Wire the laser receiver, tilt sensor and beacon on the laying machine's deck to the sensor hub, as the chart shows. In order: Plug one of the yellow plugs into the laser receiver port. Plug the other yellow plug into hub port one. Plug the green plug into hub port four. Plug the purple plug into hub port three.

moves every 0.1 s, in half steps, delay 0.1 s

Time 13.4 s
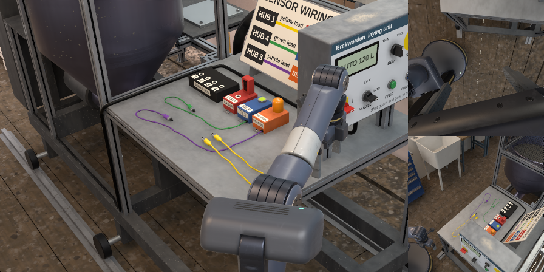C533 R556720549500600501557499582110e516691481

hold
B501501499
B504503496
B507505493
B511508489
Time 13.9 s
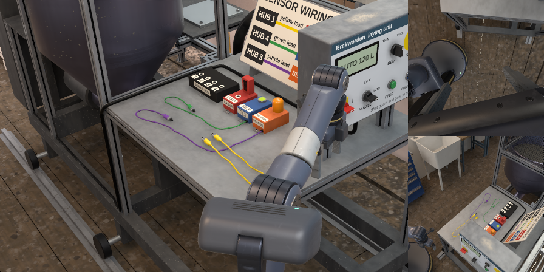C533 R556720549500600501558499581110e516691481

R498500500 B515510485
B518513481
B522516477
R498498498 B525518474
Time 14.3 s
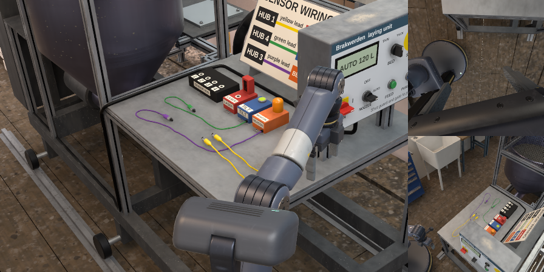C533 R553720547500600501562499578110e510691481

B529520470
B532522467
B535524465
B538526462
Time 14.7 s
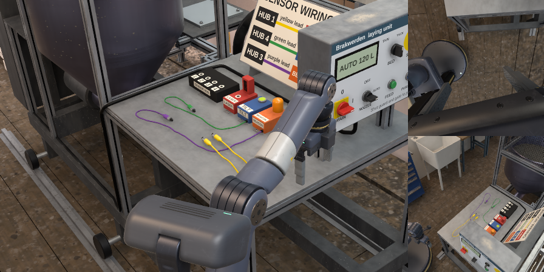C533 R547720542500600501569499572110e499691481

B542528458
B545530455
B547532452
B550533449
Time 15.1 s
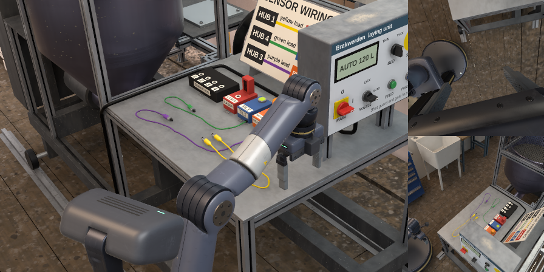C533 R537720538500600501578499563110e482691483

B551534448
B553536447
B556538444
B558538442
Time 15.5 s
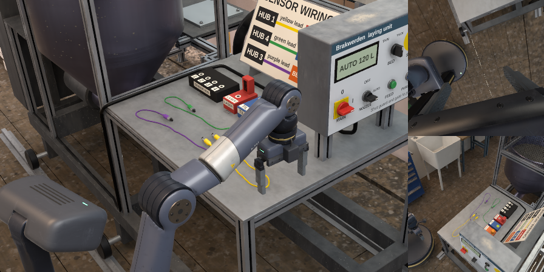C533 R524720533500600501587499549110e462691488

B559538441
B560539440
B561540439
B562540438
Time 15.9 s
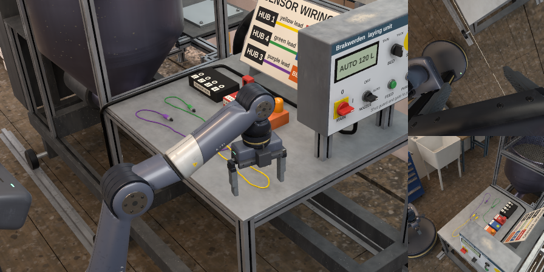C533 R510720531500600500594499533110e440691498

B563541437
B562541437
B563541436
B562540438
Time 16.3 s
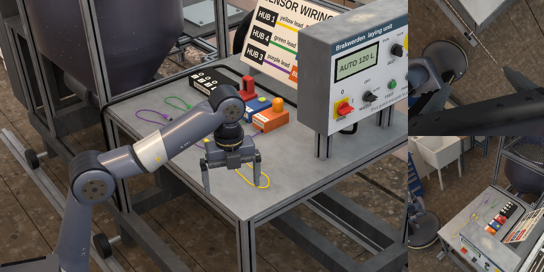C533 R494720532501600500599499514110e420691512

B562540438
B562540438
B561540439
B559540440
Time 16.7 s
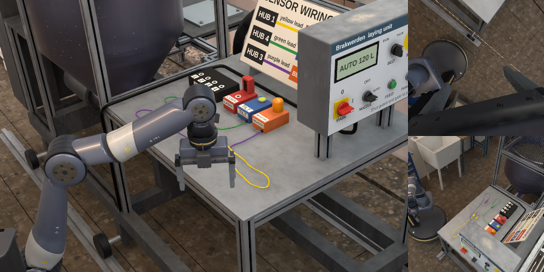C533 R479720536501600500600499495110e403691530

B558539441
B557537443
B555536445
B554536446
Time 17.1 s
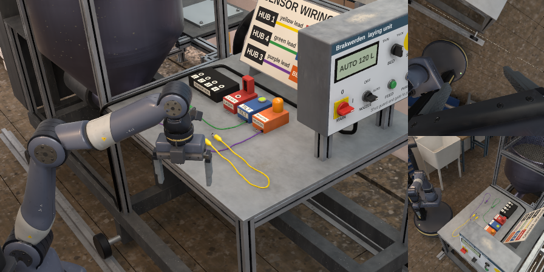C533 R466720541501600500597499478110e390691550

B552535448
B549533450
B546530454
B543529456
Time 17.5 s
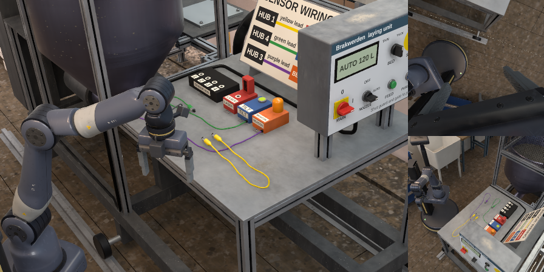C533 R456720548501600500593499463110e381691569

B541528459
B538526461
B534523465
B531521468
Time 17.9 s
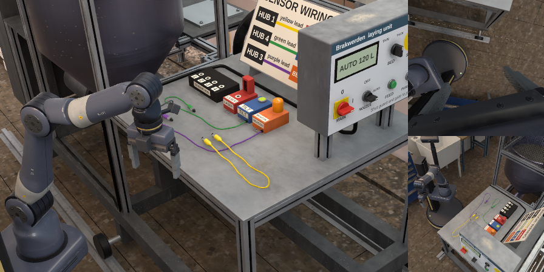C533 R448720555501600500587499452110e377691585

B528520472
B524517475
B521515479
B517512483
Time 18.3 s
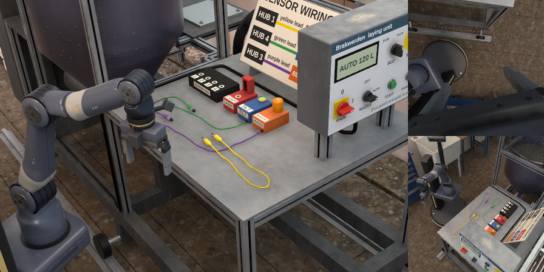C533 R444720560501600500583499444110e375691597

B514510486
B510507489
B506504493
hold
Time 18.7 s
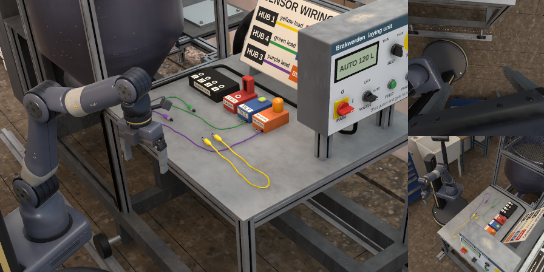C533 R442720562501600500581499441110e374691603

hold
hold
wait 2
R500494502
R500484502e500486500
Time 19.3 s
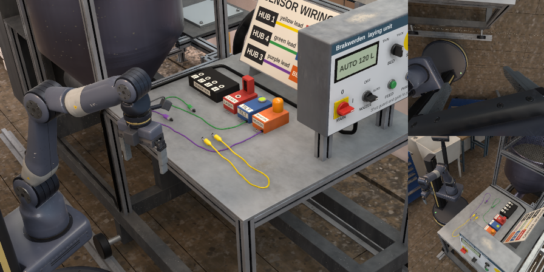C533 R442720562501600500581499441110e374691603

R500474500e498470500
R498464500e498460502
R498456502e500460500
R500448502e502460498
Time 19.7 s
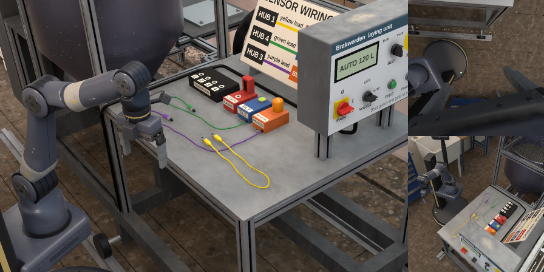C533 R442715562501600500581499441110e374686603

R500450500e502458498
R500452500e500456500
R498456502e498456500
R500456502e498458500
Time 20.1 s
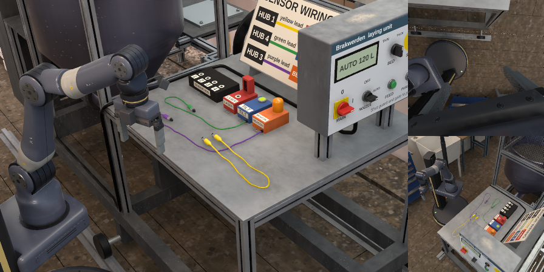C533 R442704562501600500581499441110e375677603

R500456502e500456500
R500454500e498456500
R498454500e498456500
R498454502e500456500
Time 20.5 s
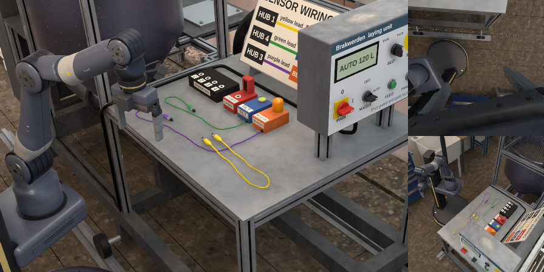C533 R442694562501600500581499441110e375667603

R500454502e500456502
R500454502e500456500
R500454500e500456500
R500454500e500456500
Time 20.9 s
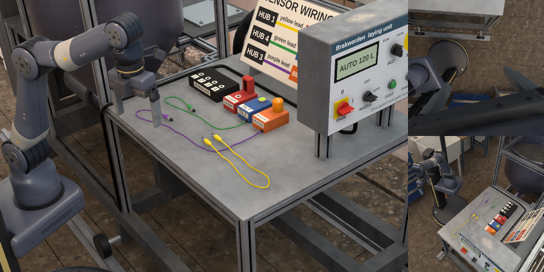C533 R442684562501600500581499441110e375657603

R500454502e500456500
R498456502e498456500
R498460502e498456502
R500470500e496458502
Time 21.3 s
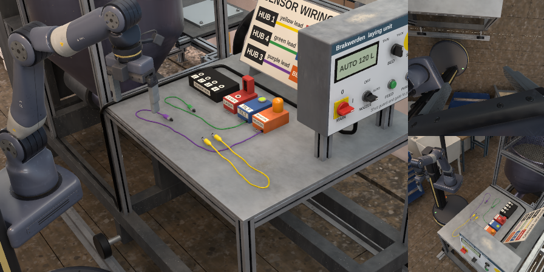C533 R442674562501600500581499441110e375647603

R500482502e498472502
hold
hold
hold
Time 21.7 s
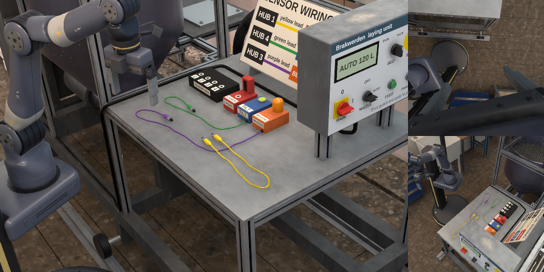C533 R442670562501600500581499441110e374641603

hold
R507508517500500500460
R515520537500502500460
R523530556502508502460
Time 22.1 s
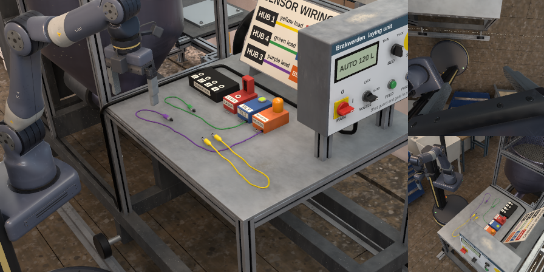C533 R442671563501600500581499441110e374641604

R526536565504514502460
R532542573508520505460
R531544577509528507460
R532542571509532509460
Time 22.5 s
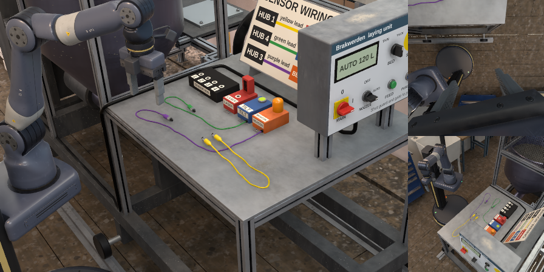C533 R448679577498600503575503433074e375641608

R527536563511534509466
R525536558511534509500
R523536558509534511500
R523536556509534513500
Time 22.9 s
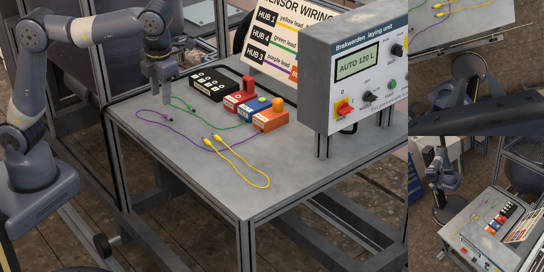C533 R455688591493599512555513418038e380642610

R523536556509534513500
R523536556509532513500
R523536556507532513500
R523536554507532513500
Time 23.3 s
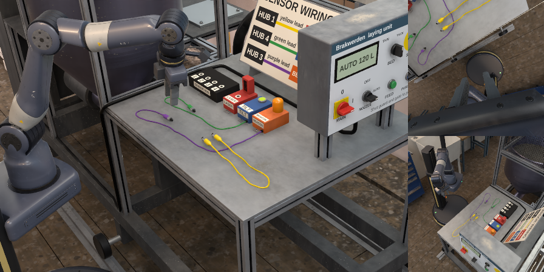C533 R460696603487597520531523408031e386645611

R523536554507534515500
R523536554507532517500
R523538556507532517500
R521538554505532516500
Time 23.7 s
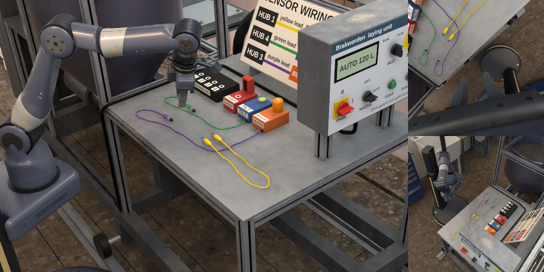C533 R466704615482594529504530405031e394649613

R521538554505532516500
R521540554504530518500
R522540552504530518500
R522540552504530518500
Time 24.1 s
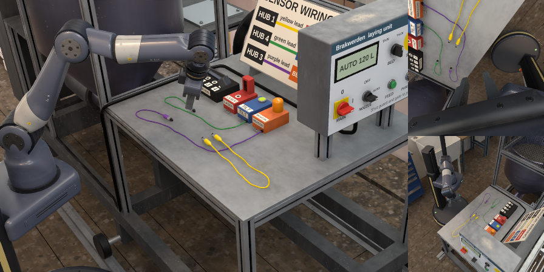C533 R471713627478590537477532408031e401655615

R522540550504530520500
R522542552504530522500
R522544552502528522500
R520544550502528522500
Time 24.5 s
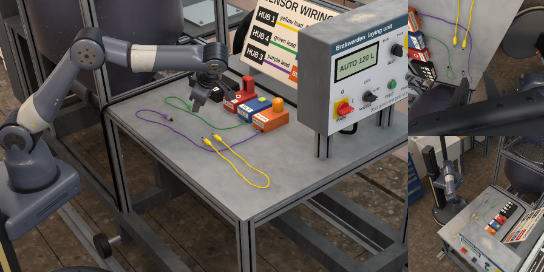C533 R477722638473585545453529417031e409662617

R520544550502528522500
R520544548502528522500
R520548548500528522500
R520554550500526524500
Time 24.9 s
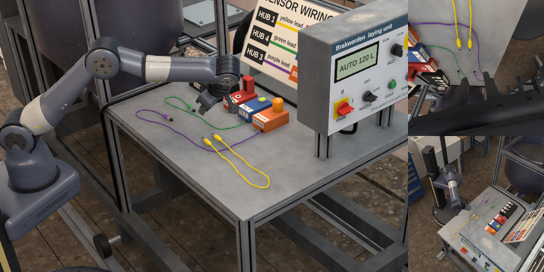C533 R482732649468579552432519429031e417671620

R520558550500524524500
R522566550500522522500
R520570550500518518500
R515568539501512512500
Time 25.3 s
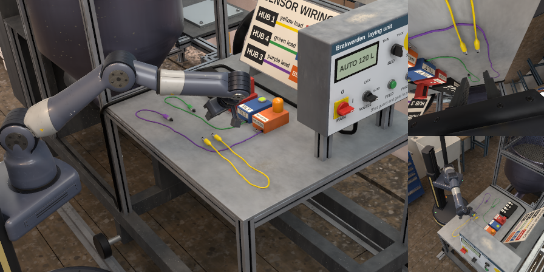C533 R487746660465573558418505443031e425685624

R511558529501508506500
R506544519
R503530510
R502514504
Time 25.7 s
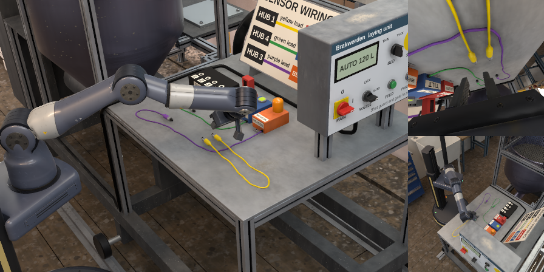C533 R490759667463571561414500449031e430696627

hold
hold
R496498500
hold
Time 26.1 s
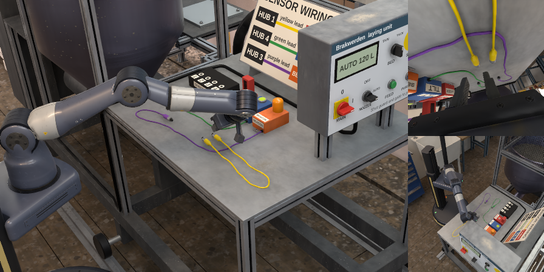C533 R490761667464571561414500449031e430697627

R496506500
R490520501500502500500
R488532503
R488536503
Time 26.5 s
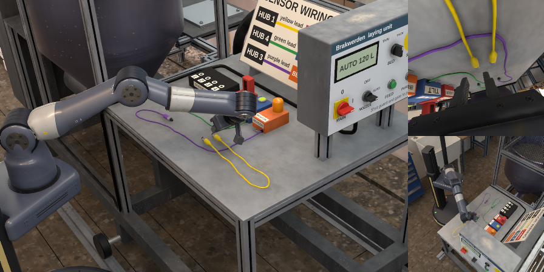C533 R489763667464571561414500449031e430697627

R490534503
R494526503
R496514502
R498504500
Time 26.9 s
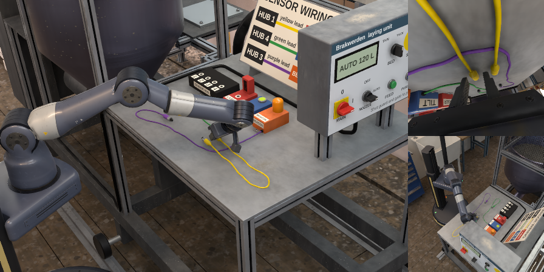C533 R488771668464571561414500450031e431698627

hold
R498498500500500500469
hold
hold
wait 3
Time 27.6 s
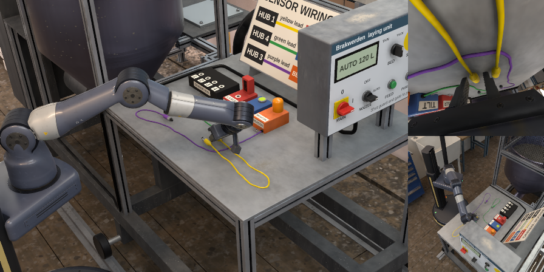C533 R488771668464571561414500450031e431698628

hold
hold
hold
hold
hold
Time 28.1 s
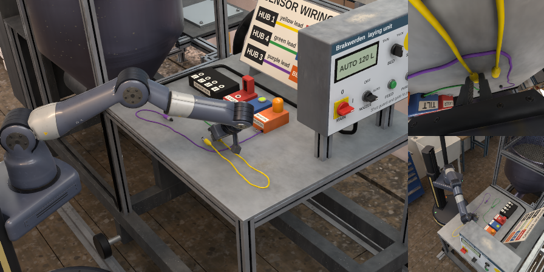C533 R488771668464571561414500450014e431698628

hold
R496496500
hold
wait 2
R492476497
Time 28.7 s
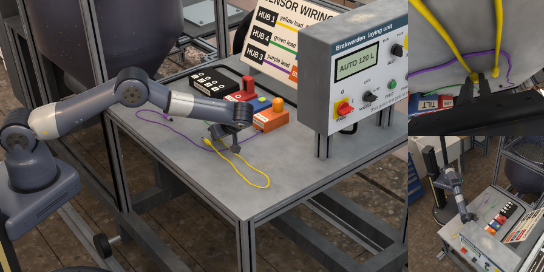C533 R488771668464571561414500450014e430698628

R488452495
R485432493501498492500
R484426495502492482500
R486426499502488474500
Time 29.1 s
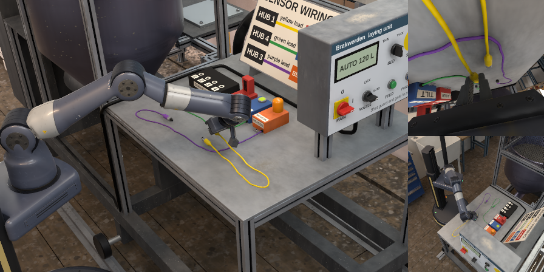C533 R486763668466571561414502449014e428690627

R490436503503484468500
R493446507503482466500
R497452510501484466500
R499456512501484466500
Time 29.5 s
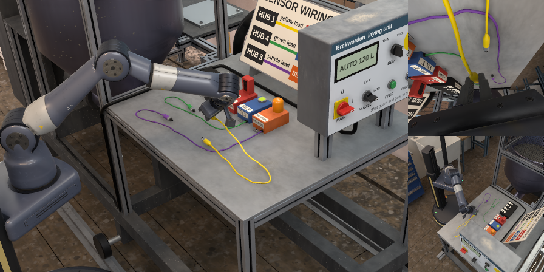C533 R484749668476577559423522440014e419674628

R501458516501482468500
R504460520499482468500
R506464525499482466500
R508468529499482466500
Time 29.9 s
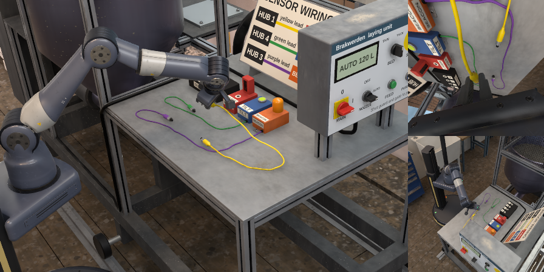C533 R484740672488581557439539431014e412665630

R511474533497482468500
R515478535495482467500
R515482537495482467500
R517486538495482467500
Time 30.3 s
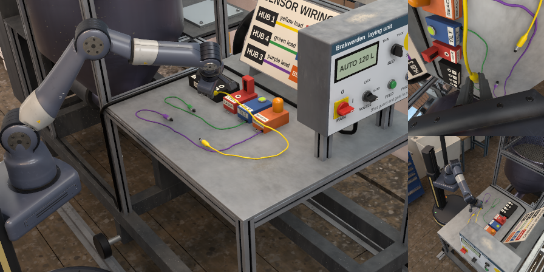C533 R487734679501584554460550423014e407661633

R517490538495482467500
R519494538495482467500
R519496538493482467500
R519498538491482467500
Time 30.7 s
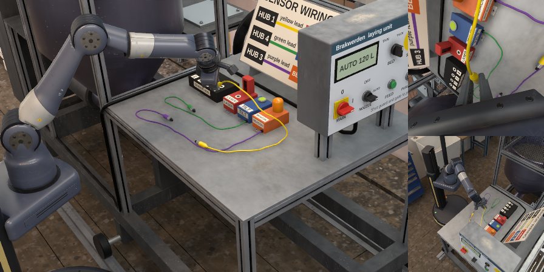C533 R491732687514585551484553417014e405659637

R517498538491482469500
R519502538489482469500
R521504538489482469500
R519504538489482469500
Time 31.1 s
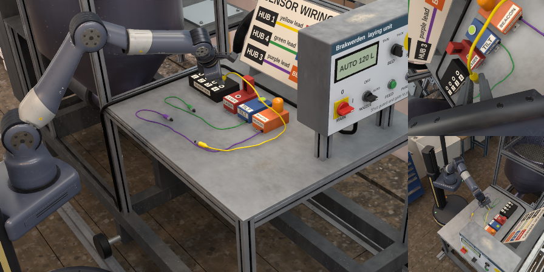C533 R496732696527584548508547412014e403659642

R519504536487482469500
R519508536487482471500
R519512536485482471500
R519514534485482469500
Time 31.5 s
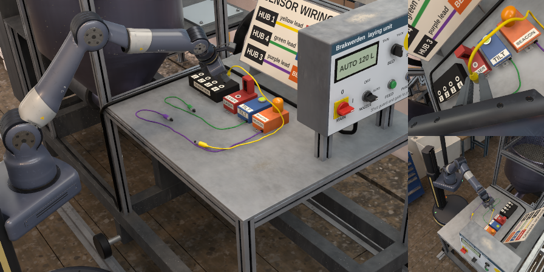C533 R500734704540581544530534411014e403661647

R519516534485484469500
R521526534485484471500
R521534538482484472500
R521544534484488477500
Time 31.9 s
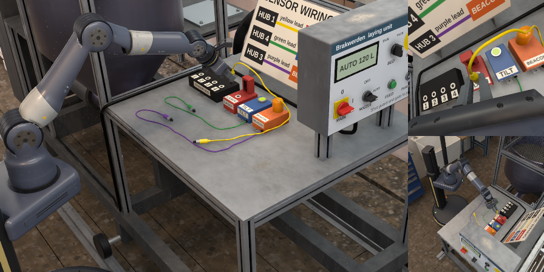C533 R505739712552575540547514413014e405665653

R520548528489492483500
R515542515495494490500
R507532507
R502516502
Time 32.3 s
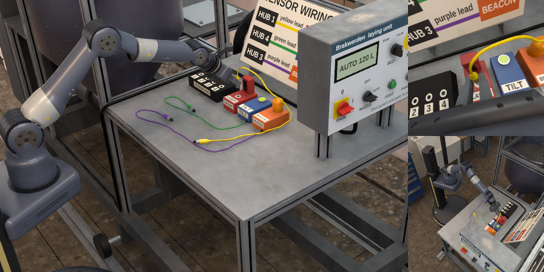C533 R510749718559572538554500416014e408672658

hold
hold
R498500498
hold
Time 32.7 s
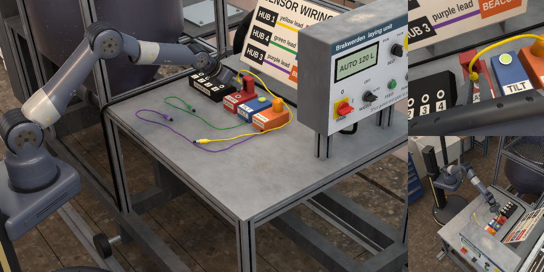C533 R510751719559572538555500416014e409674659

R494504499500500498500
R490508501
R490510501
R496510500
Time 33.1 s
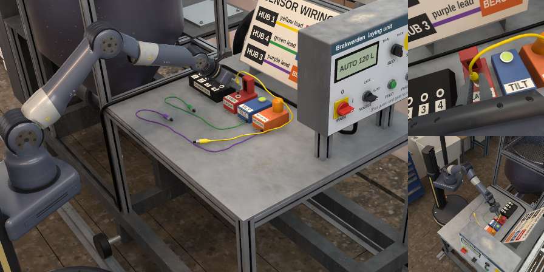C533 R509753719559571538555499416014e409674659

R498510498
R498508498
R498508498
R498510498
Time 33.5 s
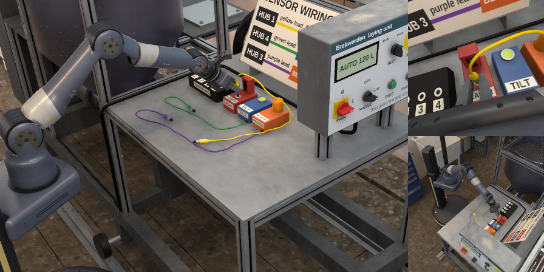C533 R509755719559571538555499416014e409674660

R498512498
R498516498
R498520498
R498522498
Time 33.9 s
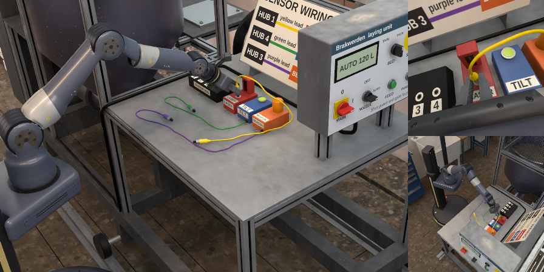C533 R509757719560570538554499416014e410675660

R496526498
R496532498
hold
hold
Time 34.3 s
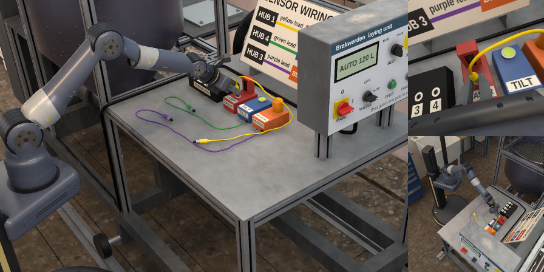C533 R509757719561569539554499416014e410675660

R498534498495500508500
R498538498493500509500
R496538498
R496536496495500508500
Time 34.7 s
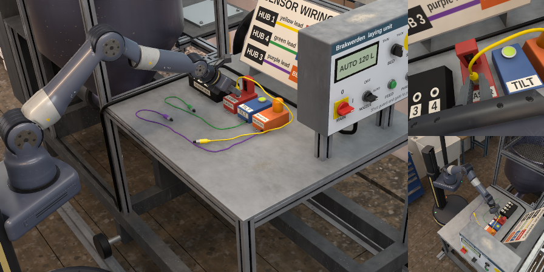C533 R509758719560570538554499416014e410676660

R496538496
hold
hold
R496520498495500506500
R496506498498500504500
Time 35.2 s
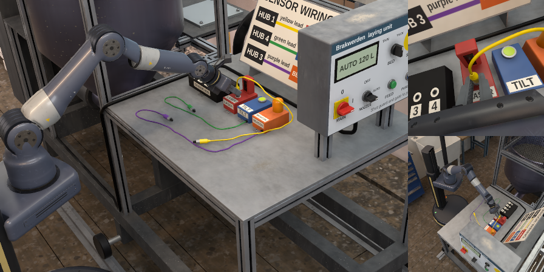C533 R509758719560570539554499416014e411676660

R496500498
R496496498
R496494498
hold
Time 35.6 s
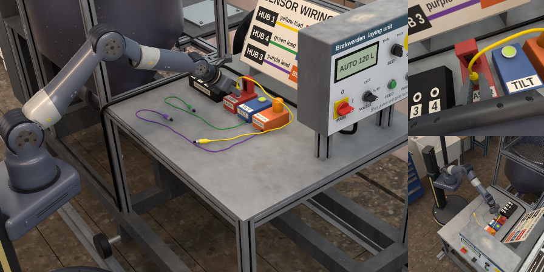C533 R510758719559571538554500416014e410676660

hold
R498498498
hold
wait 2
R498498498500500500510
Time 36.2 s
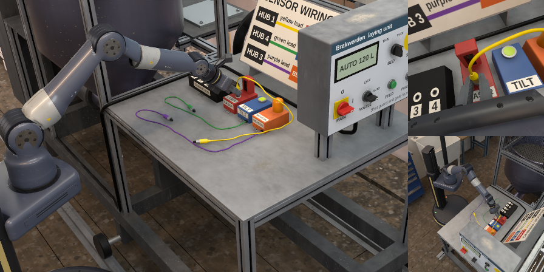C533 R510758719559571538554500416014e410676660

hold
hold
R498498500
hold
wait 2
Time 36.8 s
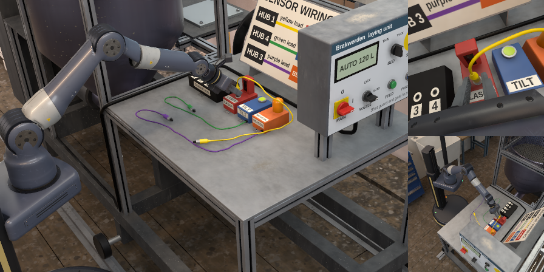C533 R509758719559571538554500416024e410676660

R485480489
R470462479
R458446472500500502500
R453444468499500508500
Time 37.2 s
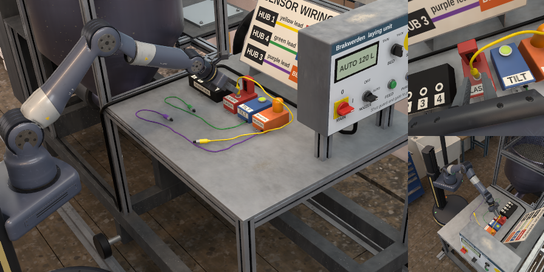C533 R505753716559571538554500416024e408671658

R449450461498504520500
R450460457495508530507
R454476458495508536500
R458488458495508536500
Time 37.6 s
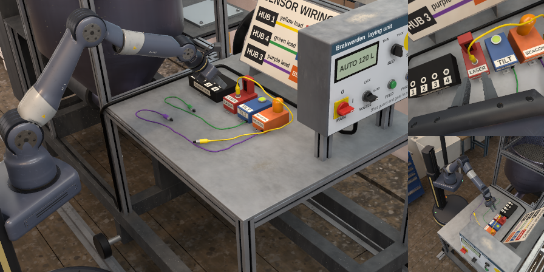C533 R494743708548581535551507414030e400660653

R461494458495510536500
R461496460495510538500
R461498458493510538500
R461498458491510535500
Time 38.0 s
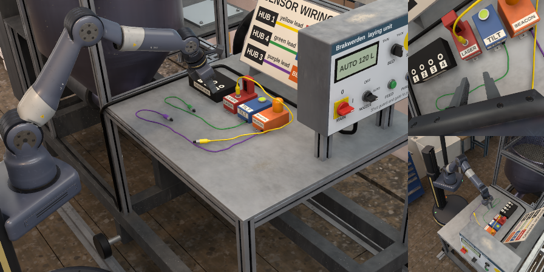C533 R486742700527592529541516410031e399658649

R461498460491512535500
R461498458491512535500
R461500458491510535500
R461500458489510535500
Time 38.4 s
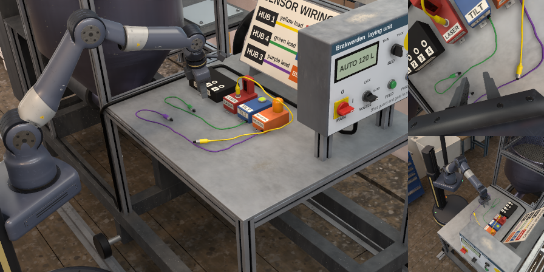C533 R478742691504598522529520406031e401659647

R461500458487512535500
R461502458487512535500
R461506458487510533500
R463510459485510533500
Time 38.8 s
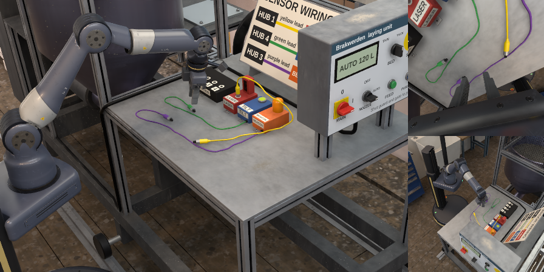C533 R469742682480597514516517403031e405662646

R465516459485510533500
R469524461485510533500
R475538466483510533500
R484552475483510531500
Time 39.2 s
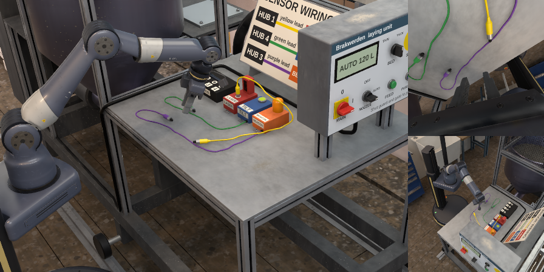C533 R463747674457590506505509400031e410667645

R499558488488508523500
R510558499490504517500
R512546505495502510500
R509532507
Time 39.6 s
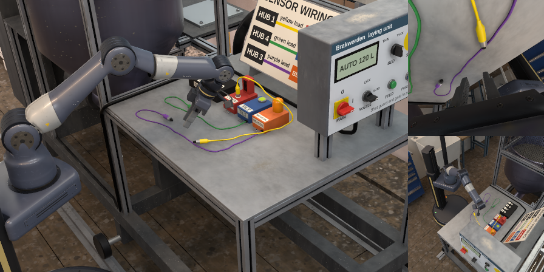C533 R463759672443582500499500400031e420682647

R506516505
hold
hold
hold
B500496500
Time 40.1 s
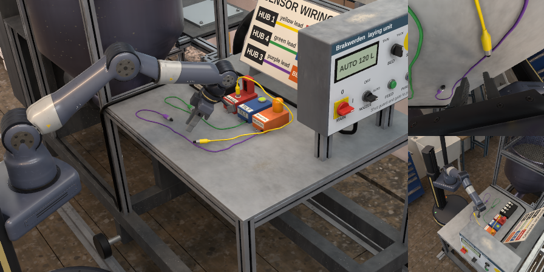C533 R464763673443582501499500400031e422687648

B499484500
B497470500
B496464500
B497469500
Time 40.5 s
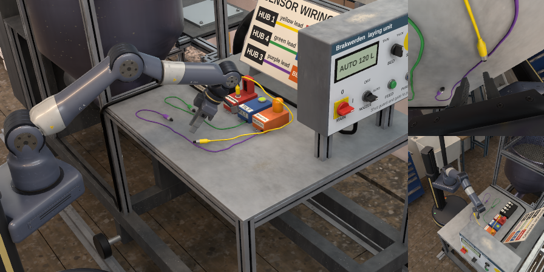C533 R469762669443582500499500400031e427687643

B499484500
hold
hold
hold
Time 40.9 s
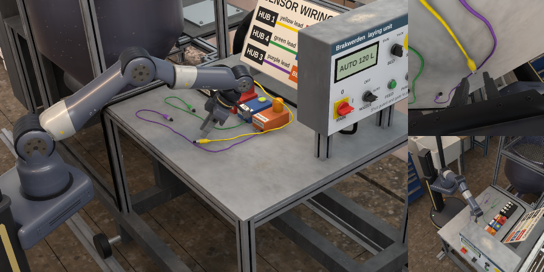C533 R476763663443582501499500400031e433686638

hold
hold
hold
R496512500500500500492
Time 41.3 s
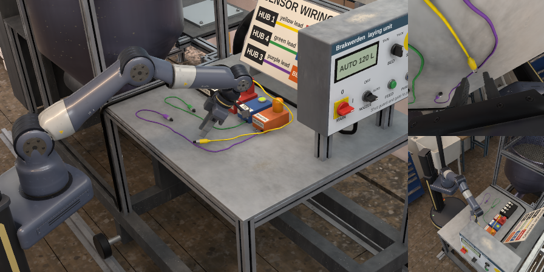C533 R476763663443582501499500400031e433687638

R496526502
R496532502
R494530499
R494526499
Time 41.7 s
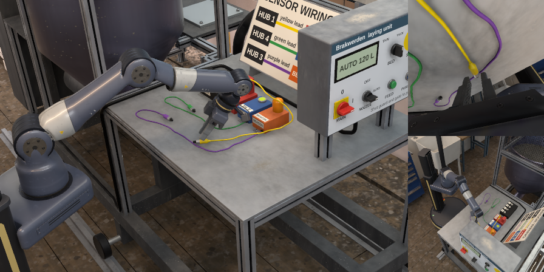C533 R475767663443582501499500400023e434689638

R496518500
R498508500500500500500
hold
hold
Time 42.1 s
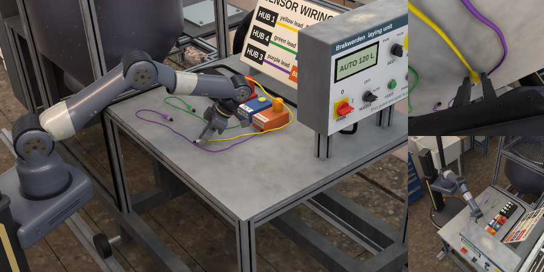C533 R475772663443582500499500400023e435690639

R498498498500500500477
hold
hold
hold
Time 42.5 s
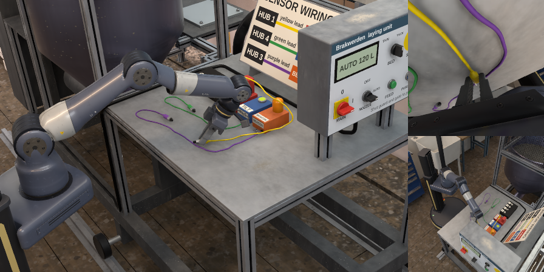C533 R475772663443582500499500400015e435690639

hold
hold
R490478503
R482454504
R473434508502500496500
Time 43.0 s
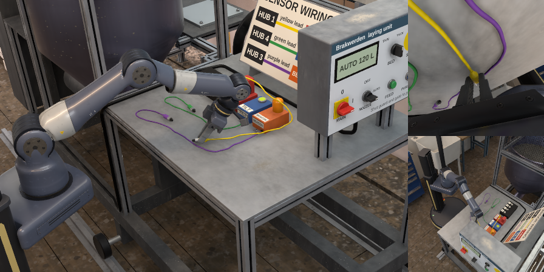C533 R474769664443582500499500400014e434689639

R467424513505498494500
R464412521507496489500
R464406527510496483500
R465408535514494475500
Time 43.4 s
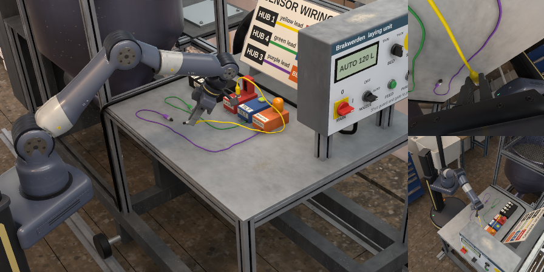C533 R467752668448586503501504400014e425674638

R468412541517492471500
R472420550517492469500
R475428558515492467500
R480438567515492465500
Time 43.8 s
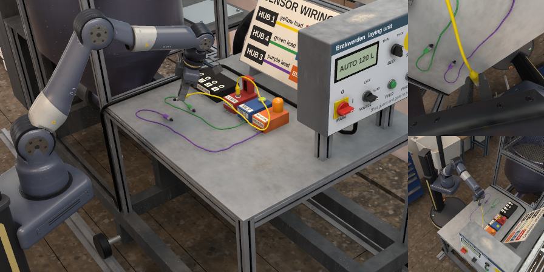C533 R460734678468594511509514401014e408655637

R485444575515490465500
R491454582515490467500
R494464588515490465500
R498476590513490465500
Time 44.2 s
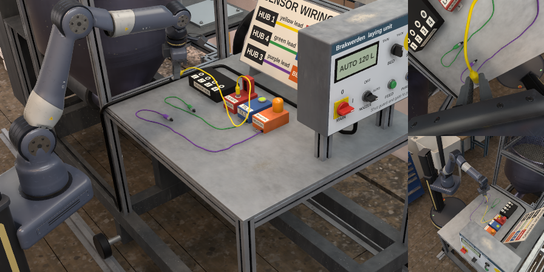C533 R458723695492598520521521404014e395647638

R502482591513492465500
R506490593513492465500
R508496593511490463500
R512504595511490463500
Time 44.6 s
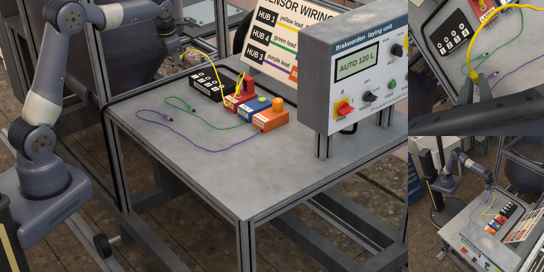C533 R459720715516595528533522408014e389646642

R514508594511492463500
R516514592509492463500
R516518590507492462500
R521526586507492462500
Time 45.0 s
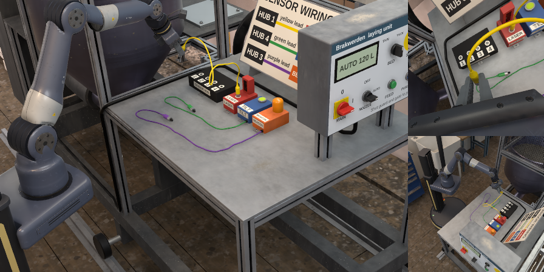C533 R462722736539585536544517412014e387649651

R525534584507492462500
R529544581507494462500
R531552577507494462500
R532562569505494468500
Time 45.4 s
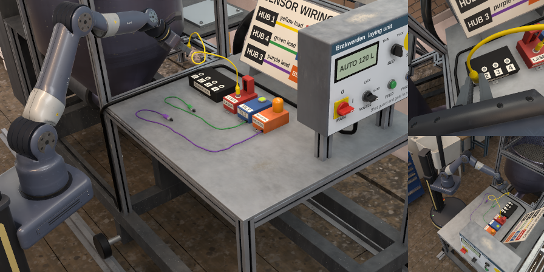C533 R468730754559569542552508415014e389657663

R535568559502496476500
R534568543501498484500
R532560529503500490500
R525546516
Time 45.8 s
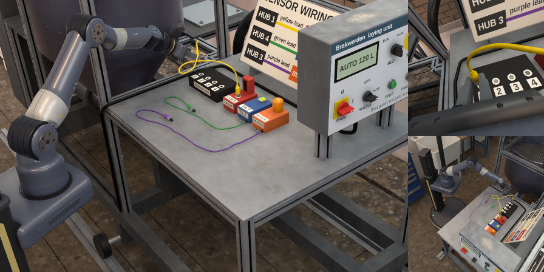C533 R474744767567559545555500416014e394672675

R517534508500500498500
R510516501
R504504498
hold
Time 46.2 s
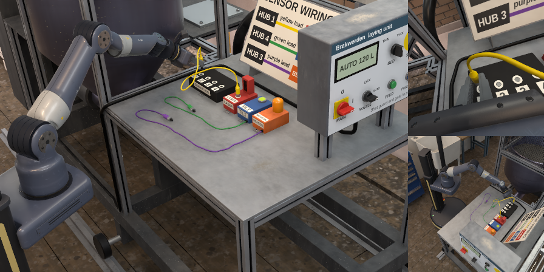C533 R478750769568558545555500416014e397679679

hold
hold
hold
R500498496
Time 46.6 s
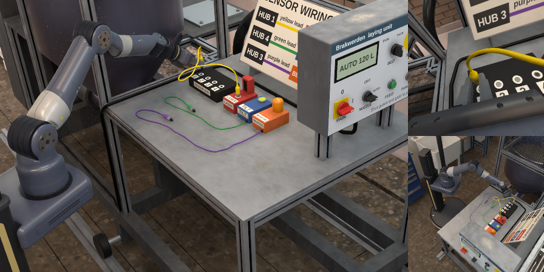C533 R478750769568558545555500416014e397679679

hold
R500498496
hold
hold
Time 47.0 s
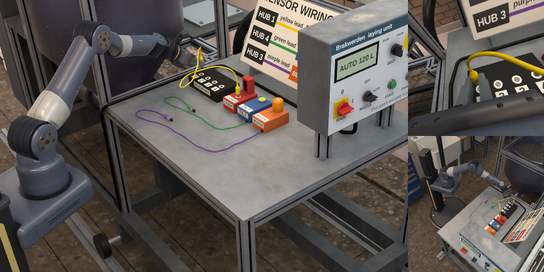C533 R478750769568558545555500416014e397679679

hold
hold
hold
hold
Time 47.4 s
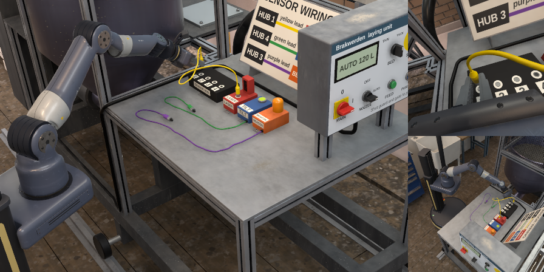C533 R478750769568558545555500416014e397679679

hold
hold
hold
hold
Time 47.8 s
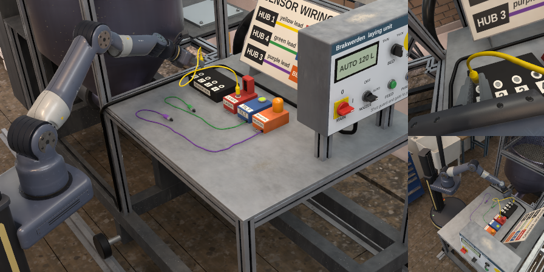C533 R478750769568558545555500416014e397679679

R494506497
R490512497
R492516497
R496516498
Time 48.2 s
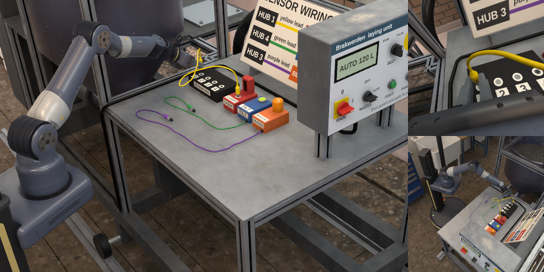C533 R477752769568558545555500416014e397679679

R500512498
R500508498
R500508496
R500510498
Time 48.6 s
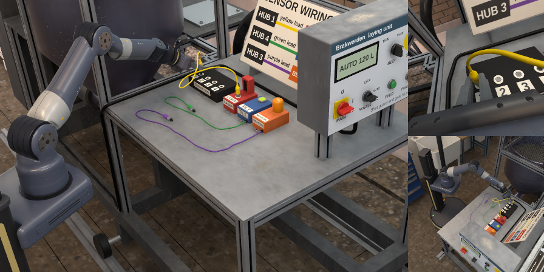C533 R477755769568558545555500416014e397680680

R500512498
R498516498
R498522498
R498526498498500502500
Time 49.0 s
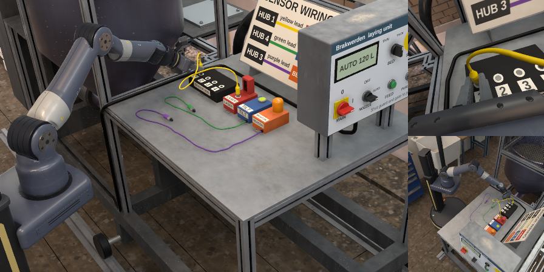C533 R477756769569557545555500416014e397681680

R498530496498500504500
R498534496497500506500
R498532496495500506500
R498536496493500507500
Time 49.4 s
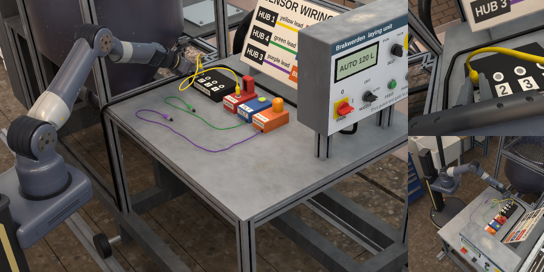C533 R477758769569557545555501416015e398682681

hold
hold
hold
hold
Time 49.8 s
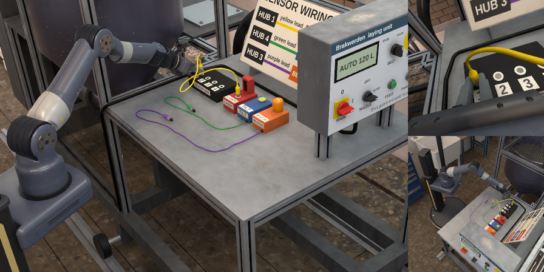C533 R477759769568557545555500416014e398683681

R498518498498500504500
R498504498498500502500
R500498498
R500494498
R500494498500500500500
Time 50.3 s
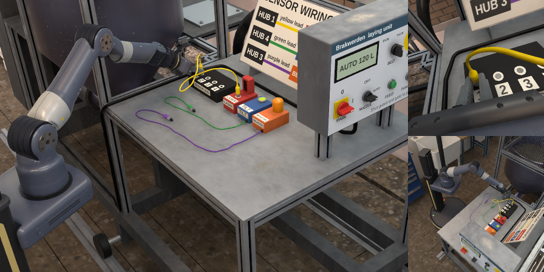C533 R477759769568558545555500416014e398682681

hold
hold
R498494498500500500510
hold
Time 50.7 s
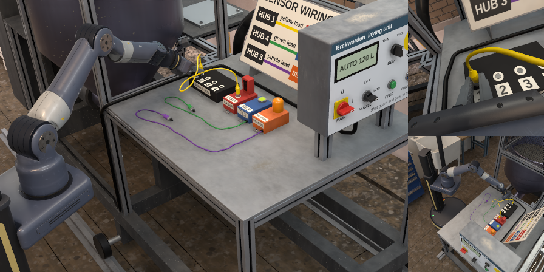C533 R477759769568558544555500416014e398682681

hold
R500500498
hold
hold
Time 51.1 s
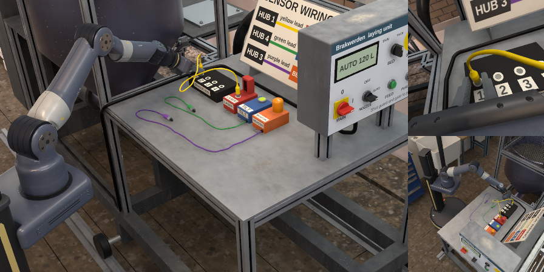C533 R477758769568558544555500416024e398682680

hold
R483486486
R468472477
R456458470494498499500
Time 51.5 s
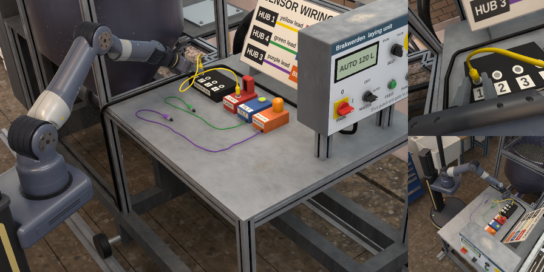C533 R474756767568558544555500416024e397680680

R453458466484496499500
R461466468474492500500
R474478472468490499507
R484488473464488501500
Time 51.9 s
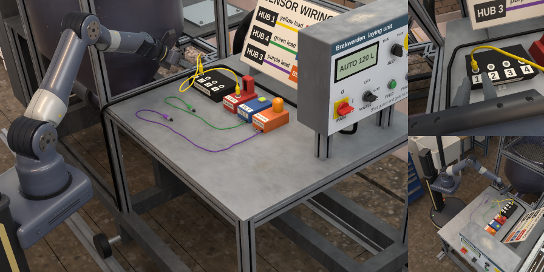C533 R465748761567564539558488420024e391669675

R488494473462488501500
R490494471464486501500
R490496471466486503500
R492496471466486503500
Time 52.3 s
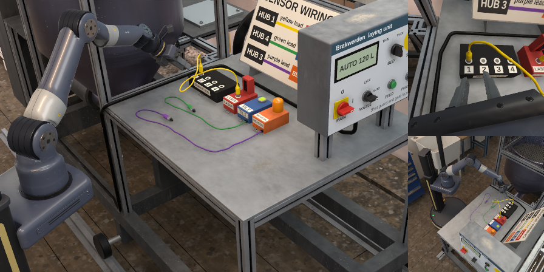C533 R463747755563573527566468432031e389667674

R492498473463486505500
R492500471463486505500
R492498471465484505500
R492498471467484507500
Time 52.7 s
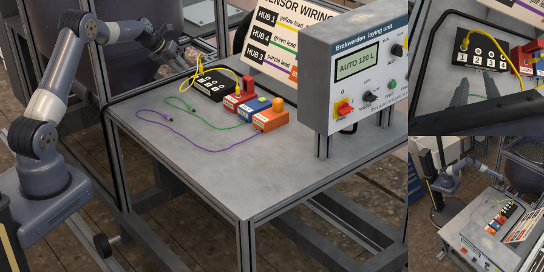C533 R461747749558581512574454451031e389667674

R492498471467484507500
R494500471467484509500
R494500471467484509500
R497502470467484509500
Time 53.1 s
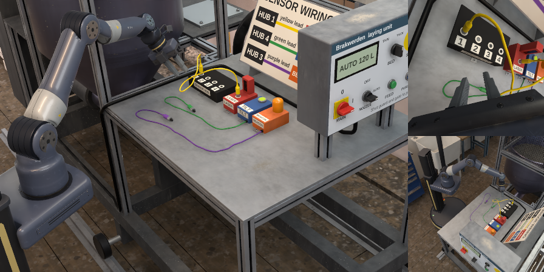C533 R460747744552586498582450473031e390669675

R496502472467482511500
R498504472469482511500
R500508472469484511500
R500508472469484513500
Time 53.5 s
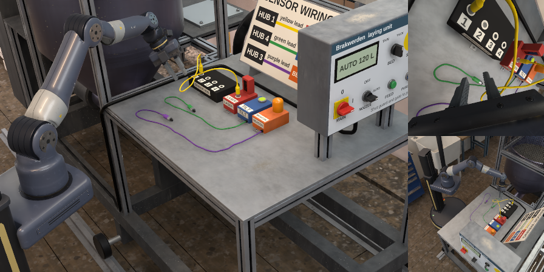C533 R459748738546587484588453496031e392672677

R502510472471482515500
R504510474471482515500
R504512474471484515500
R504514476470484517500
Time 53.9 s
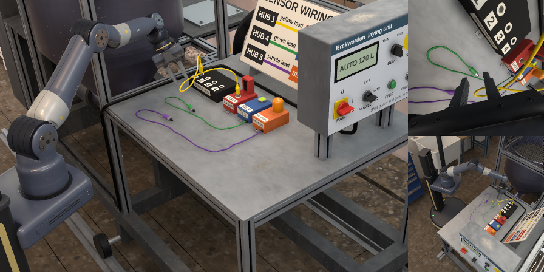C533 R459751733539587469592465518031e395678680

R506514476470482517500
R510516477470482517500
R512518475472484520500
R515526471474486520500
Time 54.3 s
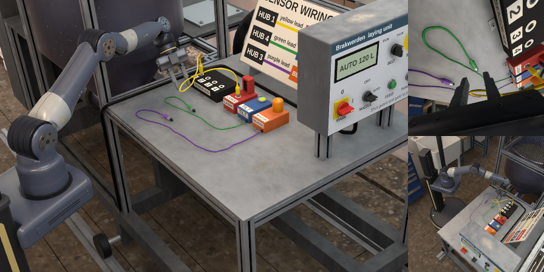C533 R461754728532584455592484536031e398688683

R519532470478488516500
R518530474487492511500
R516524479
R509512487498500500500
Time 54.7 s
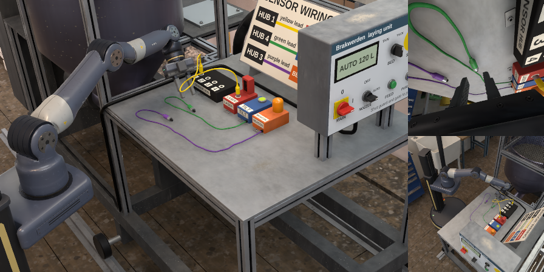C533 R465761722526580446590500544031e403698685

hold
hold
hold
R500514496502498500490
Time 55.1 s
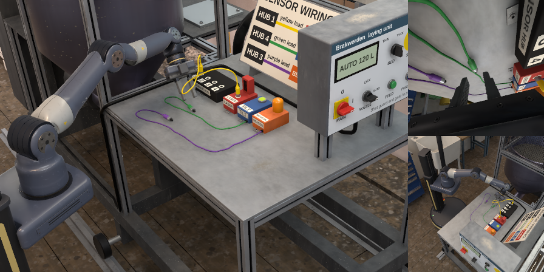C533 R466762721526580446590500544031e404698685

R501528492
R503534488
R503534490
R503528492
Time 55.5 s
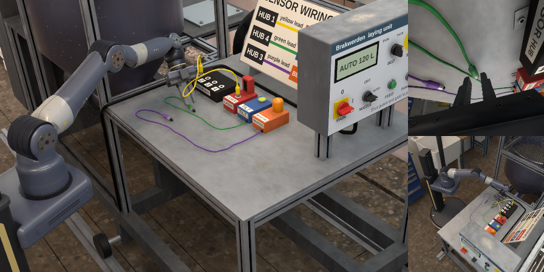C533 R466768720527580446590500544021e404698684

R501518494
R501508494
hold
R500500498
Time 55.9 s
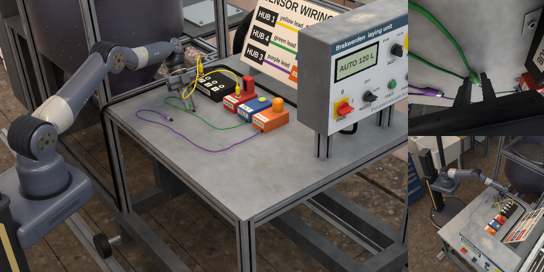C533 R467772719527580446590500544021e405700684

R500500498500500500479
hold
hold
hold
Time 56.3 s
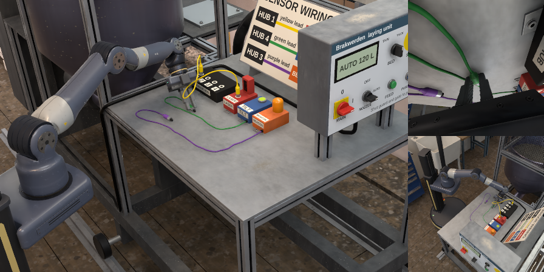C533 R467772719527580446590500544015e405700684

hold
hold
R485486509
R472472520502502496500
R461458529509506491500
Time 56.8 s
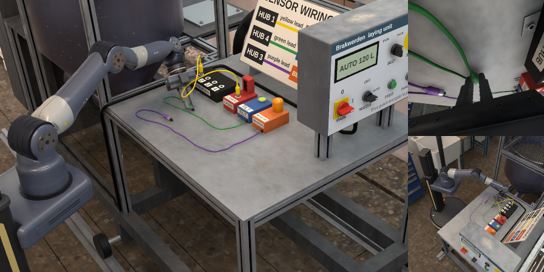C533 R465770721527580447590499544014e404700685

R459450531517510487500
R463450529522514484500
R470454523524516482500
R478458518526518480500
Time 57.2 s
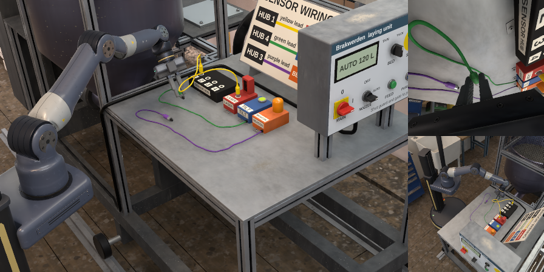C533 R457760728532583454592484535014e398689685

R482456517528518480500
R487456513528518482500
R491456511527518484500
R495454508527518484500
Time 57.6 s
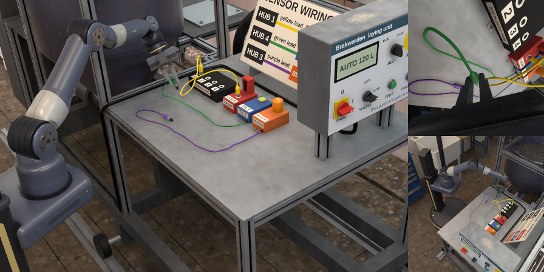C533 R453751731539586467592465517014e392677681

R497454506527518484500
R502454504527518484500
R506452503527518484500
R510454499529516487500
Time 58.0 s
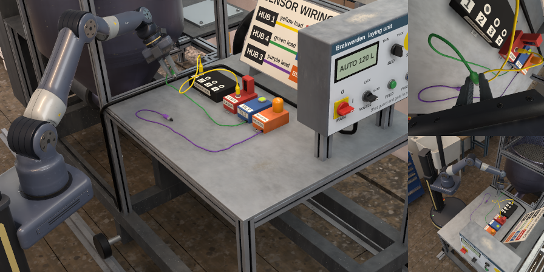C533 R453741733546586479588453496014e389668675

R514456499529516489500
R518456500529518489500
R522458502529518489500
R528462502531518489500
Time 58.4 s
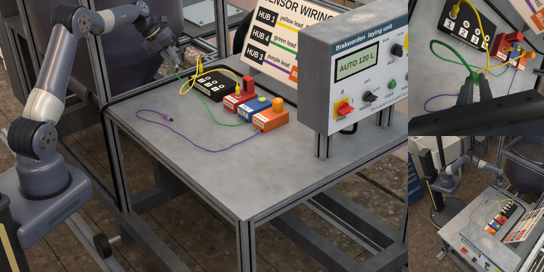C533 R457732733552585491581448474014e386660668

R532466503531518491500
R536470505531516491500
R538474505533516491500
R542480506533516493500
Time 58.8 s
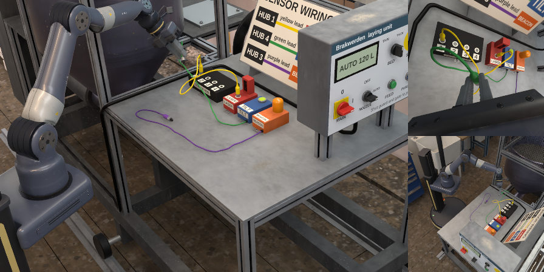C533 R464725735558582504573451452014e387657664

R541486508533516493500
R543490508533516493500
R543492508533514495500
R543498508533514495500
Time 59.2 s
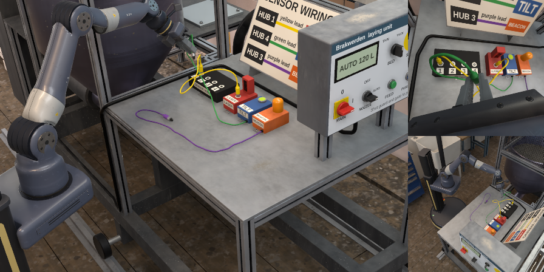C533 R473723737563576516563462433014e389656661

R543502508535514495500
R541510508534514497500
R542516506534514499500
R541530508534514499500
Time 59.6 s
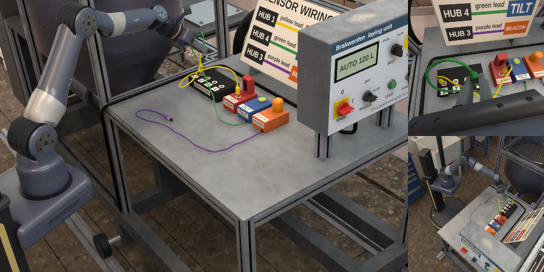C533 R483724739567569527554479419014e393657660

R542544506534512497500
R540562505528508498500
R534576503520506500500
R524574502510504499500
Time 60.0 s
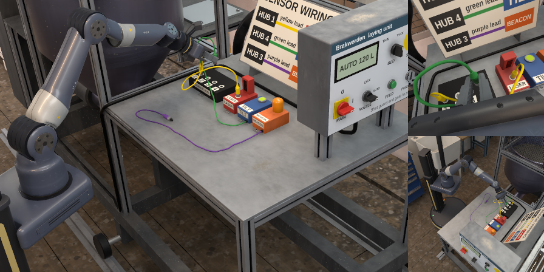C533 R492736740570561536547498412014e399663662

R516564501
R508546499
R504532498
R500516498
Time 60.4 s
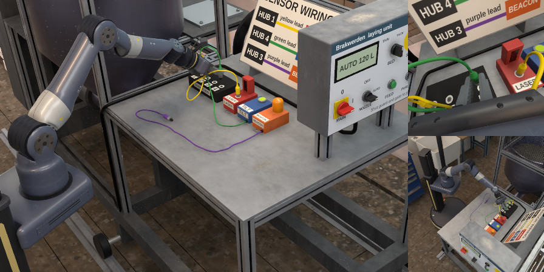C533 R496749741571560537546500411014e404670666

hold
hold
hold
hold
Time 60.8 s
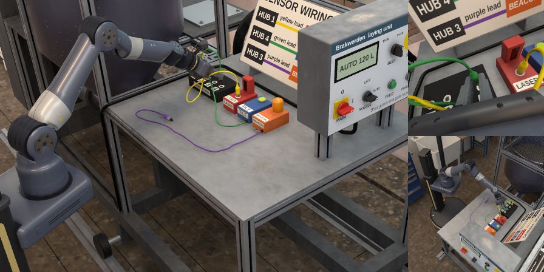C533 R496750741571560537546500411014e405671666

hold
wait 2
R500506498
R500512498
R498516498
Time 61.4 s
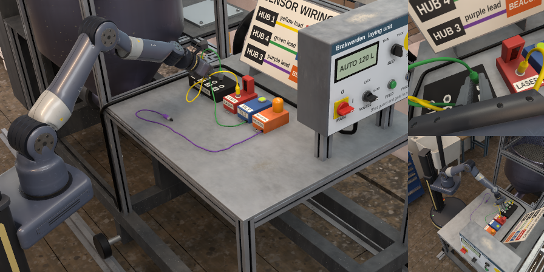C533 R496751741571560537546500411014e405672667

R498514498
R498510498
R500508498
R500508498
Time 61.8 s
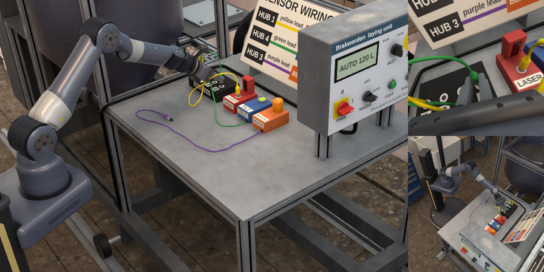C533 R496754741571560537546500411014e406673667

R500510498
R498512498
R498516498
R498522498
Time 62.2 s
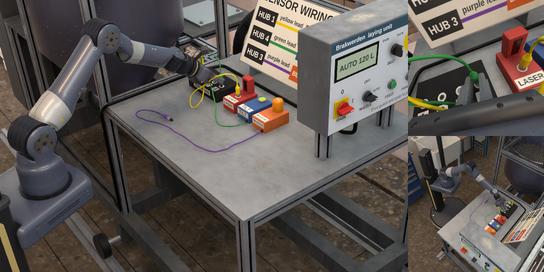C533 R496756741571560537546500411014e406674668

R498526498
R496530498
R496534498497500506500
R496532498497500508500
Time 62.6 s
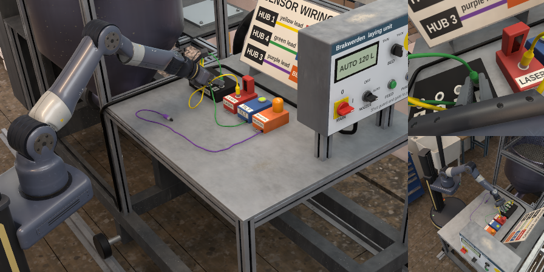C533 R496758741572558537546500411014e407675669

R496536498495500508500
R496536498495500508500
hold
hold
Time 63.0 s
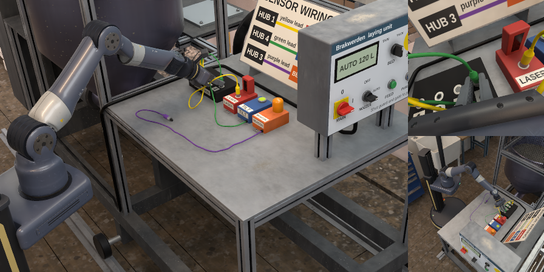C533 R496758741572559537546500411015e407676669

R498518498498500504500
R498506498498500502500
R498498498
R498494498
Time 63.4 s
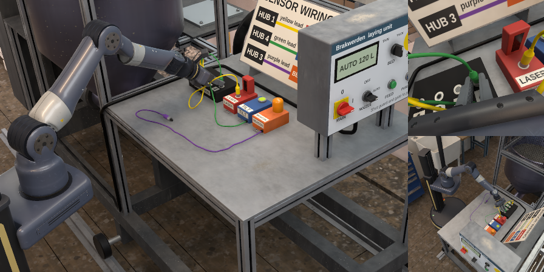C533 R496758741571560537546500411014e407675668

R498494500500500500500
hold
hold
R498494498502500500510
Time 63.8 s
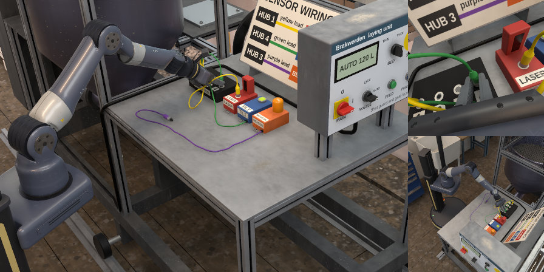C533 R496758741571560536546500411014e407675668

hold
hold
hold
hold
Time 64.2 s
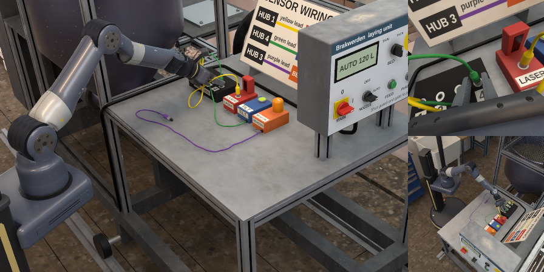C533 R496758741571560537546500411024e407675668

hold
R485486491
R468470481
R450456474
R443452469498500500500
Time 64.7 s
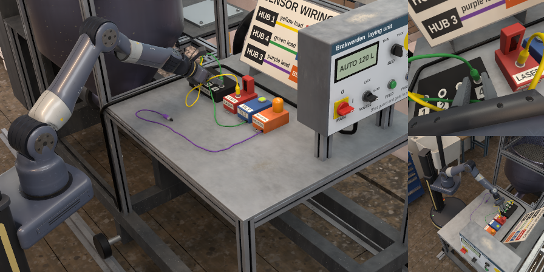C533 R492755739571560537546500411024e404671667

R437446466490496499500
R439448467480494498500
R450458472472490498500
R462470479468488497500
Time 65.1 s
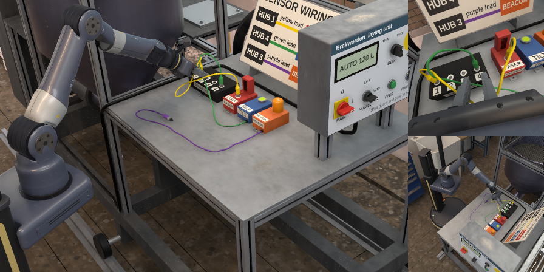C533 R479744732571562534548494412024e394658660

R471478483466488497500
R475480484464486499500
R477482486464486499500
R477484486466486499507
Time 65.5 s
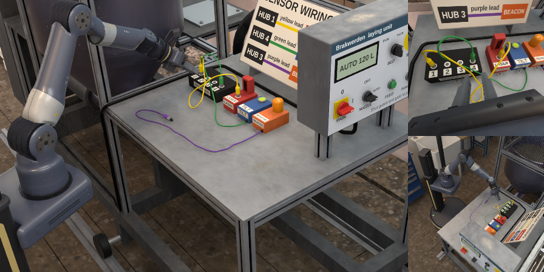C533 R472739729569568524556471422024e389654657

R475488486466486501500
R473488484466486501500
R475490484466484501500
R475490484466484503500
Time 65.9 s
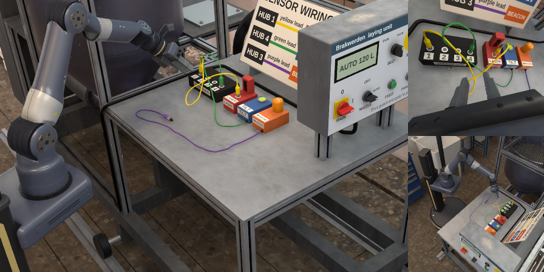C533 R467736726567573513563453438031e386652657

R473492484466484503500
R473494484466484503500
R473496484467484505500
R473498484467484507500
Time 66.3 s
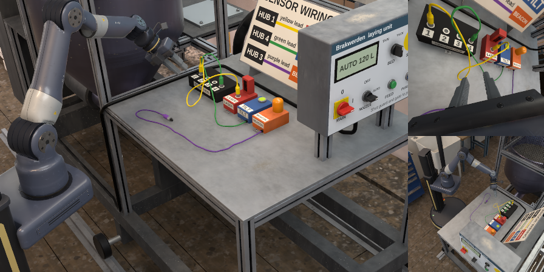C533 R461734723564577502571441461031e383651658

R474498482467484507500
R474502482467484507500
R473502484467484507500
R473502484467484507500
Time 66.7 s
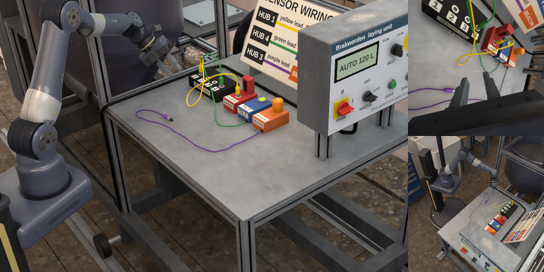C533 R455734719560579490578439485031e382652659

R476504482469484509500
R477510482469484509500
R477514484469484511500
R479516484469484511500
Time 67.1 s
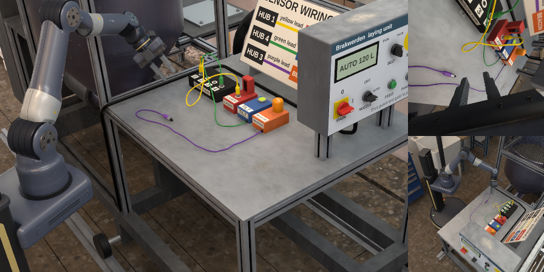C533 R450736716557579478582443509031e381653662

R483520484469484511500
R485522487469484513500
R487524489471484515500
R489526489471484515500
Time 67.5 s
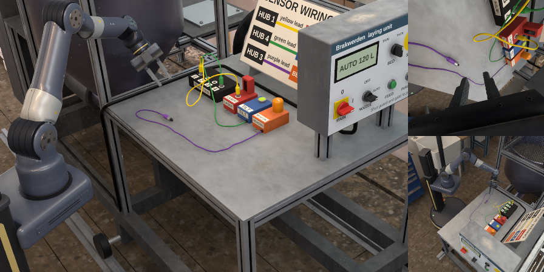C533 R446740713553578466584456532031e381656666

R491528487471484515500
R493528489471484515500
R495530490471484515500
R495534490470484517500
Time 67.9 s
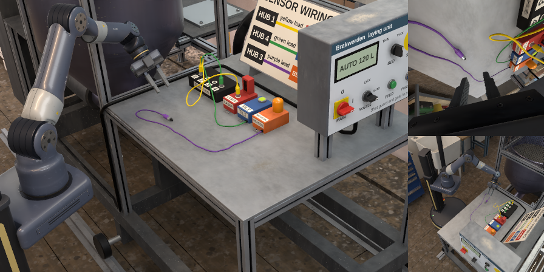C533 R444746711548575456583476550031e383661671

R497544490475486516500
R499550490479488514500
R499546490485492509500
R501532492494498503500
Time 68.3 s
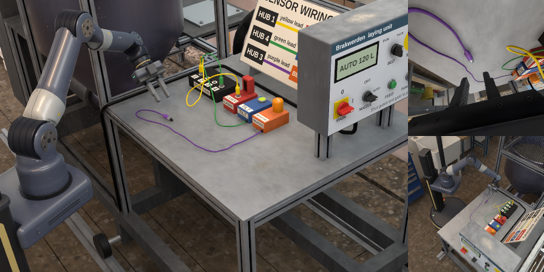C533 R443756710545571446579497562031e386669677

R500518496
hold
hold
hold
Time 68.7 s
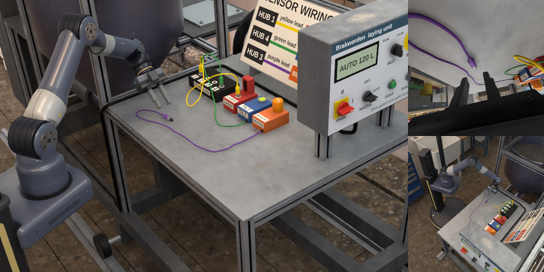C533 R443761709544570444578500562031e387672679

R503514492
R507530485502498500500
R510538483
R507536485
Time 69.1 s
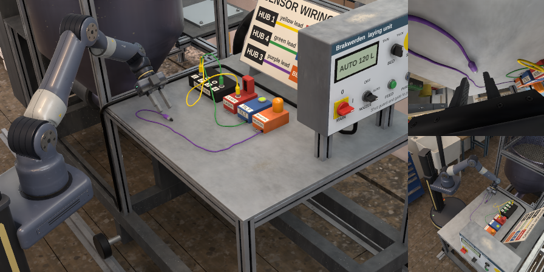C533 R444765707545571445578500563031e388673679

R505532488
R503522492
R502510496
hold
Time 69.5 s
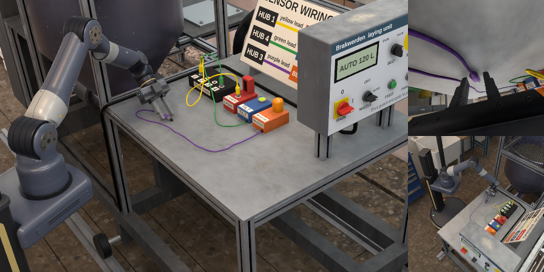C533 R445771706545571445578500563031e390675681

hold
R498498498500500502469
hold
hold
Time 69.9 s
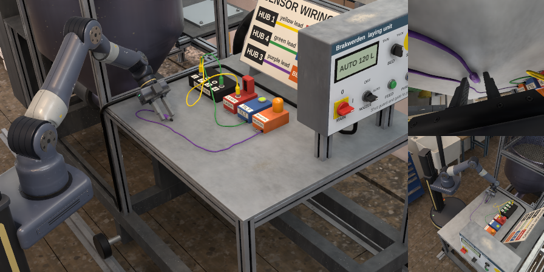C533 R445772706544571445578500563027e390676681

hold
hold
hold
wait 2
R500476500502500498500
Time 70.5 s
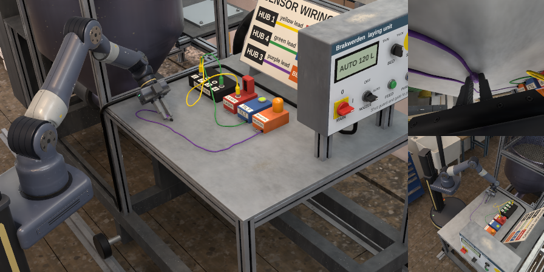C533 R445772706544571445578501563014e390676681

R500452504504502496500
R499436508513506493500
R503434510519512490500
R505440510525514486500
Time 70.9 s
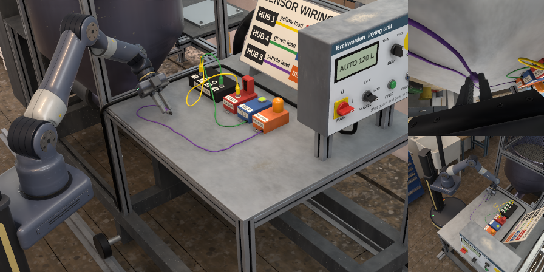C533 R445763707545572448579495561014e388671678

R505452508529516485500
R503460508531516487500
R505462508531518487500
R507464509531518487500
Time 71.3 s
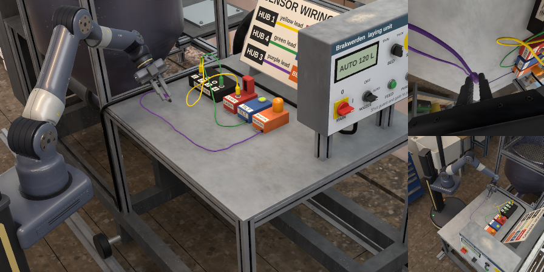C533 R446752709548577458584475549014e385662671

R509464511531518489500
R511464513531518489500
R511466513531518489500
R511470515531518491500
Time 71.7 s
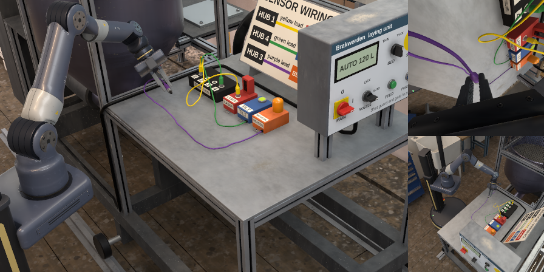C533 R448745712550581470586458529014e384656665

R513470515533518491500
R515470517533518491500
R517472518533518493500
R521474518533518495500
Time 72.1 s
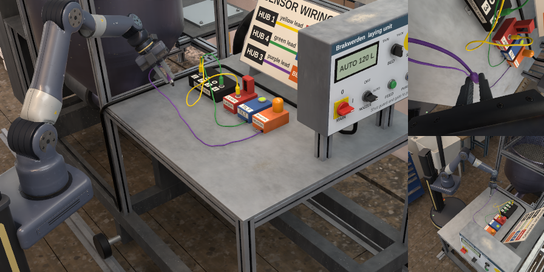C533 R451738716553583483585447505014e382653660

R520476520533518495500
R520478522533518495500
R522482522533518495500
R524484522532518497500
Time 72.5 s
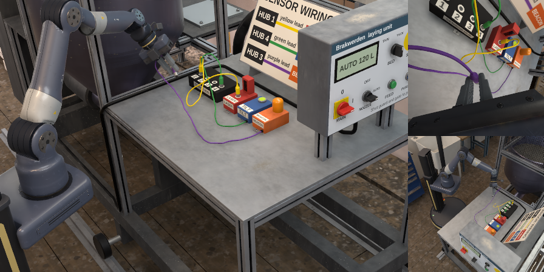C533 R456733721555583495581445480014e383651658

R524484524532518499500
R524486524534518499500
R524488522534518499500
R524488522534518501500
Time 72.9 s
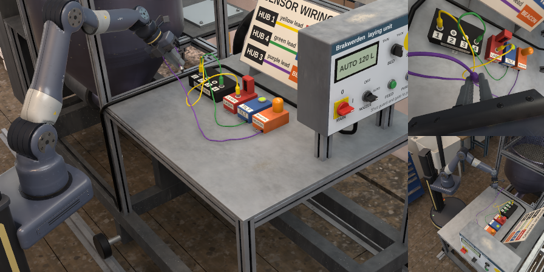C533 R461730726557582508576452456014e384651656

R526488522532518501500
R526490522534518501500
R526490524534516503500
R526490524534516503500
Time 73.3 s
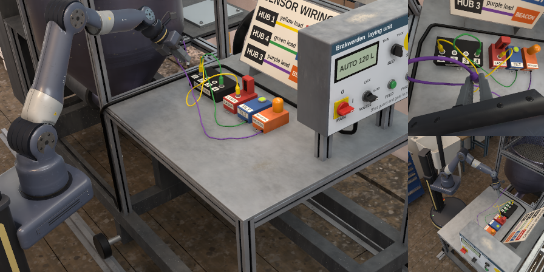C533 R467728731558579520568466435014e386651656

R528490525534516505500
R534492527534516505500
R541496534534516505500
R556510543526512504500
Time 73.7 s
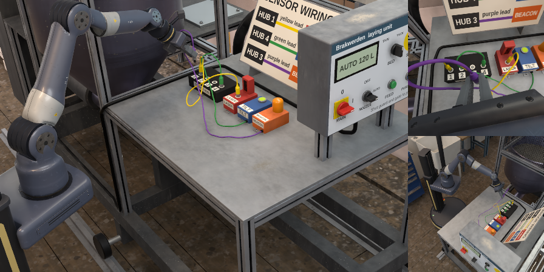C533 R474726738559574533560487421014e390653657

R568524550518508504500
R556554543510504501500
R538576527
R519578514
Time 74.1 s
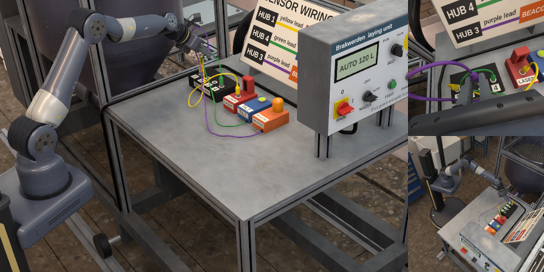C533 R486733747559571539555500416014e399664664

R508568505
R500552502
R498536500
R498518498
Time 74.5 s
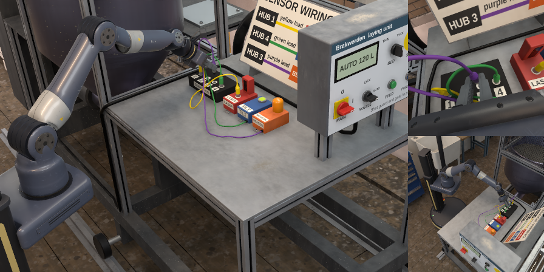C533 R489748750560570539555500416014e404672669

hold
hold
hold
R498506500502500502500
R496512500
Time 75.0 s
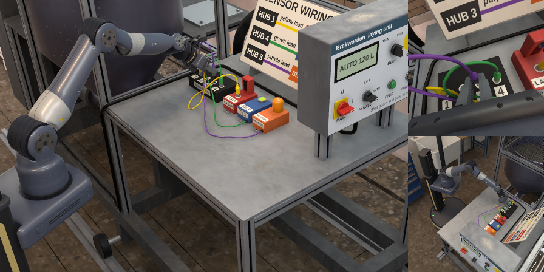C533 R489750750560570539555500416014e404673669

R498516498
R498514498
R498512498
R498508498
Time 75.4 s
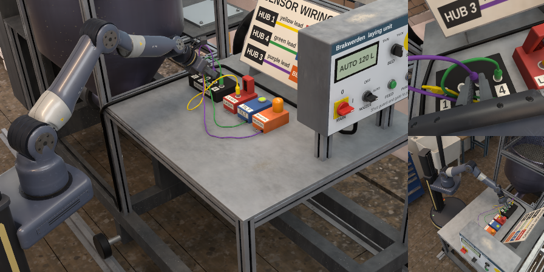C533 R489754750559570539555501416014e405675670

R500508498
R500508498
R498512498
R498516498
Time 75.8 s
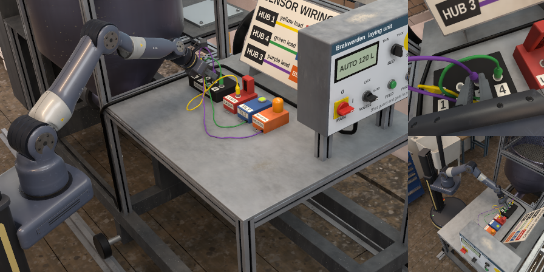C533 R489756750559570539555501416014e405676670

R498522498
R496526498
R496530498498500504500
R496536498
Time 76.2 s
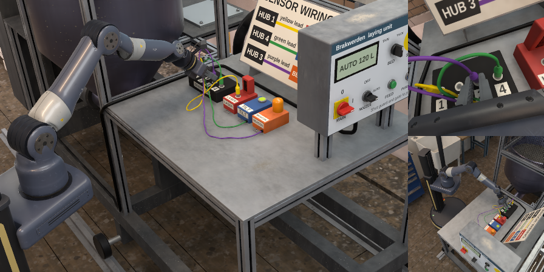C533 R489757750560569540555501416014e405676671

R496532498495500508500
R496536498
R496538498493500507500
hold
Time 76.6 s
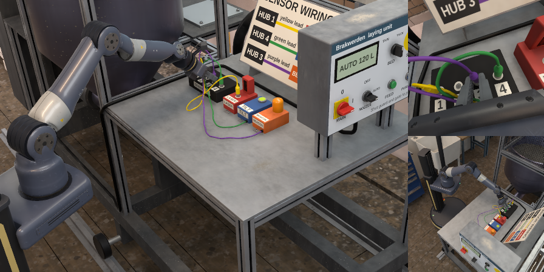C533 R489758750560569540555501416014e406677671

hold
R496520498495500506500
R498506498498500504500
R498498498498500502500
R498494498
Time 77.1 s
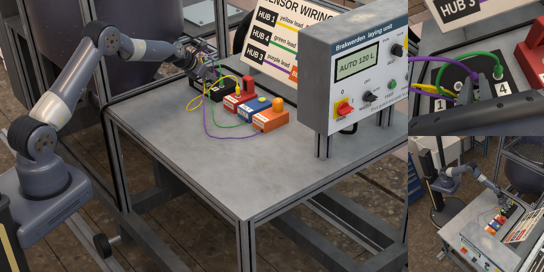C533 R489758750559570540555501416014e406677671

hold
hold
R498494500502500500510
hold
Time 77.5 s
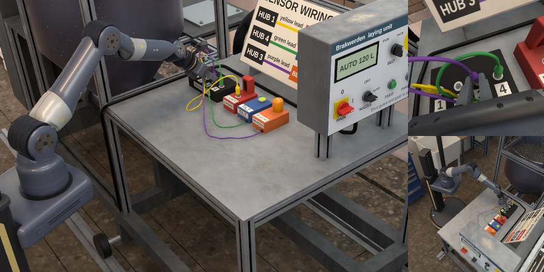C533 R489758750559571539555500416014e406677671

R496496498500500500500
hold
hold
R500500498
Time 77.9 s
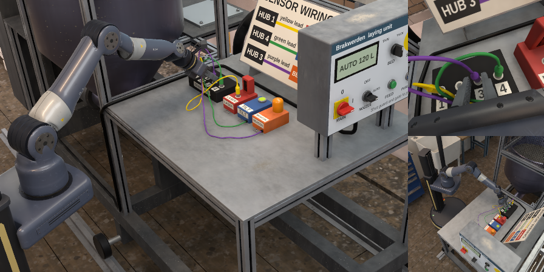C533 R489757750559571539555501416024e405676671

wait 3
R489486491
R477470482
R466456475
R458450472
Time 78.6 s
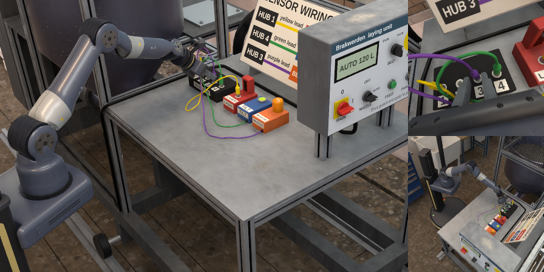C533 R487754748559570539555501416024e404673669

R453442468
R449438463500500500531
R447434461
R447434463
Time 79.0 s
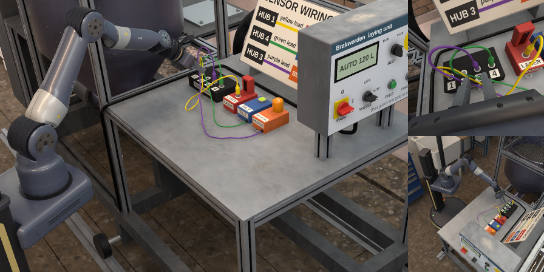C533 R477743742559570540555501416024e395660662

R451440468
R456450470
R466458475
R474468480
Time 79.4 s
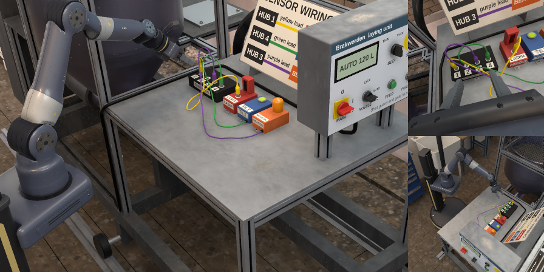C533 R466730735559570540555501416055e386649652

R485482489
hold
hold
hold
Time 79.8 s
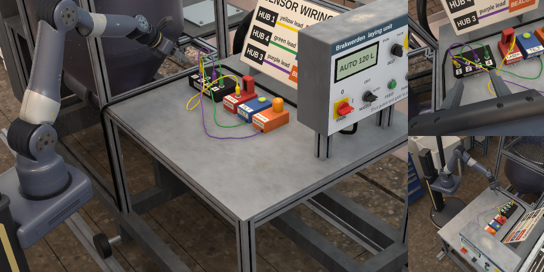C533 R462725732559570539555501416055e382646649

hold
hold
hold
hold
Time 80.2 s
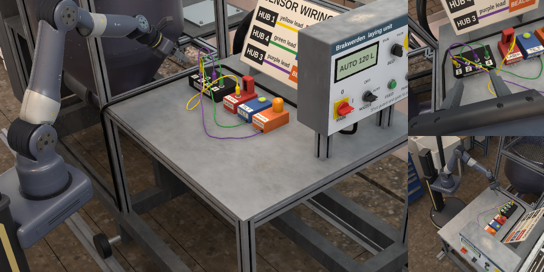C533 R462726732559570539555501416055e382646649

hold
hold
hold
hold
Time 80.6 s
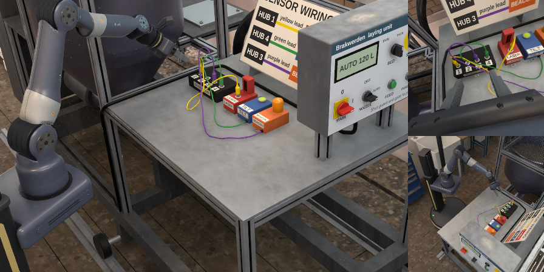C533 R462726732559570539555501416055e382646649

done
